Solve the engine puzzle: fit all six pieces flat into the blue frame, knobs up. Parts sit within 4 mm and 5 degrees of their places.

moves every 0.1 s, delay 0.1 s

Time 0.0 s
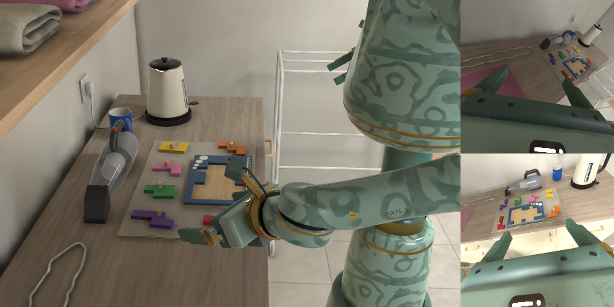C528 R570625609414551500500501600110e667572561 L490620423440547564569490572110e589564383

hold
B500498503
B499494509
B498489518
B497484528
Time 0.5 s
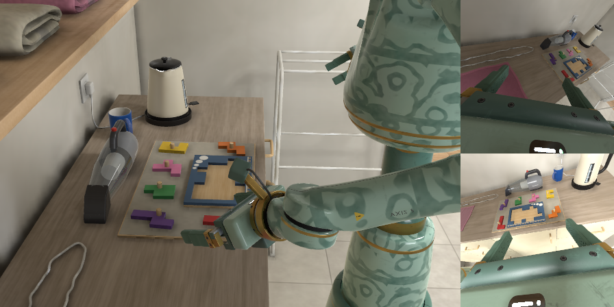C528 R569625609414551498499501600110e667572563 L492620422439547563568490573110e591564384

B497478537
B496473544
B496469551
B496466558
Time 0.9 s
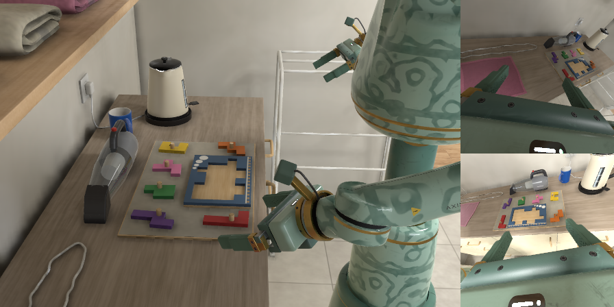C528 R561625615415551488487501599110e664572578 L507620420432547555559490581110e607564392

B496463563
B495460566
B495459568
B495458570
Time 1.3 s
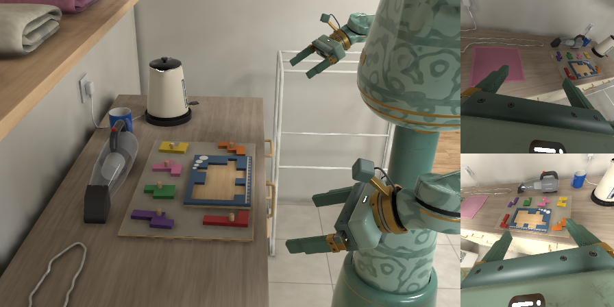C528 R546625621419551472468501595110e655572604 L531620419422547541542490590110e634564410

B495458570
B495460567
B495461565
B496463561
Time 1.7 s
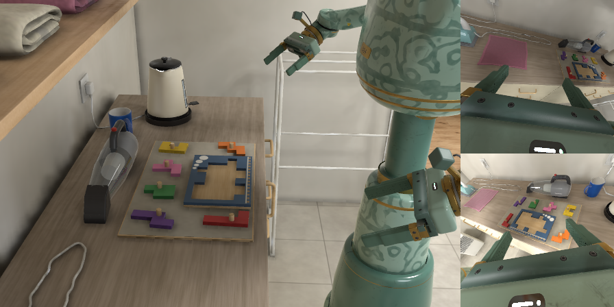C528 R529625624426551455449501586110e639572631 L557620424415547524522491597110e659564437

B496466557
B496470550
B496475543
B497480535
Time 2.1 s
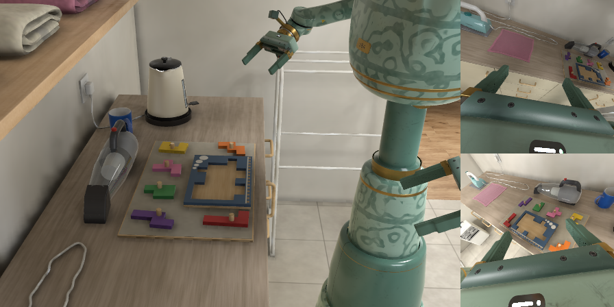C528 R515625624435551444435501576110e622572650 L576620432412547509506491599110e676564462

B498485526
B498490517
B499495507
hold
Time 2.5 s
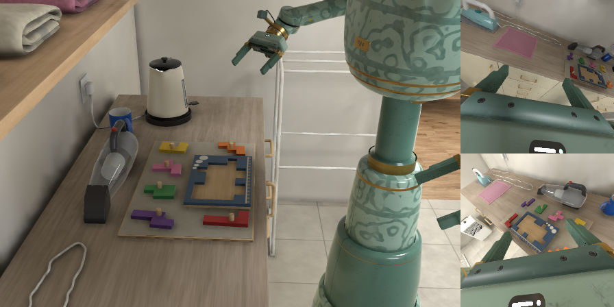C528 R509625623439551439430501571110e612572658 L584620435412547503498491600110e682564475

hold
hold
hold
hold
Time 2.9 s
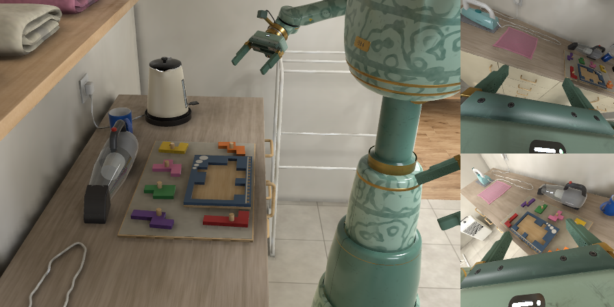C528 R509625623439551439430501571110e612572658 L583620435412547503499490600110e682564476

hold
R500500498500499500500
R500501493502497502500
R499503486504493504500
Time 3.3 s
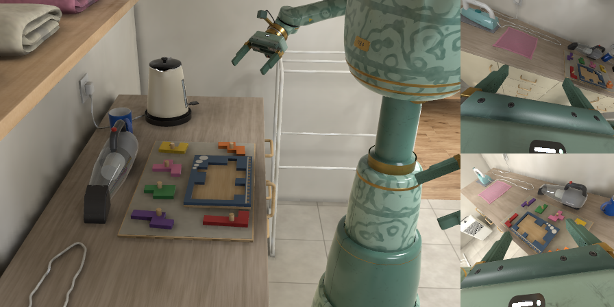C528 R509625623439551439429501571110e612572658 L583620435412547503499490600110e682564476

R498505477506488507500
R498506469509484510500
R499507461511480513500
R499507454512476516500
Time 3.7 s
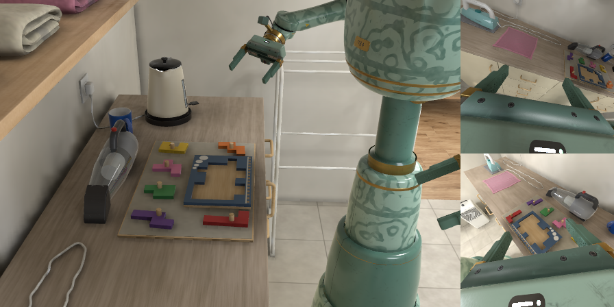C528 R509628611446551433418483554110e609576656 L583620435412547503499490600110e682564476

R500507448514472520500
R502505443516468524500
R504504439517464528500e471513491
R505502438517461532500
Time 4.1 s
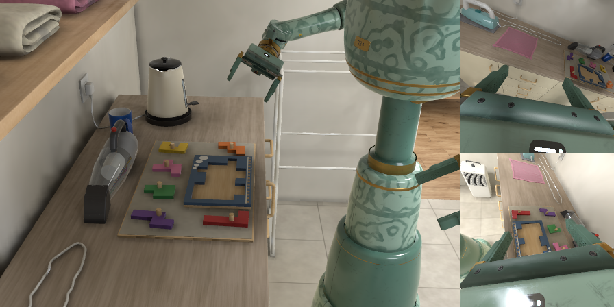C528 R509630587461551424415447508110e600582651 L583620435412548503499490600110e682564476

R507501437517457536500
R509499437517455540500
R511499440517452544500
R512499444516450547500
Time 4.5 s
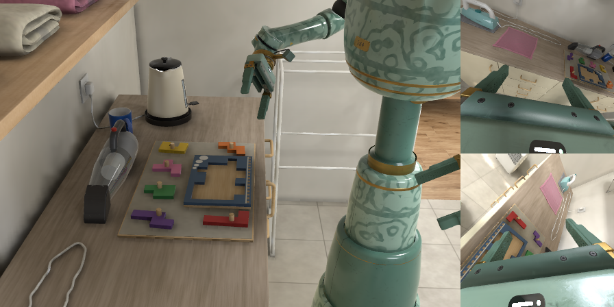C528 R513631560482556419473418449110e586588644 L583620435412548503499490600110e682564476

R511499450516448549500e458503484
R510499457516447550500e457500484
R508500464516446551500e459497483
R505500470516445551500e460495483
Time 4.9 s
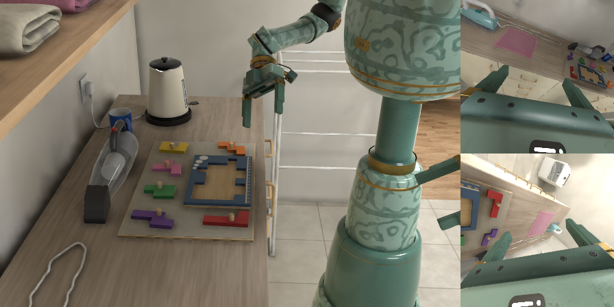C528 R517631539496569427572452451110e568589636 L583620435412548503499490600110e682564476

R500500476516446551500e461492484
R496500482517447549500
R492500488518447547500
R487499492519449545500
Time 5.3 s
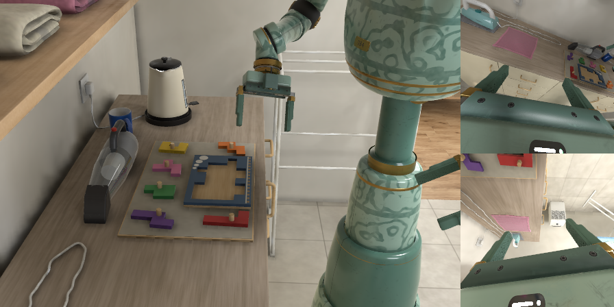C528 R517631529491582444593527525110e551586629 L583620435412548503499490600110e682564476

R484497495520453543500
R482496498521456540500
R480495500521460535500
R480493501520464532500
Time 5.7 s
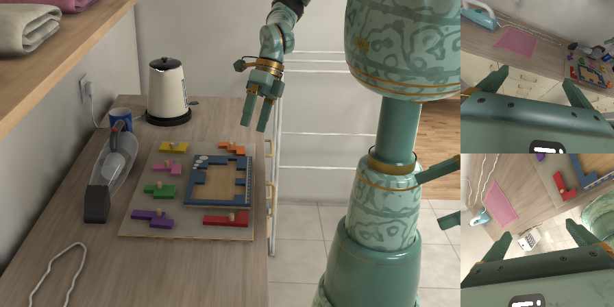C528 R509630527471586458525549583110e538580623 L583620435412547503499490600110e682564476

R480492501519468529500e478483494
R482492502518472525500
R484492502516477521500
R487493502513482517500
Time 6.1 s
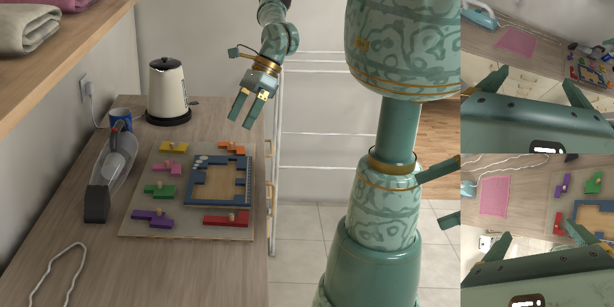C528 R501626528453581465466521592110e529573620 L583620435412547503499490600110e682564476

R489494502510487513500
R493496502507492509500
R496498501503496504500
R499499500501499501500
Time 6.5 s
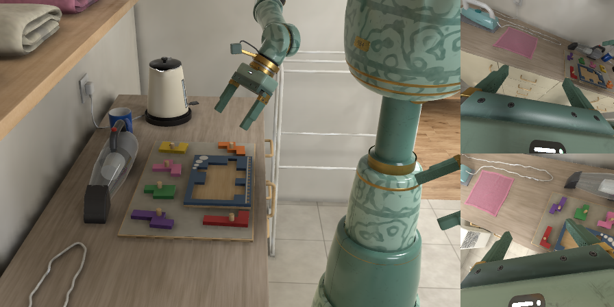C528 R497624529445576467449500586110e525570619 L583620435412547503499490600110e682564476

hold
hold
hold
R500502500 L500501500
R500506500e501506501 L500505500e501503497
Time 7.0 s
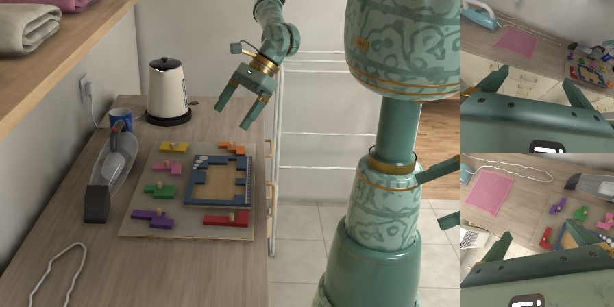C528 R496624528445576467448500586110e525570618 L583620435412547503499490600110e682564476

R500511500e501513501 L500511500e502507495
R501515500e501518501 L500516500e502513496
R500519500e501521501 L500519500e501517497
R500524500e502523501 L500524501e500520498
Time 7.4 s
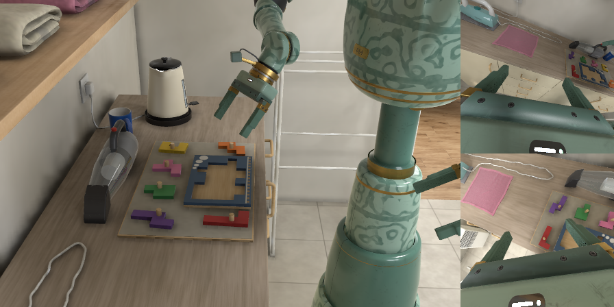C528 R497630528445576467448500586110e526574618 L583626435412547503499490600110e682567474

R500525500e502523500 L500525501e499521499
R500523500e501522500 L500523500e499521499
R500521500e501521501 L501521500e500519499
R500519500e500520501 L501519500e501517498
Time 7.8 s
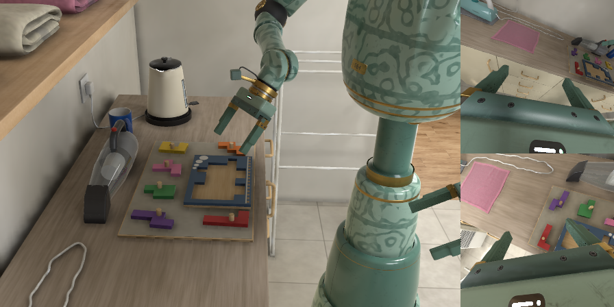C528 R496641528445576467448500586110e526585618 L583637435412547503499490600110e682576474

R501519500e500520501 L500519500e500518498
R501519501e500521501 L500519500e500519499
R500520501e500521501 L500519500e500519499
R500521500e500521501 L500520500e500519499
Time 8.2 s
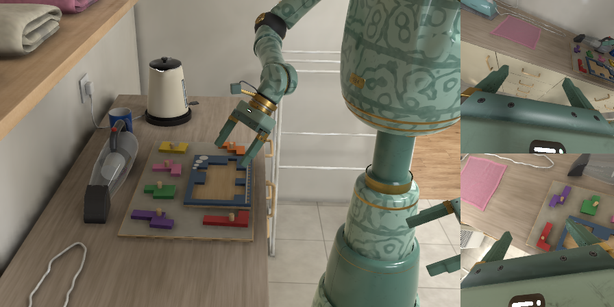C528 R496649528445576467448500586110e527594618 L583645435412547503499490600110e682584473

R500520500e500521501 L500520500e500519499
R500519500e500521501 L500520500e500519499
R500520500e500522501 L500520501e500519499
R500520500e500522501 L501520501e500519499
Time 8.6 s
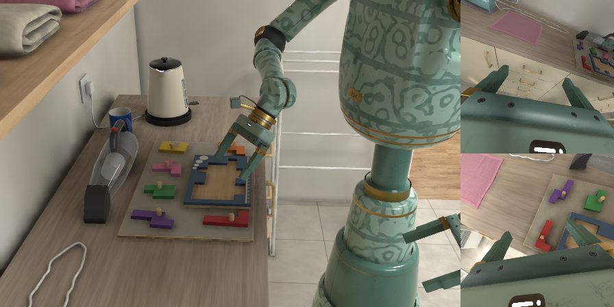C528 R496658528445576467448500586110e527603618 L583655435412547503499490600110e682593473

R500521500e500522501 L501521500e500519499
R500521500e500522501 L500521500e499520499
R500520500e500522501 L500520500e500520500
R500519500e500522501 L500519500e500519500
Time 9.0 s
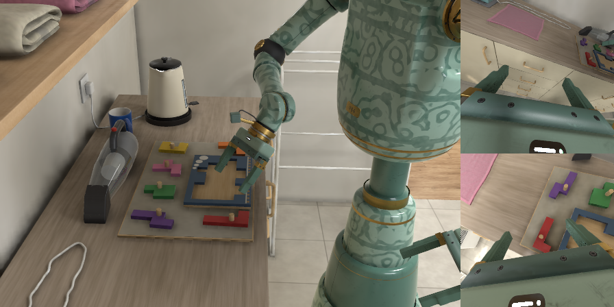C528 R496668528445576467448500586110e527613618 L583664435412547503499490600110e682602472

R500520501e500522501 L500520500e500519499
R500518501e500522501 L500518500e500518499
R500513500e499520502 L500514500e502514498
R500508500e499514501 L500509500e502509498
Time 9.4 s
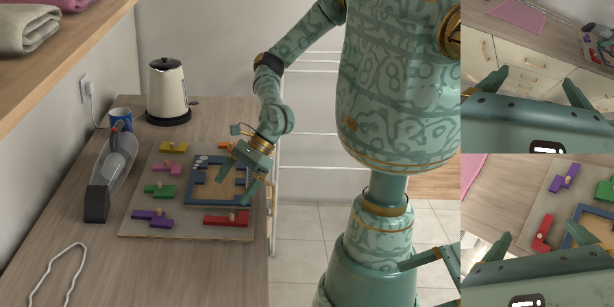C528 R496676529445576467449500586110e527623619 L583672435412547503499490600110e682610472

Re500507501
R500501500
hold
hold
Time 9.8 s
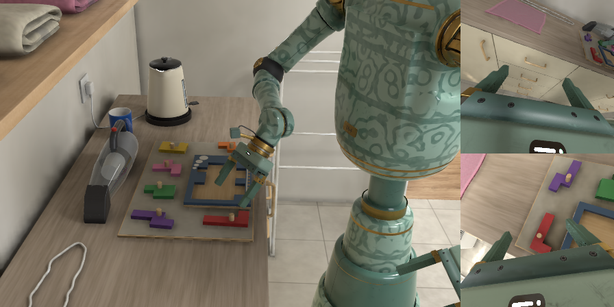C528 R496677528445576467448500586110e526627619 L583673435412547503499490600110e682612471

hold
R500513498500500500460
R500527497499499500460
R500533498499499500460
R501532499500500500460
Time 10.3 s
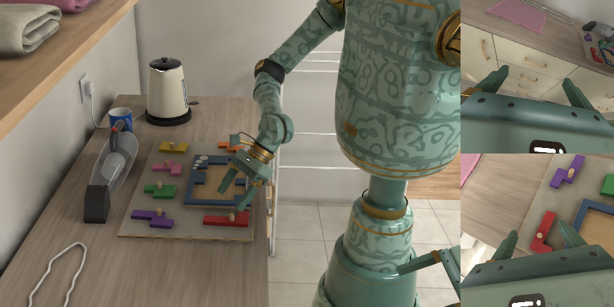C528 R496683528445576466448500585070e528628618 L583674435412547503499490600110e682612471

R501525500500500500466
R501516501
R501507501
hold
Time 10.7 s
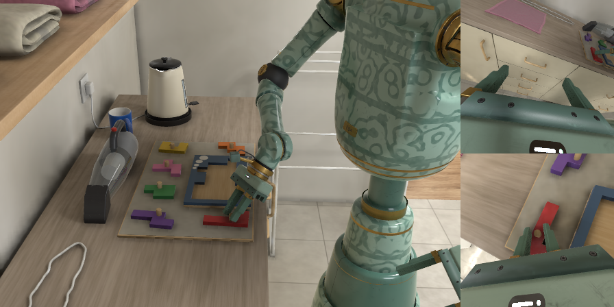C528 R496694527445576466448500585025e530630615 L583674435412547503499490600110e682612471

hold
R500500500500500500475
hold
hold
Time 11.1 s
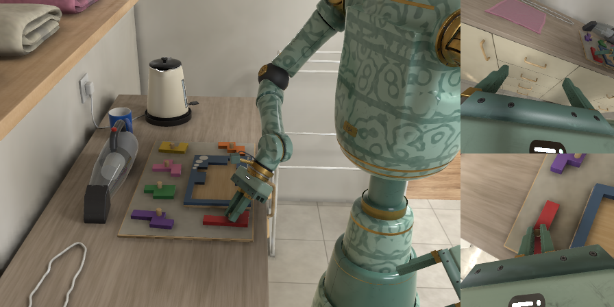C528 R496695527445576466448500585012e530630615 L583674435412547503499490600110e682612471

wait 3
R500490500
R499478502
R495468511
R491464523
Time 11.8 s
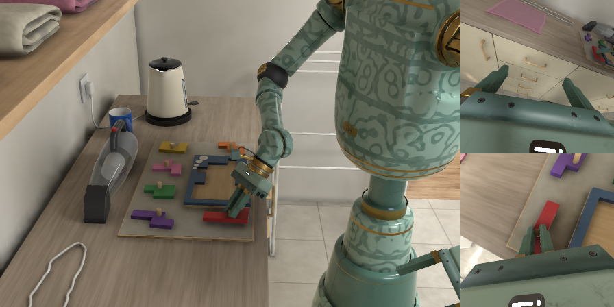C528 R496690528445576466448500585012e529629617 L583674435412547503499490600110e682612471

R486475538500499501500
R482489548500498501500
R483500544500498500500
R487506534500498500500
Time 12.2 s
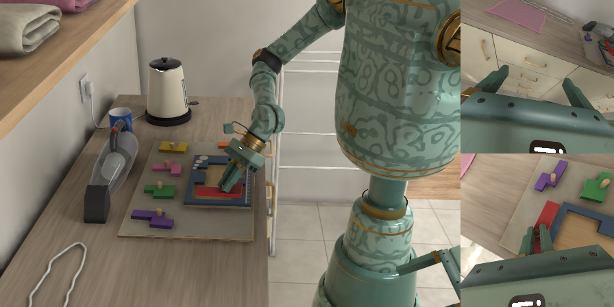C528 R491680543445576465447500585012e526622633 L583674435412547503499490600110e682612472

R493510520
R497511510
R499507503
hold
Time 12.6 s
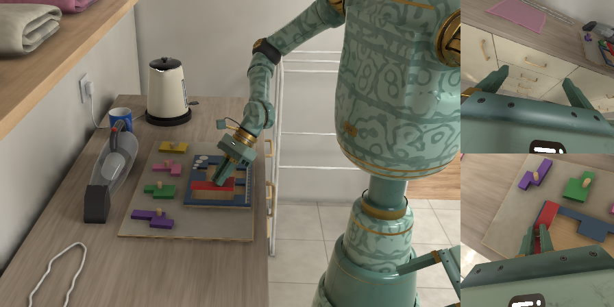C528 R487683553446576464445500583012e526619641 L583674435412547503499490600110e682612472

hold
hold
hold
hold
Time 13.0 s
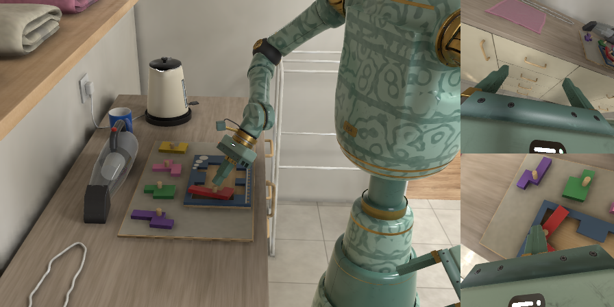C528 R487684553446576464445500584000e527619641 L583674435412547503499490600110e682612471

hold
R500500500500500500536
hold
hold
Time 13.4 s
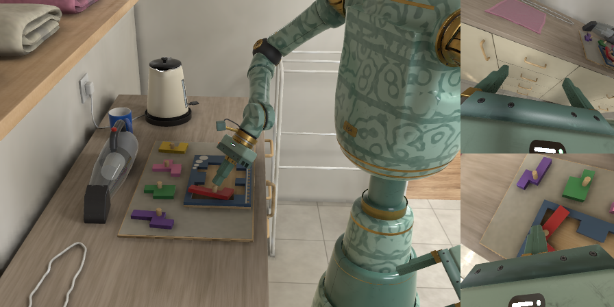C528 R487684553446576464445500584000e527619641 L583674435412547503499490600110e682612471

hold
R498499502498501502500
R495500506494503505500
R494504508492503506500
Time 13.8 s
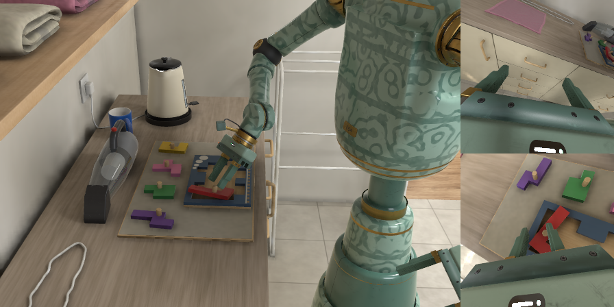C528 R486684553444575464445500584036e527619641 L583674435412547503499490600110e682612471

R496511507494502505500
R498515503497501503489
R500513500
R500509500
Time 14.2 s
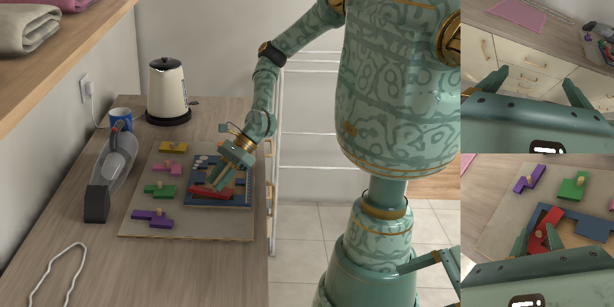C528 R485688556438567459448504585025e531622643 L583674435412547503499490600110e682612471

hold
hold
R501500501500500500475
hold
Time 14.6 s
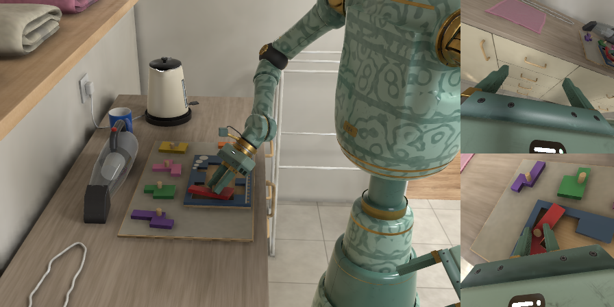C528 R485690556438567459448504585025e532623643 L583674435412547503499490600110e682612471

R500500500
hold
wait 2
R500490499501499499500
R501480498501496499500
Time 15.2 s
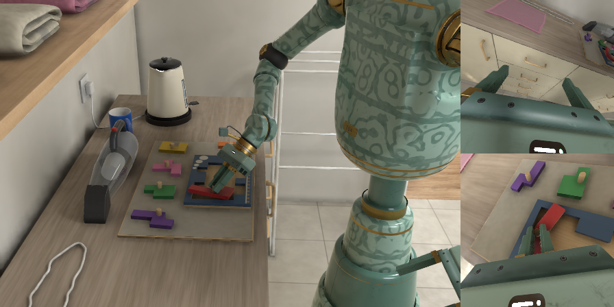C528 R485690556439568459448504585012e532623643 L583674435412547503499490600110e682612471

R503482496504489498500
R506490493506483497500
R505496494505484497500
R503499496503489498500
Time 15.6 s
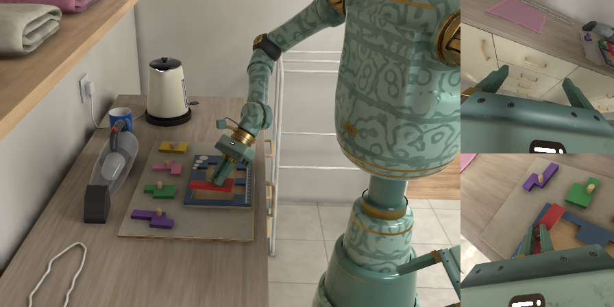C528 R487684554448572454434500575012e527616645 L583674435412547503499490600110e682612472

R502500499502494499500
R501499500
hold
hold
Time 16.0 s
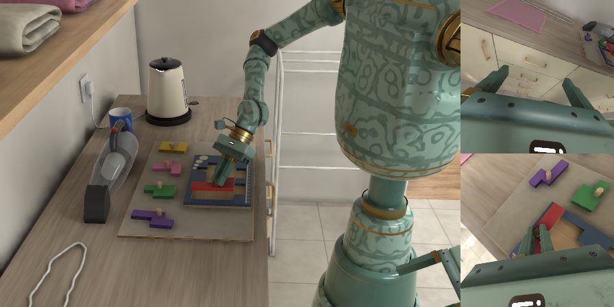C528 R487684553453574452428500569012e524613645 L583674435412547503499490600110e682612472

R500503501
R500507501499501501500
R500509501
R500509500
R501509500
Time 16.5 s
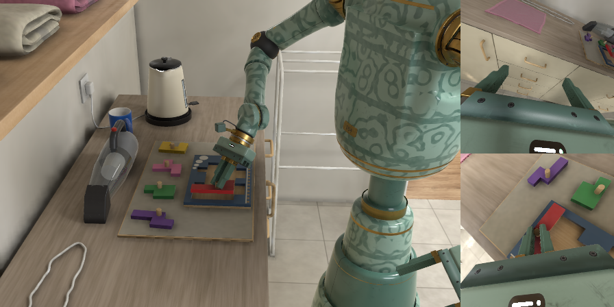C528 R487686553452573452429500570012e525614644 L583674435412547503499490600110e682612471

R501509500
R500507500
R500505500
R500505500
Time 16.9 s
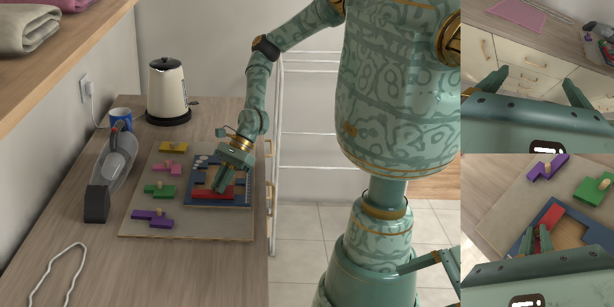C528 R487690553452573451428500570012e526616643 L583674435412547503499490600110e682612471

R500505500
R500504500
R500502499
R500501499
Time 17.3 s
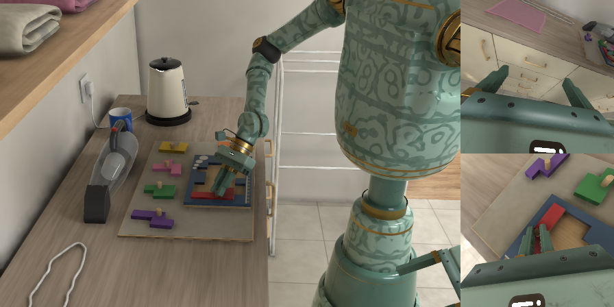C528 R487692553452573451428500570012e526617642 L583674435412547503499490600110e682612471

hold
hold
R500500500500500500513
hold
hold
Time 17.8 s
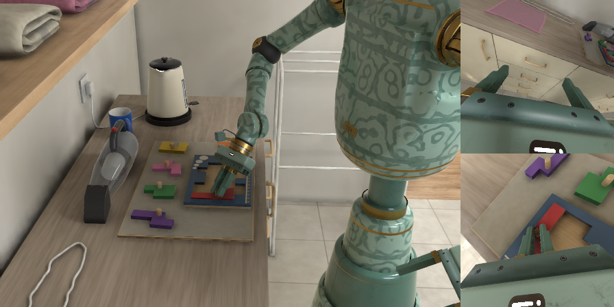C528 R487693553453574452428500570014e526617642 L583674435412547503499490600110e682612471

hold
hold
hold
R500489500
R497478498
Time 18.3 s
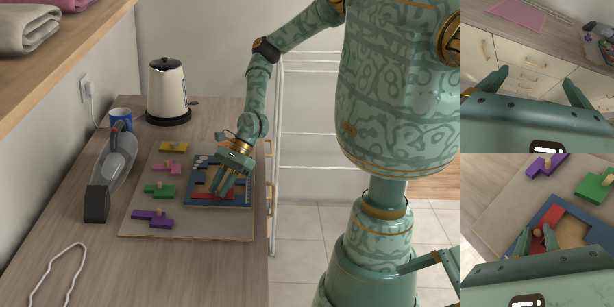C528 R487692553453574452428500570025e526617642 L583674435412547503499490600110e682612471

R483476492499501501500
R468481484499503501510
R458488478499505501500
R453494475499505501500
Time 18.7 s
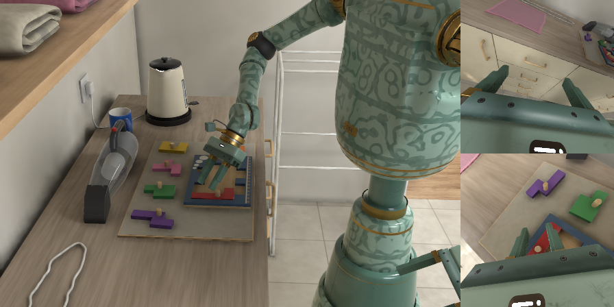C528 R478683548450572452431500572035e522613640 L583674435412547503499491600110e682612472

R451499475499505501500
R452501475498505502500
R459504478498504502500
R466507483499503501500
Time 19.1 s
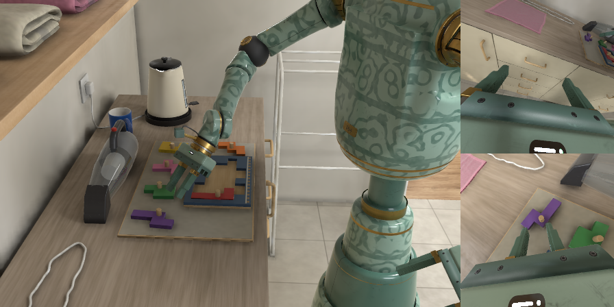C528 R457682537445570454436500577035e515612623 L583674435412547503499490600110e682612471

R478509489500502501500
R488510494500502501500
R495507498
hold
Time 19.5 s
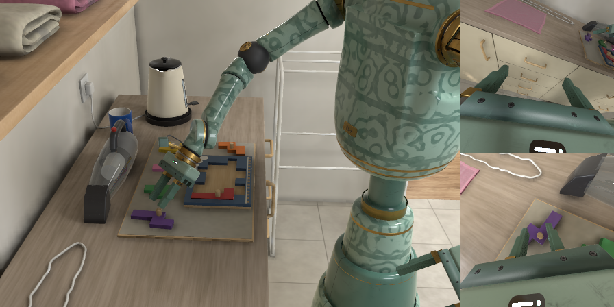C528 R448686532443569456438500579035e515613610 L583674435412547503499490600110e682612471

hold
hold
R501509501
R501518502500500500489
R501518501
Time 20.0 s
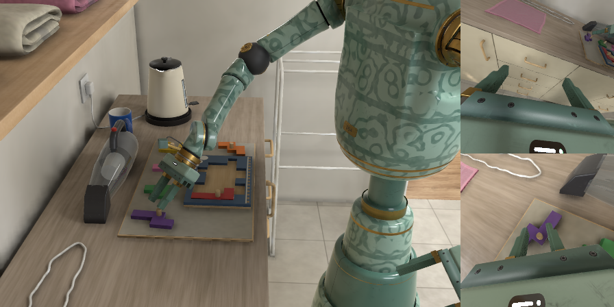C528 R448688533443569456439500579035e515614609 L583674435412547503499490600110e682612471

R501513500
R501506500
hold
hold
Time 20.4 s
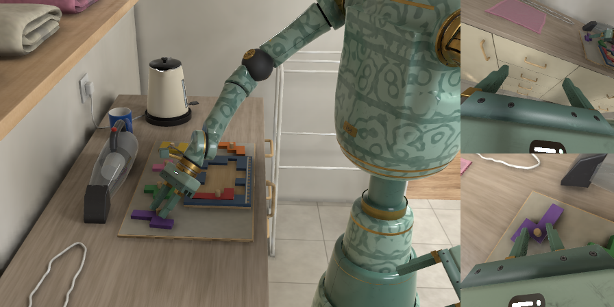C528 R448694533443569456438500579035e517617605 L583674435412547503499490600110e682612471

R500500501500499500475
hold
hold
hold
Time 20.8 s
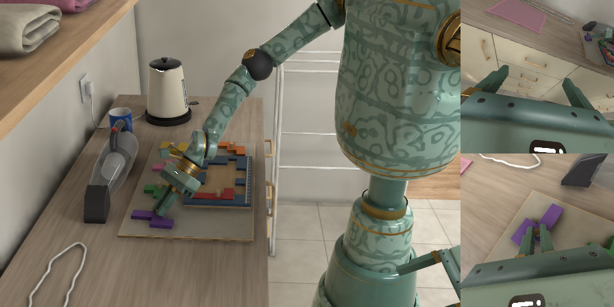C528 R448694533444569455438500578012e517616605 L583674435412547503499490600110e682612471

hold
R500500500
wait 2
R500489501500501500500
R502477503500503499500
R511468513500510499500
R522467526500519500500
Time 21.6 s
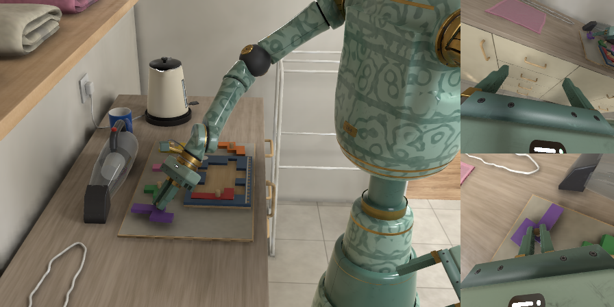C528 R449687534442570458441500581012e516615609 L583674435412547503499490600110e682612471

R530476539500528501500
R536488547500534500500
R539495550501536500500
R540499551501537501500
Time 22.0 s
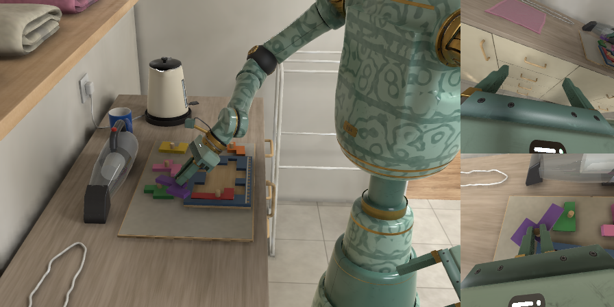C528 R463679552430570485480501598012e522620626 L583674435412547503499490600110e682612472

R541500552501538501500
R542500552501538500500
R543501551501538500500
R542502550501537500500
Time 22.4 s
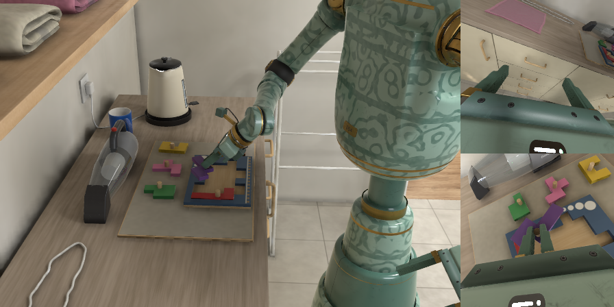C528 R481679574433570523535502594012e536632631 L583674435412547503499490600110e682612471

R537505544502532500500
R530509535502525500500
R520512521501516500500
R510513509501508500500
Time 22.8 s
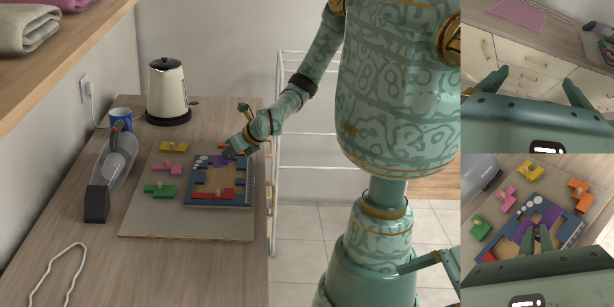C528 R495681591448570549570502571012e554642630 L583674435412547503499490600110e682612471

R504509503
R502503501500501499500
hold
R500500500
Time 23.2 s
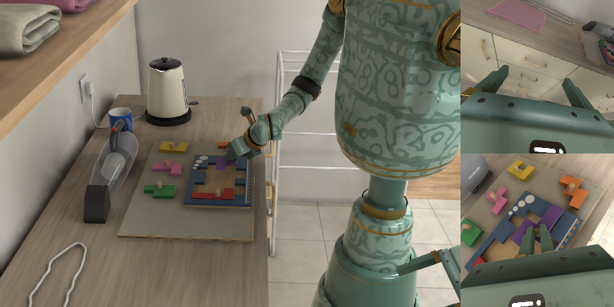C528 R497684592451570552573501568012e557643629 L583674435412547503499490600110e682612471

R500501500
R500503500
R500506500499500501500
R500508500
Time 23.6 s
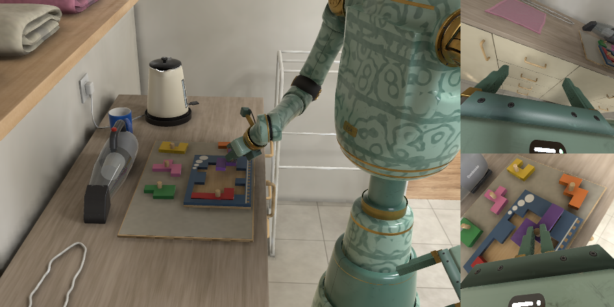C528 R497685592451570552573501568012e557643629 L583674435412547503499490600110e682612471

R500509500
R500509500
R500508500
R500506500
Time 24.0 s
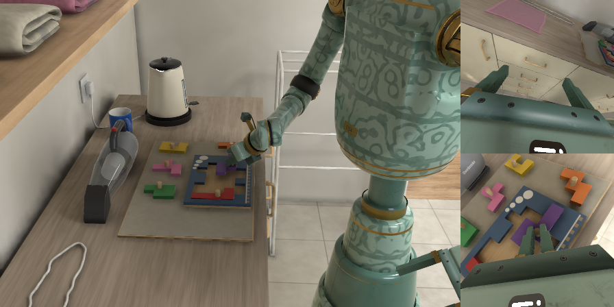C528 R496689592450570552573502568012e556642629 L583674435412547503499490600110e682612471

R500505500
R500505500
R500505500
R500504500
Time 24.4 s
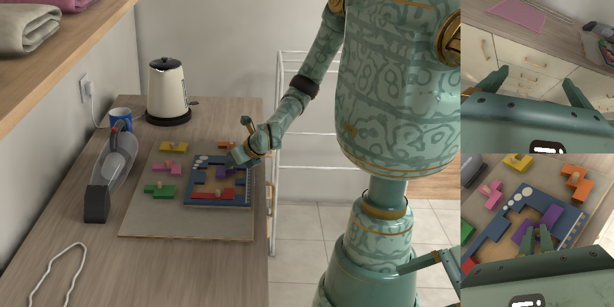C528 R496692592450570551573502568012e556642629 L583674435412547503499490600110e682612471

R501503500
hold
hold
hold
R500500500500500500513
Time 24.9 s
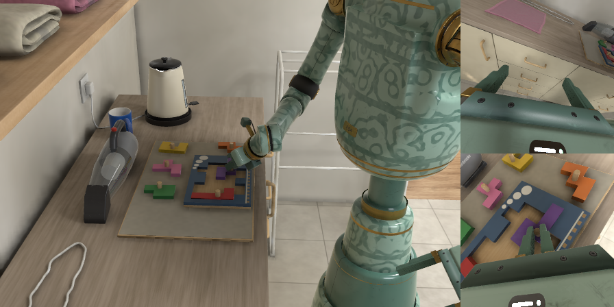C528 R496693592450570552573502568012e555642629 L583674435412547503499490600110e682612471

hold
hold
hold
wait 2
R499487501
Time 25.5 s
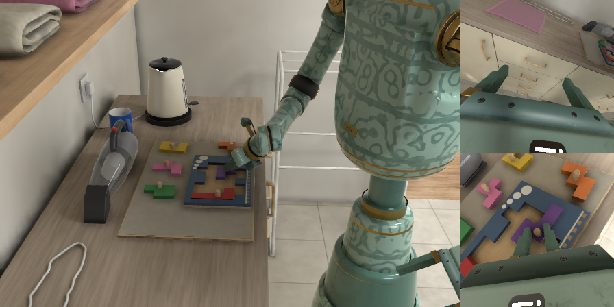C528 R496693592450570552573502568025e555642629 L583674435412547503499490600110e682612471

R495475501500499500500
R478475504499498499500
R458481507499497498510
R445490509499496498500
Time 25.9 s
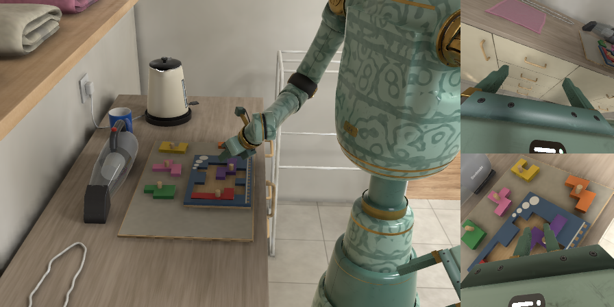C528 R490684593450571550572502570025e554641630 L584674435412547503499490600110e682612471

R440496509499495498500
R439499509498495498500
R441501509498495498500
R447503509499495498500
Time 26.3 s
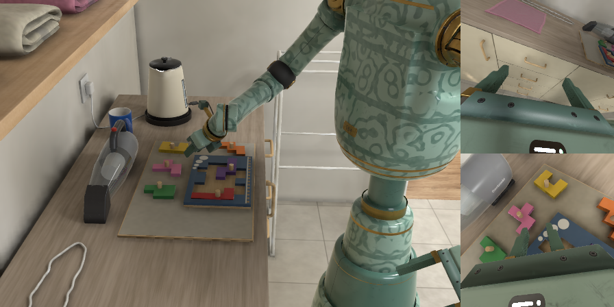C528 R464682597449573546567501574035e537633630 L583674435412547503499490600110e682612472

R455506507499495499500
R469510504
R483511502499498500500
R494507500
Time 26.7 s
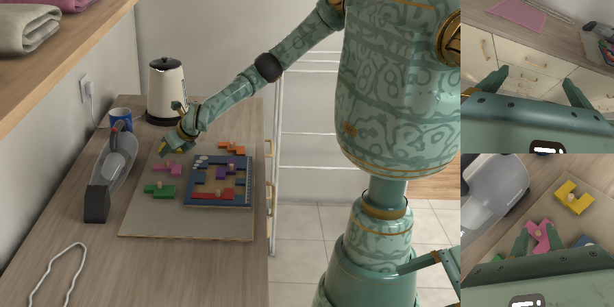C528 R447685600448574543563500577035e527626626 L583674435412547503499490600110e682612471

R499502500
hold
hold
R501510501
R501519501500500500489
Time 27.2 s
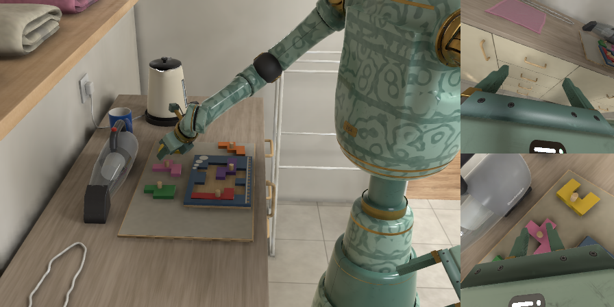C528 R446686600448574542563500578035e526625624 L583674435412547503499490600110e682612471

R500519500
R500513500
hold
R501501500
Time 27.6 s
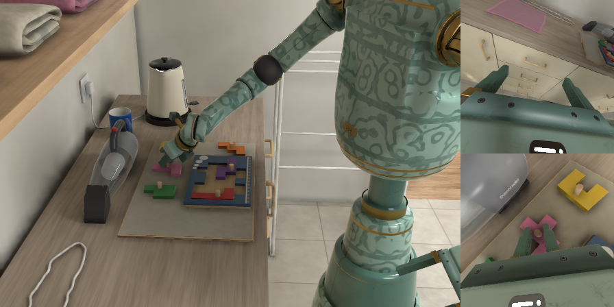C528 R446694600448574542563500578024e526626621 L583674435412547503499490600110e682612471

hold
R500500500500500499475
hold
hold
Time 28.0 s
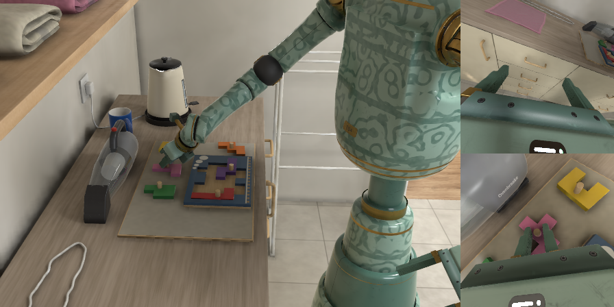C528 R446694600448575542563500578013e526626621 L583674435412547503499490600110e682612471

hold
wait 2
R500489500
R501478500500498500500
R506470499499491500500
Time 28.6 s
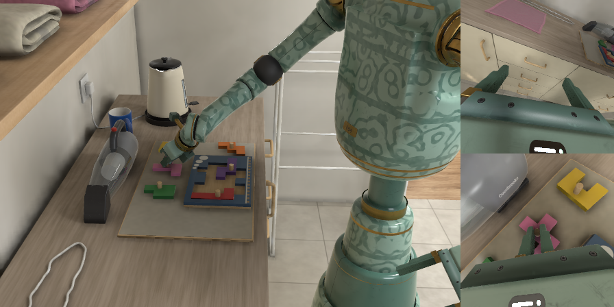C528 R446692600448575542563500578012e526626622 L583674435412547503499490600110e682612471

R513466497500482501500e507491545
R521474495500472501500
R528487493500465500500
R531495491500462499500
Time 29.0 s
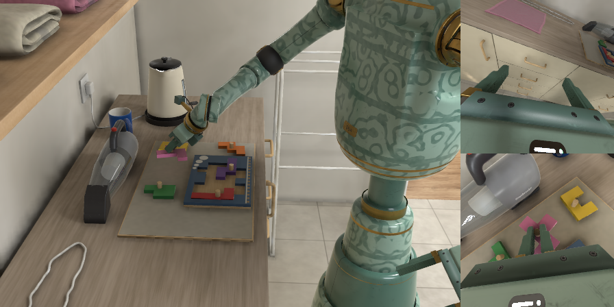C528 R451680599439574527541500591012e529622640 L583674435412547503499490600110e682612472

R531499491500461500500
R531500491499461500500
R532500491499461500500
R532500491499461500500
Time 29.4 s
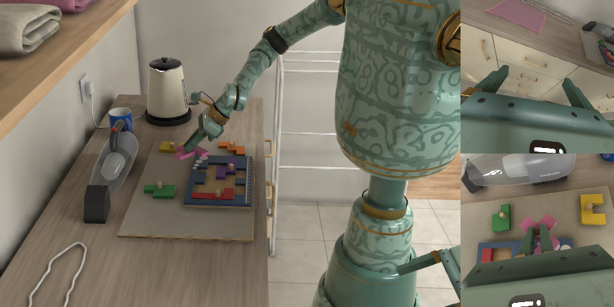C528 R465679595434574490484499599012e535612659 L583674435412547503499490600110e682612472

R531501491499462500500
R526504493499468500500
R521507495500476500500
R512510497500485500500
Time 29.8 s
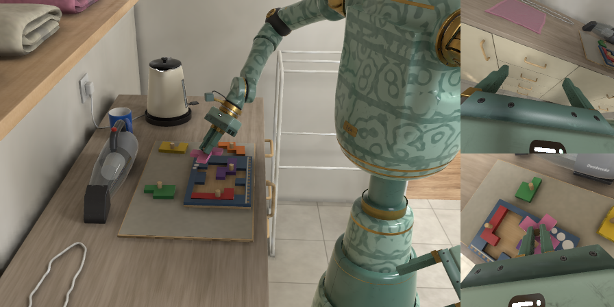C528 R478680591448574457436499577012e537601669 L583674435412547503499490600110e682612472

R506511499500492500500
R503507500
hold
R500500500
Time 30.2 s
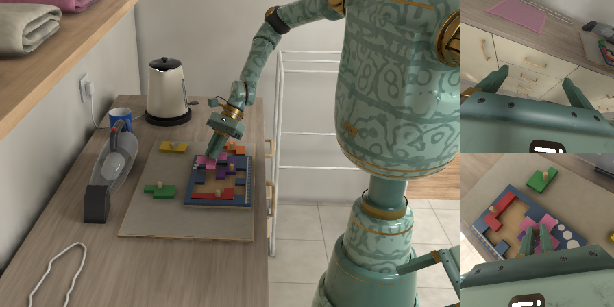C528 R482684591455574450425499566012e537600669 L583674435412547503499490600110e682612471

hold
hold
R500504500500501499500
R500508500
R500510500
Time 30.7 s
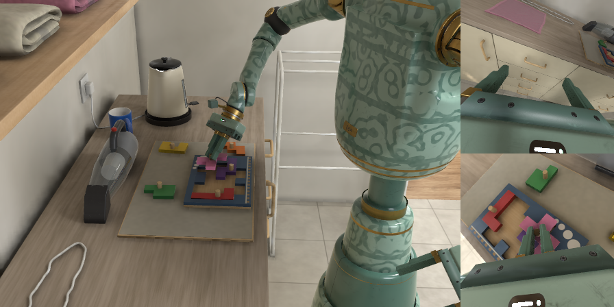C528 R482685591455574451426499567012e536601668 L583674435412547503499490600110e682612471

R500510500
R500509501
R500507500
R500506500
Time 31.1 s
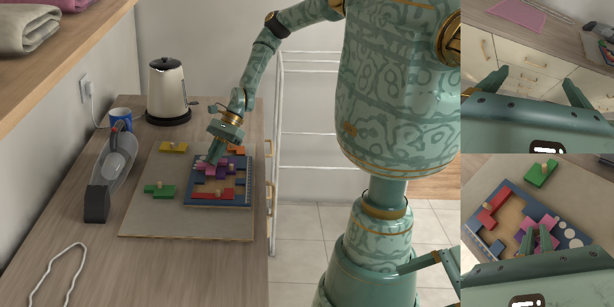C528 R482689591455575451426499567012e536603667 L583674435412547503499490600110e682612471

R500506500
R500505500
R500505500
R500505500
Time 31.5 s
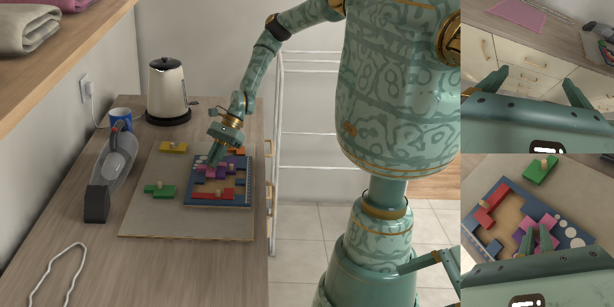C528 R482691591455574451426499567012e537605666 L583674435412547503499490600110e682612471

R500506500
hold
hold
R500501500
R500496500
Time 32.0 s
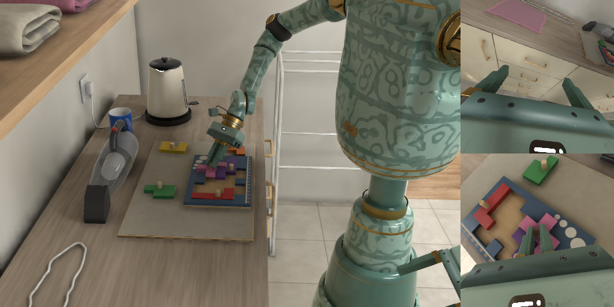C528 R482691591454574450426499567012e537605666 L584674435412547503499490600110e682612472

R498490499
R500490500
R500494500
hold
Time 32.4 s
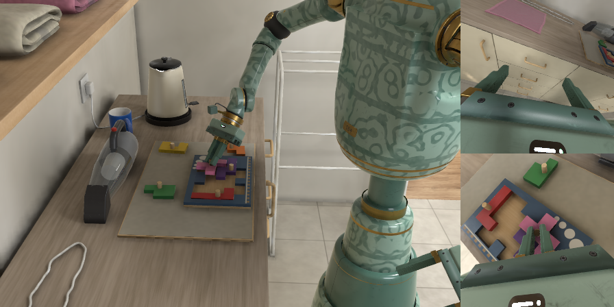C528 R482689591455575451426499567012e536603667 L583674435412547503499490600110e682612472

R500499500
hold
R501500500
R501503500502500498500
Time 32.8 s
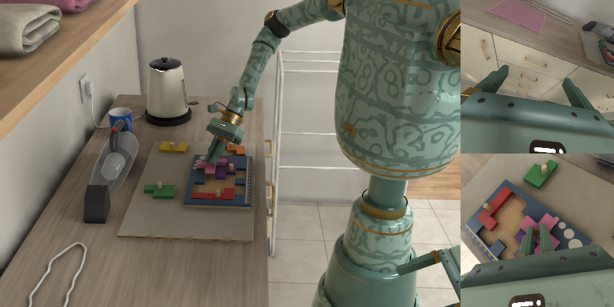C528 R481688591455575451426499567012e536603667 L583674435412547503499490600110e682612471

R501506500503500497500
R501507500503500498500
R501506500501500499500
R501505501
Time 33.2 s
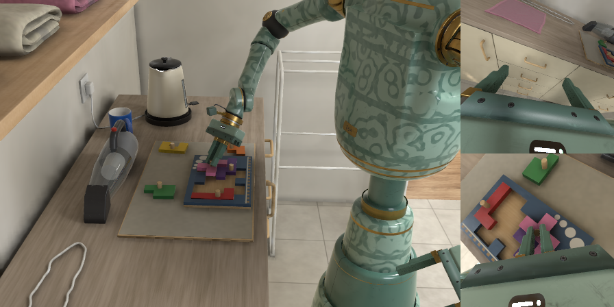C528 R482691591457577453426499567012e535603665 L583674435412547503499490600110e682612472

R500505501
R500504500
R500503500
hold
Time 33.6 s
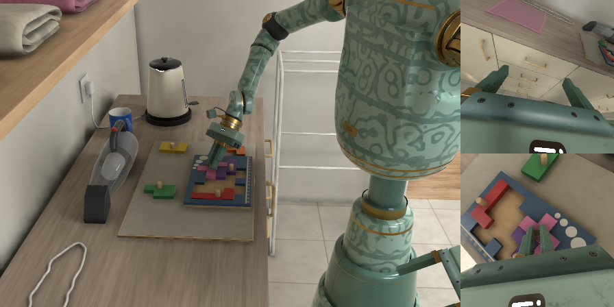C528 R482693591457577453426500567012e534604665 L583674435412547503499490600110e682612472

hold
hold
R500501500500500500514
hold
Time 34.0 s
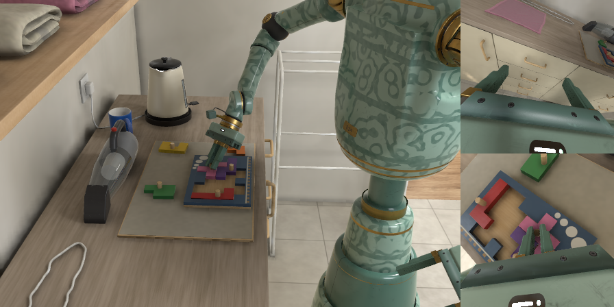C528 R482693591457578453426500567012e534604664 L583674435412547503499490600110e682612472

hold
hold
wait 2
R500489500
R497478498
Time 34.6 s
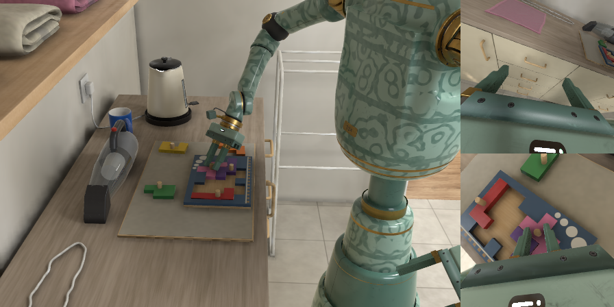C528 R482693591457578453426500567026e534604664 L583674435412547503499490600110e682612472

R484476490500503501500
R470480481499507501510
R459487474498509501500
R454495471498510501500
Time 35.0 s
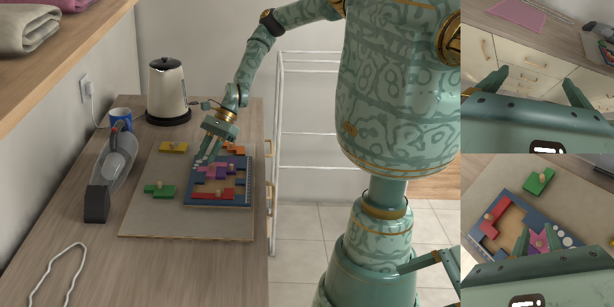C528 R475684587454577455429499571036e531601663 L583674435412547503499490600110e682612472

R453499470499511501500
R454501471499511502500
R460504475499509502500
R468507480499508501500
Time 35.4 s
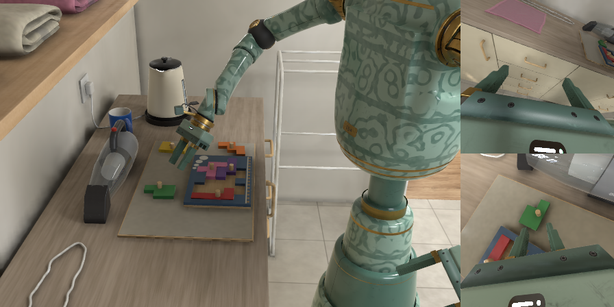C528 R455683574447575461441500581036e522607647 L583674435412547503499490600110e682612471

R478509487499506501500
R488510493500503501500
R496507498
hold
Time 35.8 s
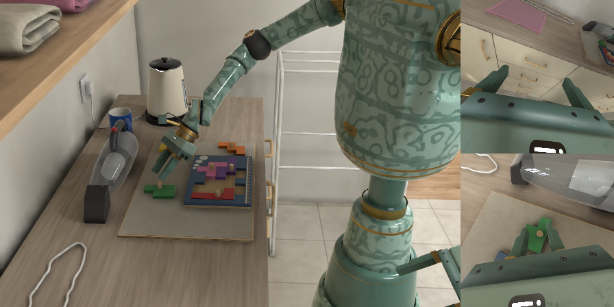C528 R444686567443574465448501585036e518611635 L583674435412547503499490600110e682612471

R500500501
hold
R500501500
R500509500
R500517500500501501489
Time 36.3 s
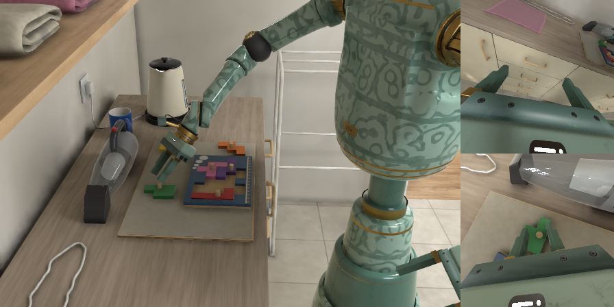C528 R444687567442574465448500585036e518612634 L583674435412547503499490600110e682612472

R500517500
R500512500
R500506500
hold
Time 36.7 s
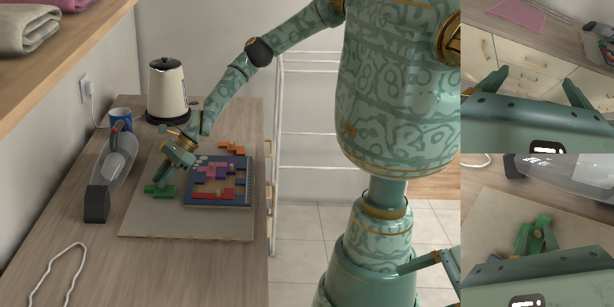C528 R444694567442573465449500586025e519615631 L583674435412547503499490600110e682612471

hold
R500500500500500500475
hold
R501500500
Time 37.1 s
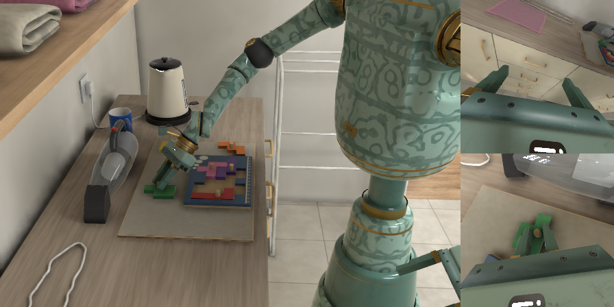C528 R444694567442573465449500586013e519616630 L583674435412547503499490600110e682612471

hold
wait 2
R500489500
R502477500500502500500e500494513
R508469501501510499500e505499517
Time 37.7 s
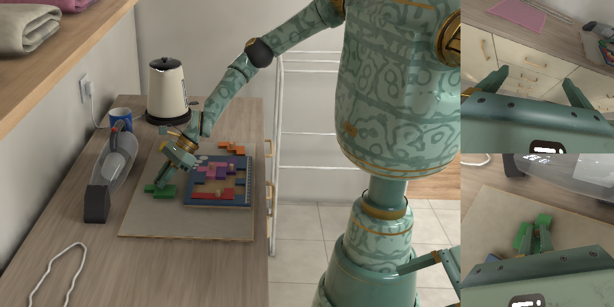C528 R444693567442573465449500586012e519615631 L583674435412547503499490600110e682612472

R515467502501520499500e509506513
R522476503500530500500
R527488503500537501500
R530495503501541501500
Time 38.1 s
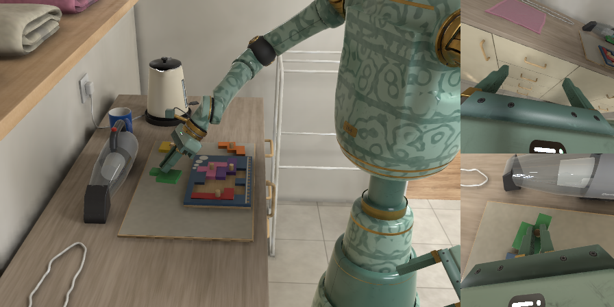C528 R450680568435574482474500597012e523617636 L583674435412547503499490600110e682612471

R531498504501541500500
R532500504501541500500
R533501504501541500500
R533501503501541500500
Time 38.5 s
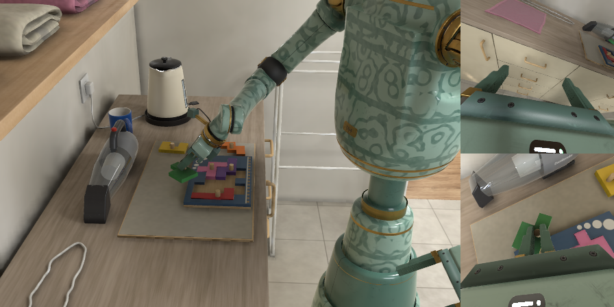C528 R463679570436574522533501594012e531630623 L583674435412547503499490600110e682612471

R533502502501540500500
R529505502501534500500
R524508502502527500500
R516511501501517499500
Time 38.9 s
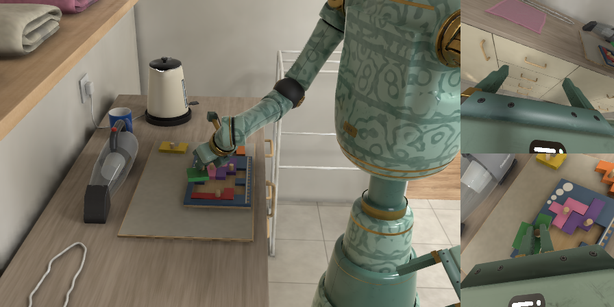C528 R477680571458574552579501561012e542638602 L583674435412547503499490600110e682612471

R508511500500508500500
R502507500
hold
hold
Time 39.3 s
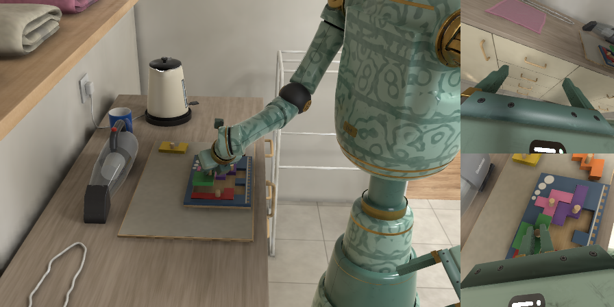C528 R481684571467574559588501547012e545638596 L583674435412547503499490600110e682612471

hold
R501502499
R500504499
R500506499
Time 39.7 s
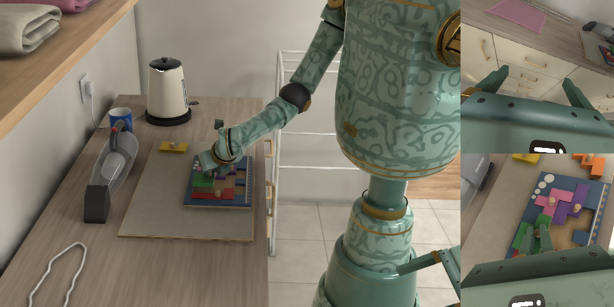C528 R481685571467574559588501547012e544638596 L583674435412547503499490600110e682612471

R500509500
R500509500
R500508500
R500506500
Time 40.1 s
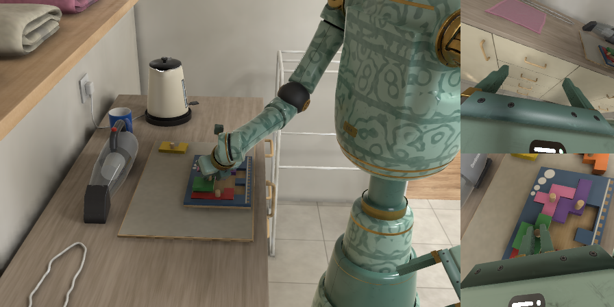C528 R481688571467574559588501547012e544638595 L583674435412547503499490600110e682612471

R500505500
R500505500
R500505500
R500504500
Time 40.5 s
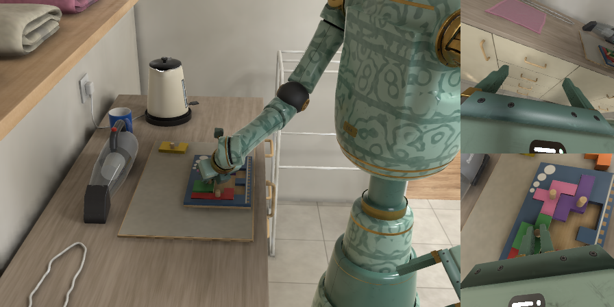C528 R481691571467574559588501547012e543637595 L583674435412547503499490600110e682612471

R499503500
hold
hold
hold
R501500501500500500513
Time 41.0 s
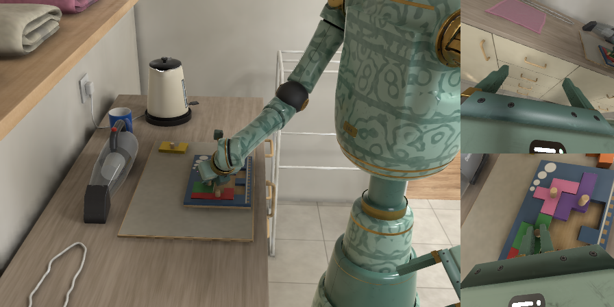C528 R480692571467574559588501548012e542637595 L583674435412547503499490600110e682612471

hold
R500500500
hold
hold
hold
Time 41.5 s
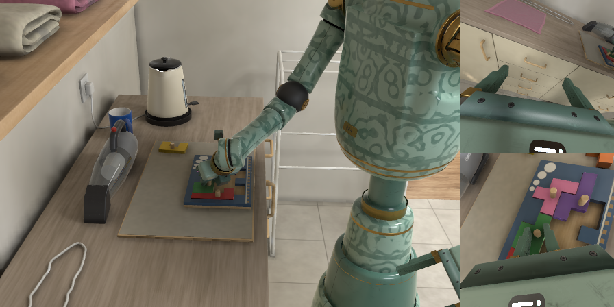C528 R480692571467574559588501547025e543637595 L583674435412547503499490600110e682612471

R499486502
R497474506
R487475523501500500500
R477482541502500500510
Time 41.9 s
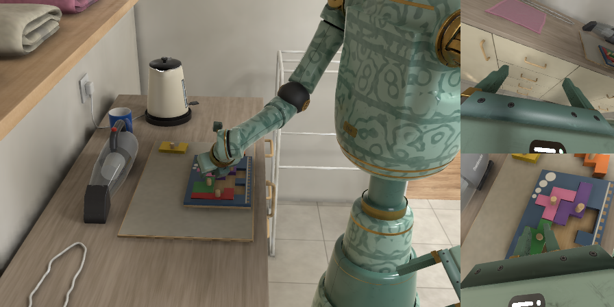C528 R479685573467574559588501548025e544638596 L583674435412547503499490600110e682612471

R471490552502499501500
R470496556e483491543
R470498556502499501500e482487542
R470499556
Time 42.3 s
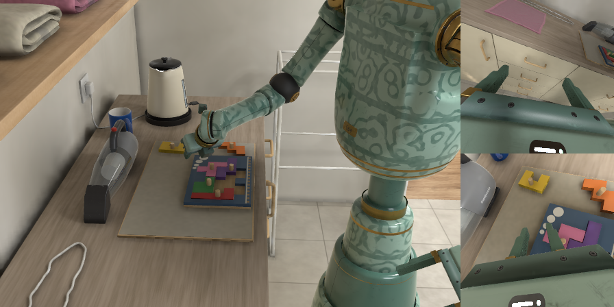C528 R467682595466572560588501548035e538636611 L583674435412547503499490600110e682612471

R470500555501499500500
R471500554501499500500
R473502550501499501500
R477506543501499501500
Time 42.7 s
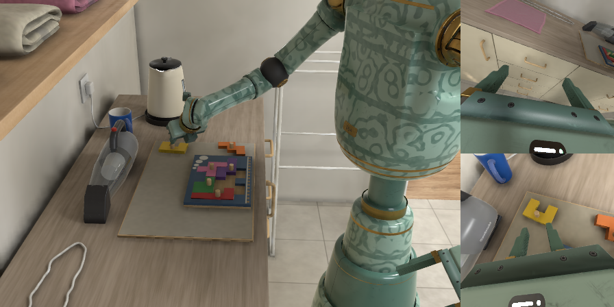C528 R453682620465571562587500549035e531629626 L583674435412547503499490600110e682612472

R484509529501499501500
R492510516
R497507505
hold
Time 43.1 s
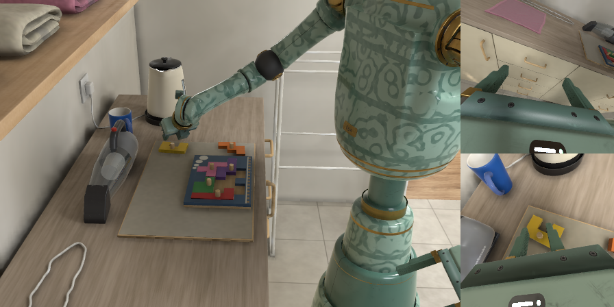C528 R447686631464570562587500550035e528625630 L583674435412547503499490600110e682612472

hold
R501500500
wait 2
R500510500
R500519500500500500489
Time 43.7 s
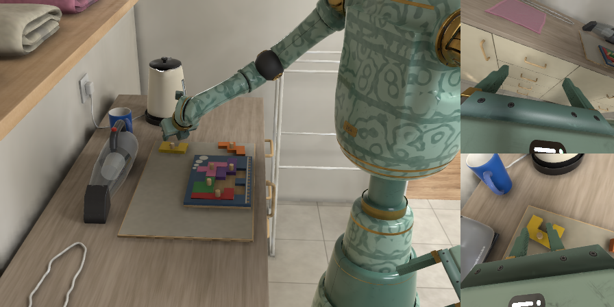C528 R447686631464570562586500550035e528625630 L583674435412547503499490600110e682612471

R500518500
R500512500
R501507499
hold
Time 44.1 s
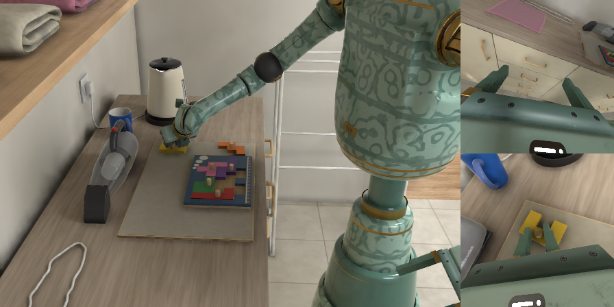C528 R447693631464570562587500550024e527626626 L583674435412547503499490600110e682612471

hold
R500500501500500500476
hold
hold
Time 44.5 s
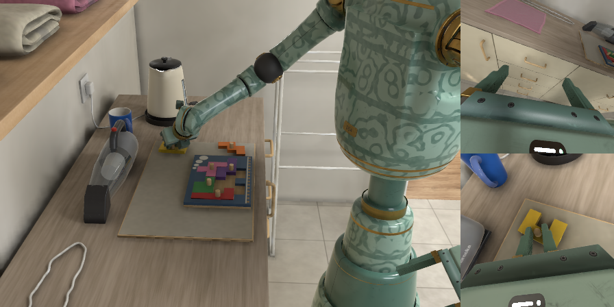C528 R447694631464569562586500550012e527626626 L583674435412547503499490600110e682612471

hold
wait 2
R500488499
R501476498500498500500
R504466493500489500500
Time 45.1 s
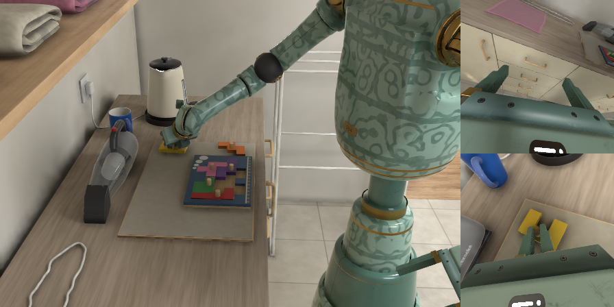C528 R447692631464570562586500550012e527626627 L583674435412547503499490600110e682612472

R509463487500480500500
R514473480501470501500e518490549
R518487474502462501500
R520496471501459502500
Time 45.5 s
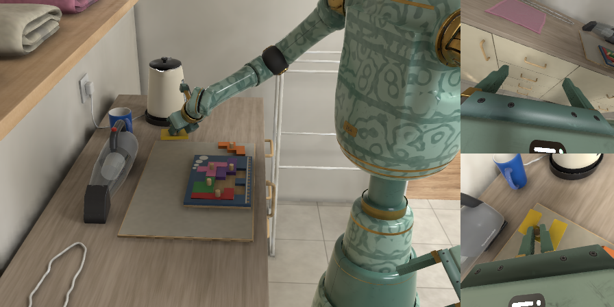C528 R451679625447569550569500573012e534624644 L583674435412547503499490600110e682612472

R521499470500459502500
R522500470500458502500
R522500470500458503500
R522500470499458503500
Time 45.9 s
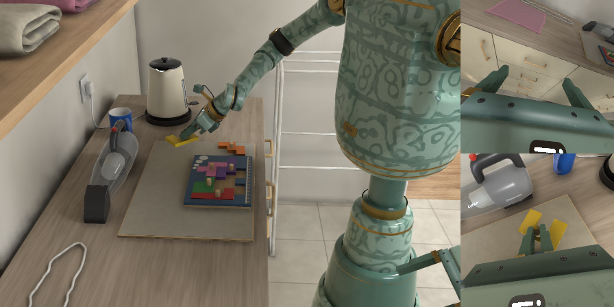C528 R460678613426566511514499599012e540614662 L583674435412547503499490600110e682612472

R522500470499457502500
R523500470499457500500
R522500471499459500500
R520500474500463499500
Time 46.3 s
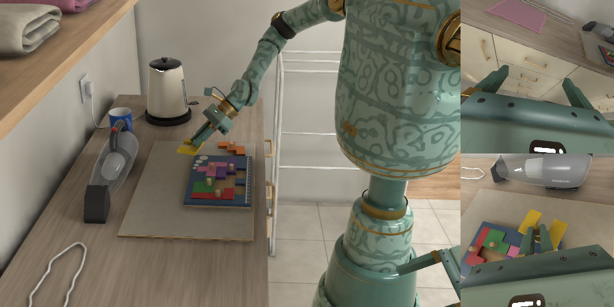C528 R470678600432564465453499588012e541603670 L583674435412547503499490600110e682612472

R518500477500467499500
R516500479500469499500
R515500480501471499500
R515499481502472499500
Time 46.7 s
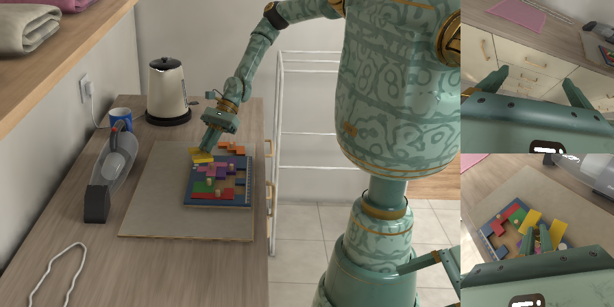C528 R478678589458565436416499554012e534595669 L583674435412547503499490600110e682612471

R516499481502470499500e470482477
R519500477503465499500e469486470
R523501474504460500500e467489462
R523500473503458501500e471494460
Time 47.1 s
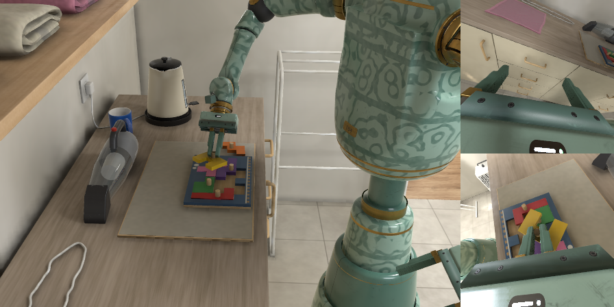C528 R486678580491567426401499511012e521587659 L583674435412547503499491600110e682612471

R522502474502460500500e476502458
R519506479502466500500e482509461
R514509484501474501500e489514469
R508512491500485501500
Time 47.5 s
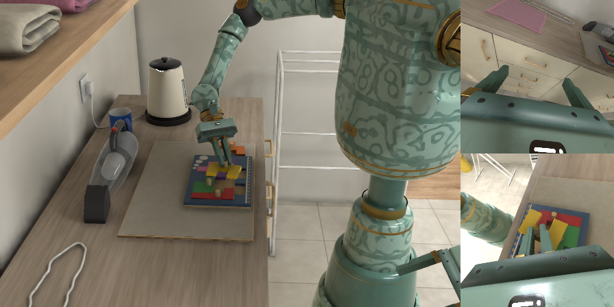C528 R495679570532570436411499455012e510588642 L583674435412547503499490600110e682612471

R504512497500494500500
R502507499
hold
hold
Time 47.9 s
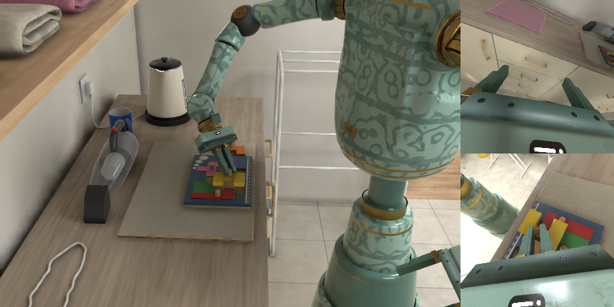C528 R497684567540571442418499442012e509593636 L583674435412547503499490600110e682612471

hold
R500503502
R500507504
R501510503
R501510501
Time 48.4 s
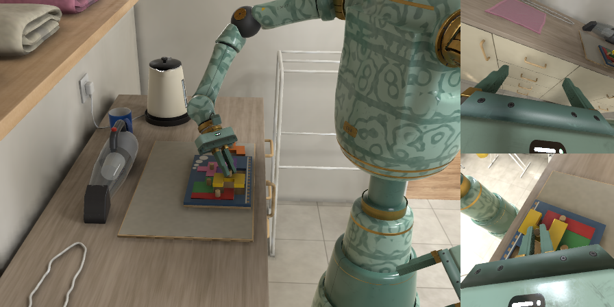C528 R497685568540571442418499443012e510594636 L583674435412547503499490600110e682612471

R500509500
R500508500
R500506500
R500505500
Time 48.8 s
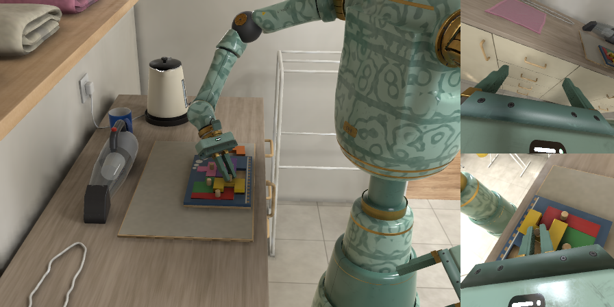C528 R497689568540571442418499443012e510597634 L583674435412547503499490600110e682612471

R500505500
R500505500
R500504500
R500503500
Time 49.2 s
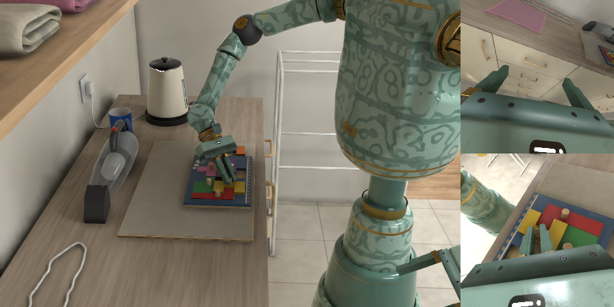C528 R497692568540571442418499443012e511599633 L583674435412547503499490600110e682612471

hold
R501500500
hold
hold
R500500500500499500514
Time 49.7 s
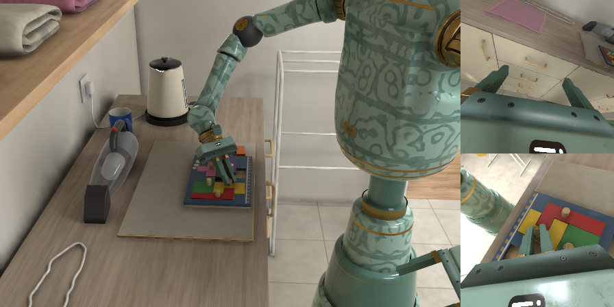C528 R497693568540571442418499443012e511600632 L583674435412547503499490600110e682612471

hold
R500500500500500500500
hold
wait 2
R500487500
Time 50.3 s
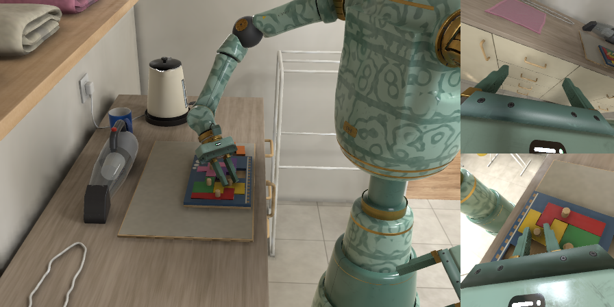C528 R497693568540571442418499442026e511600632 L583674435412547503499490600110e682612471

R500476503500503500500
R499475518501513501500
R500480533502524501510
R500487543503532500500e526477557
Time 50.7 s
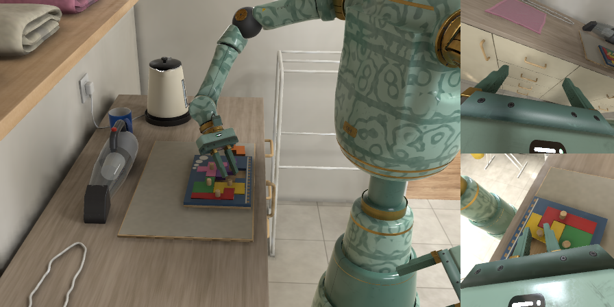C528 R497685571534572439414499450026e511593641 L583674435412547503499490600110e682612471

R499494548503536500500e532482553
R498498549503538500500
R499500549503538499500
R499500550503537499500
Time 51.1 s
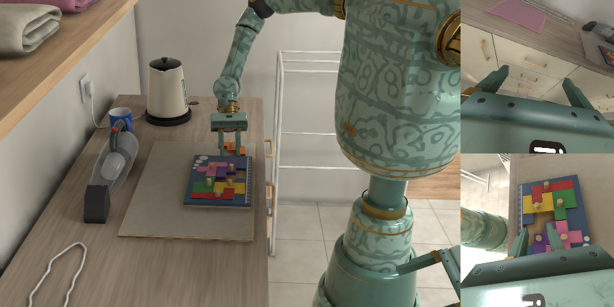C528 R497682591499574433400499500036e525585664 L583674435412547503499490600110e682612472

R499501550503537499500
R499501549504537499500
R499501549504535498500
R499502544503532499500
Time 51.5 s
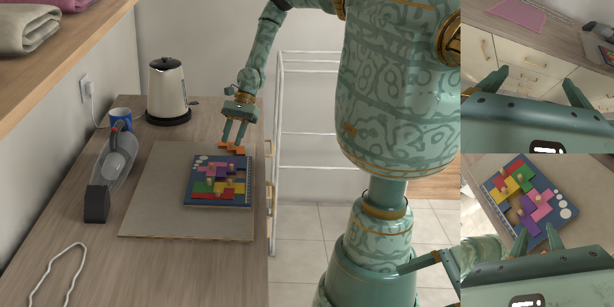C528 R497682613465577447416500555036e542583678 L583674435412547503499490600110e682612471

R500505538502527499500
R500509526501519499500
R500511514500511499500
R500508506500505500500
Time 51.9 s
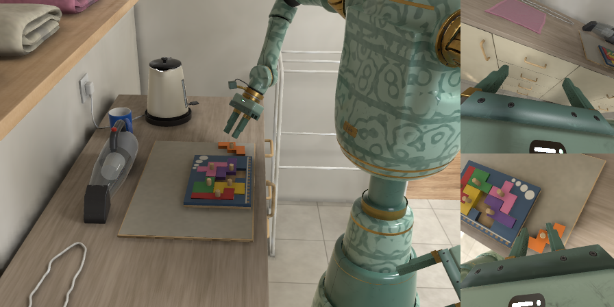C528 R497684629449579466444500583036e548581681 L583674435412547503499490600110e682612471

hold
hold
hold
R500508499
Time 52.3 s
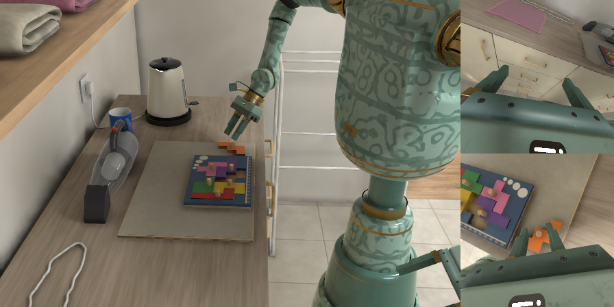C528 R496687631448579468448500586036e547582681 L583674435412547503499490600110e682612471

R500515498
R500517499
R501515500500500500489
R501511500
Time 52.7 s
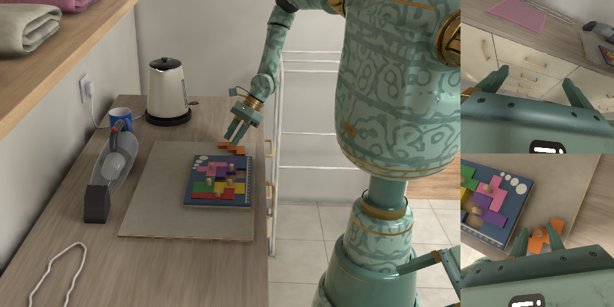C528 R496692630448579468448500585036e545586679 L583674435412547503499490600110e682612471

R501508500
hold
R500501500
hold
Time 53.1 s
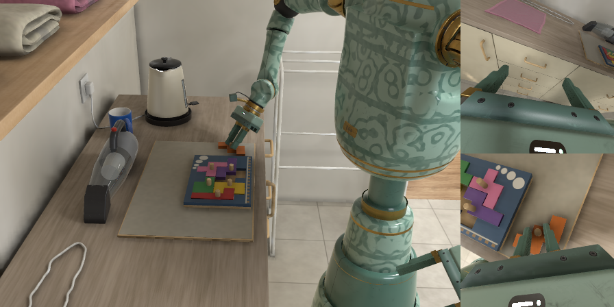C528 R497695630448579468448500585025e545589678 L583674435412547503499490600110e682612471

R500500500500500500475
hold
hold
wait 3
R500488500
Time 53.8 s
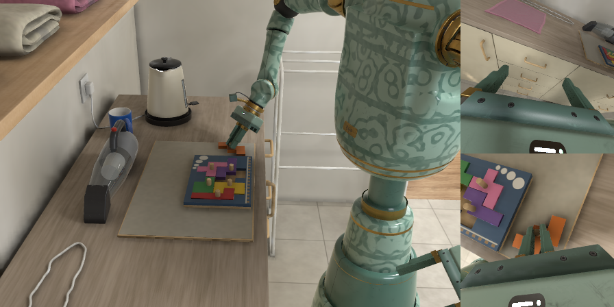C528 R496695630448579468448500585012e545589678 L583674435412547503499490600110e682612471

R500476498500502499500
R498467490500511500500
R498465480500520500500
R499475471501530500500
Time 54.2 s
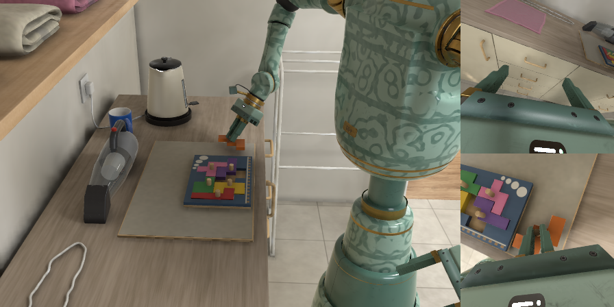C528 R496687628446579472454500589012e546583680 L583674435412547503499491600110e682612471

R500489465501537499500
R500498463500540499500
R500500462500541500500
R501501461501542500500
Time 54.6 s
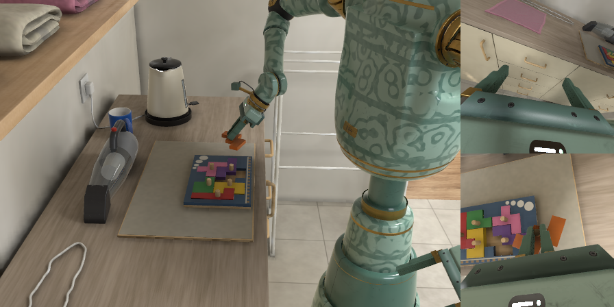C528 R496680615440580502504501600012e538594672 L583674435412547503499490600110e682612471

R502501460501542500500e477552438
R502501460501541500500e483546434
R501501460500540500500
R502505465500535500500
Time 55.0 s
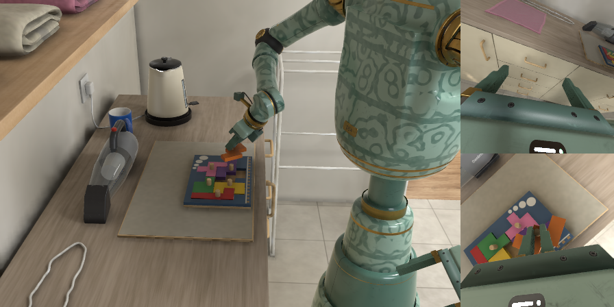C528 R496680598452580537561500579012e528616647 L583674435412547503499490600110e682612471

R502507473501527501500
R501510484500517501500
R501511493499508500500
R501507499
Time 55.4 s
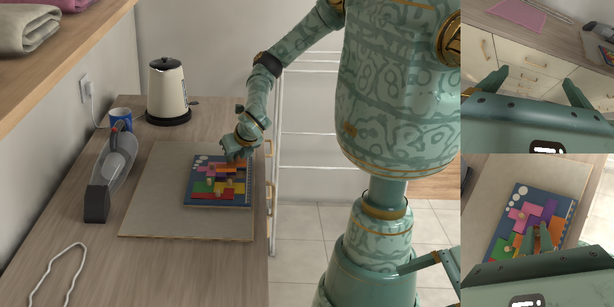C528 R497683586471580553588501547012e527625627 L583674435412547503499490600110e682612471

R500502500500500500500
R500500500
hold
hold
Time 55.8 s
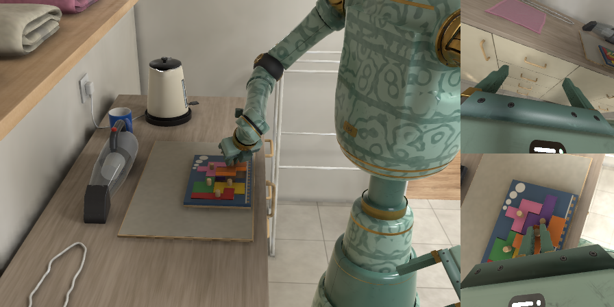C528 R497685585472580553589501546012e527626626 L583674435412547503499490600110e682612471

R499502501500500501500
R498505501500501502500
R499508500
R500509500
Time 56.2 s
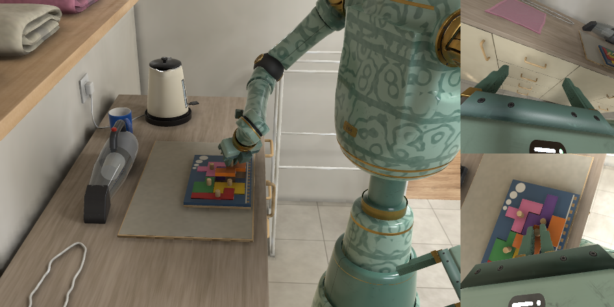C528 R496686585471579554589502545012e527626625 L583674435412547503499490600110e682612471

R500508500
R500508500
R500507500
R500506501
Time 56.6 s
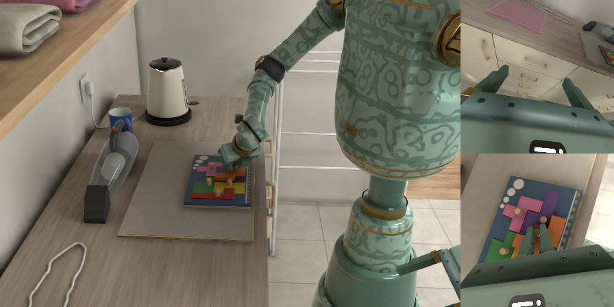C528 R496690585471579554589502545012e528627624 L583674435412547503499490600110e682612471

R500506501
R500505500
R501504500
R501503500
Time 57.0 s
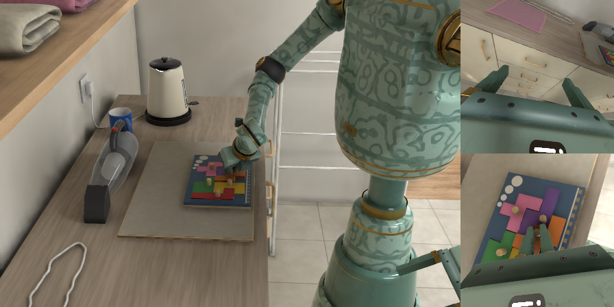C528 R496692585471579554589502545012e528628624 L583674435412547503499490600110e682612471

hold
hold
R500500500500500500510
R500500500500500500507
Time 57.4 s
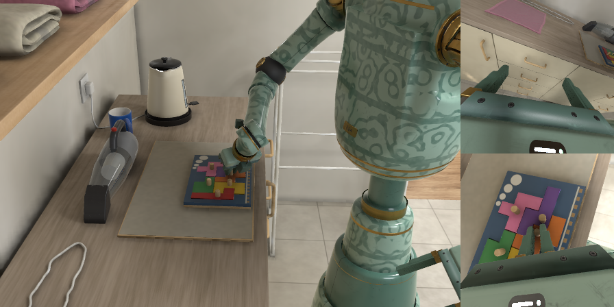C528 R496693585471579554589502545012e529628623 L583674435412547503499490600110e682612471

hold
hold
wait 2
R500487500
R500472500
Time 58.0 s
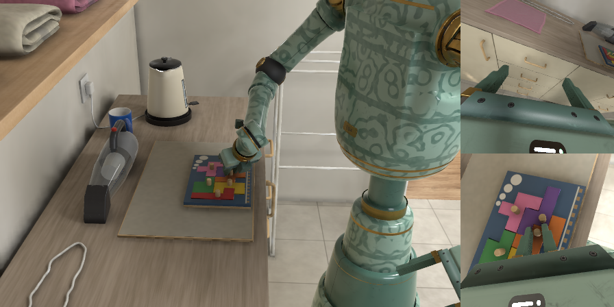C528 R496693585471579554589502545019e529628623 L583674435412547503499490600110e682612471

R501459498e487485508
R505452493500500500540e470467502
R515459483500500500540e461456488
R523472477500500500539e464456473
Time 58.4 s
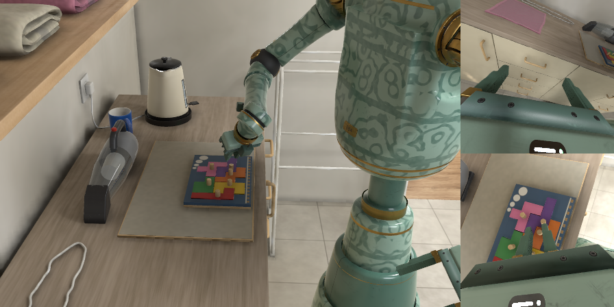C528 R498677584471580553589502546031e522620626 L583674435412547503499490600110e682612471

R522485480501501500500e475467470
R518494485e486480475
R510499492e494491485
hold
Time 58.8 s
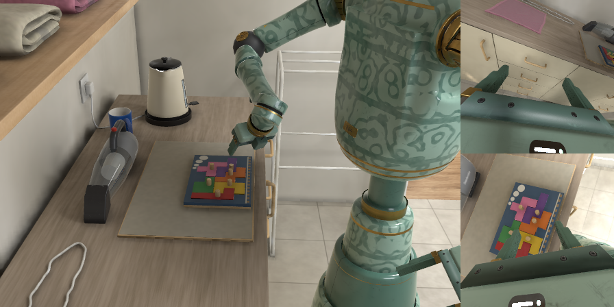C528 R506669575470579553589503545070e511606615 L583674435412547503499490600110e682612471

R500500500500500499500
hold
hold
hold
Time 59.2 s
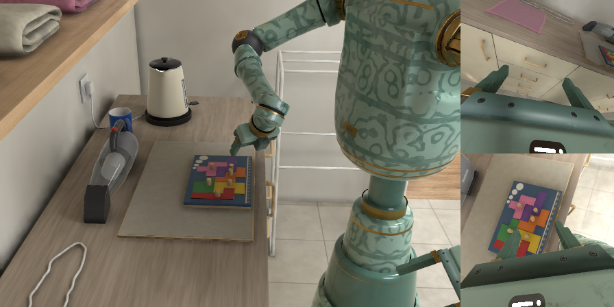C528 R507669575471579554589502545070e510606614 L583674435412547503499490600110e682612471

hold
hold
hold
hold
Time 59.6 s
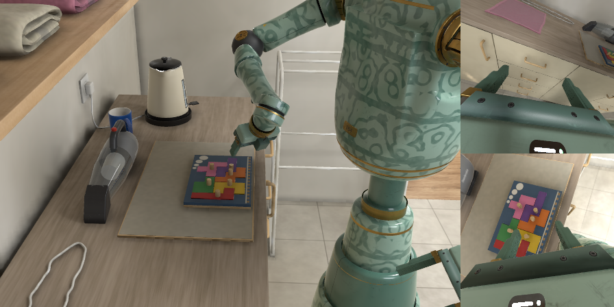C528 R507669575471579554589502545070e510606614 L583674435412547503499490600110e682612471

hold
hold
hold
hold
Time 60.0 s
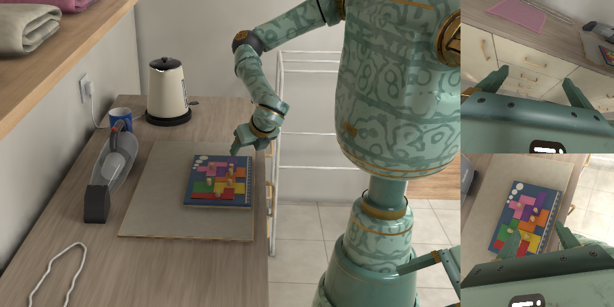C528 R507669575471579554589502545070e510606614 L583674435412547503499490600110e682612471

done
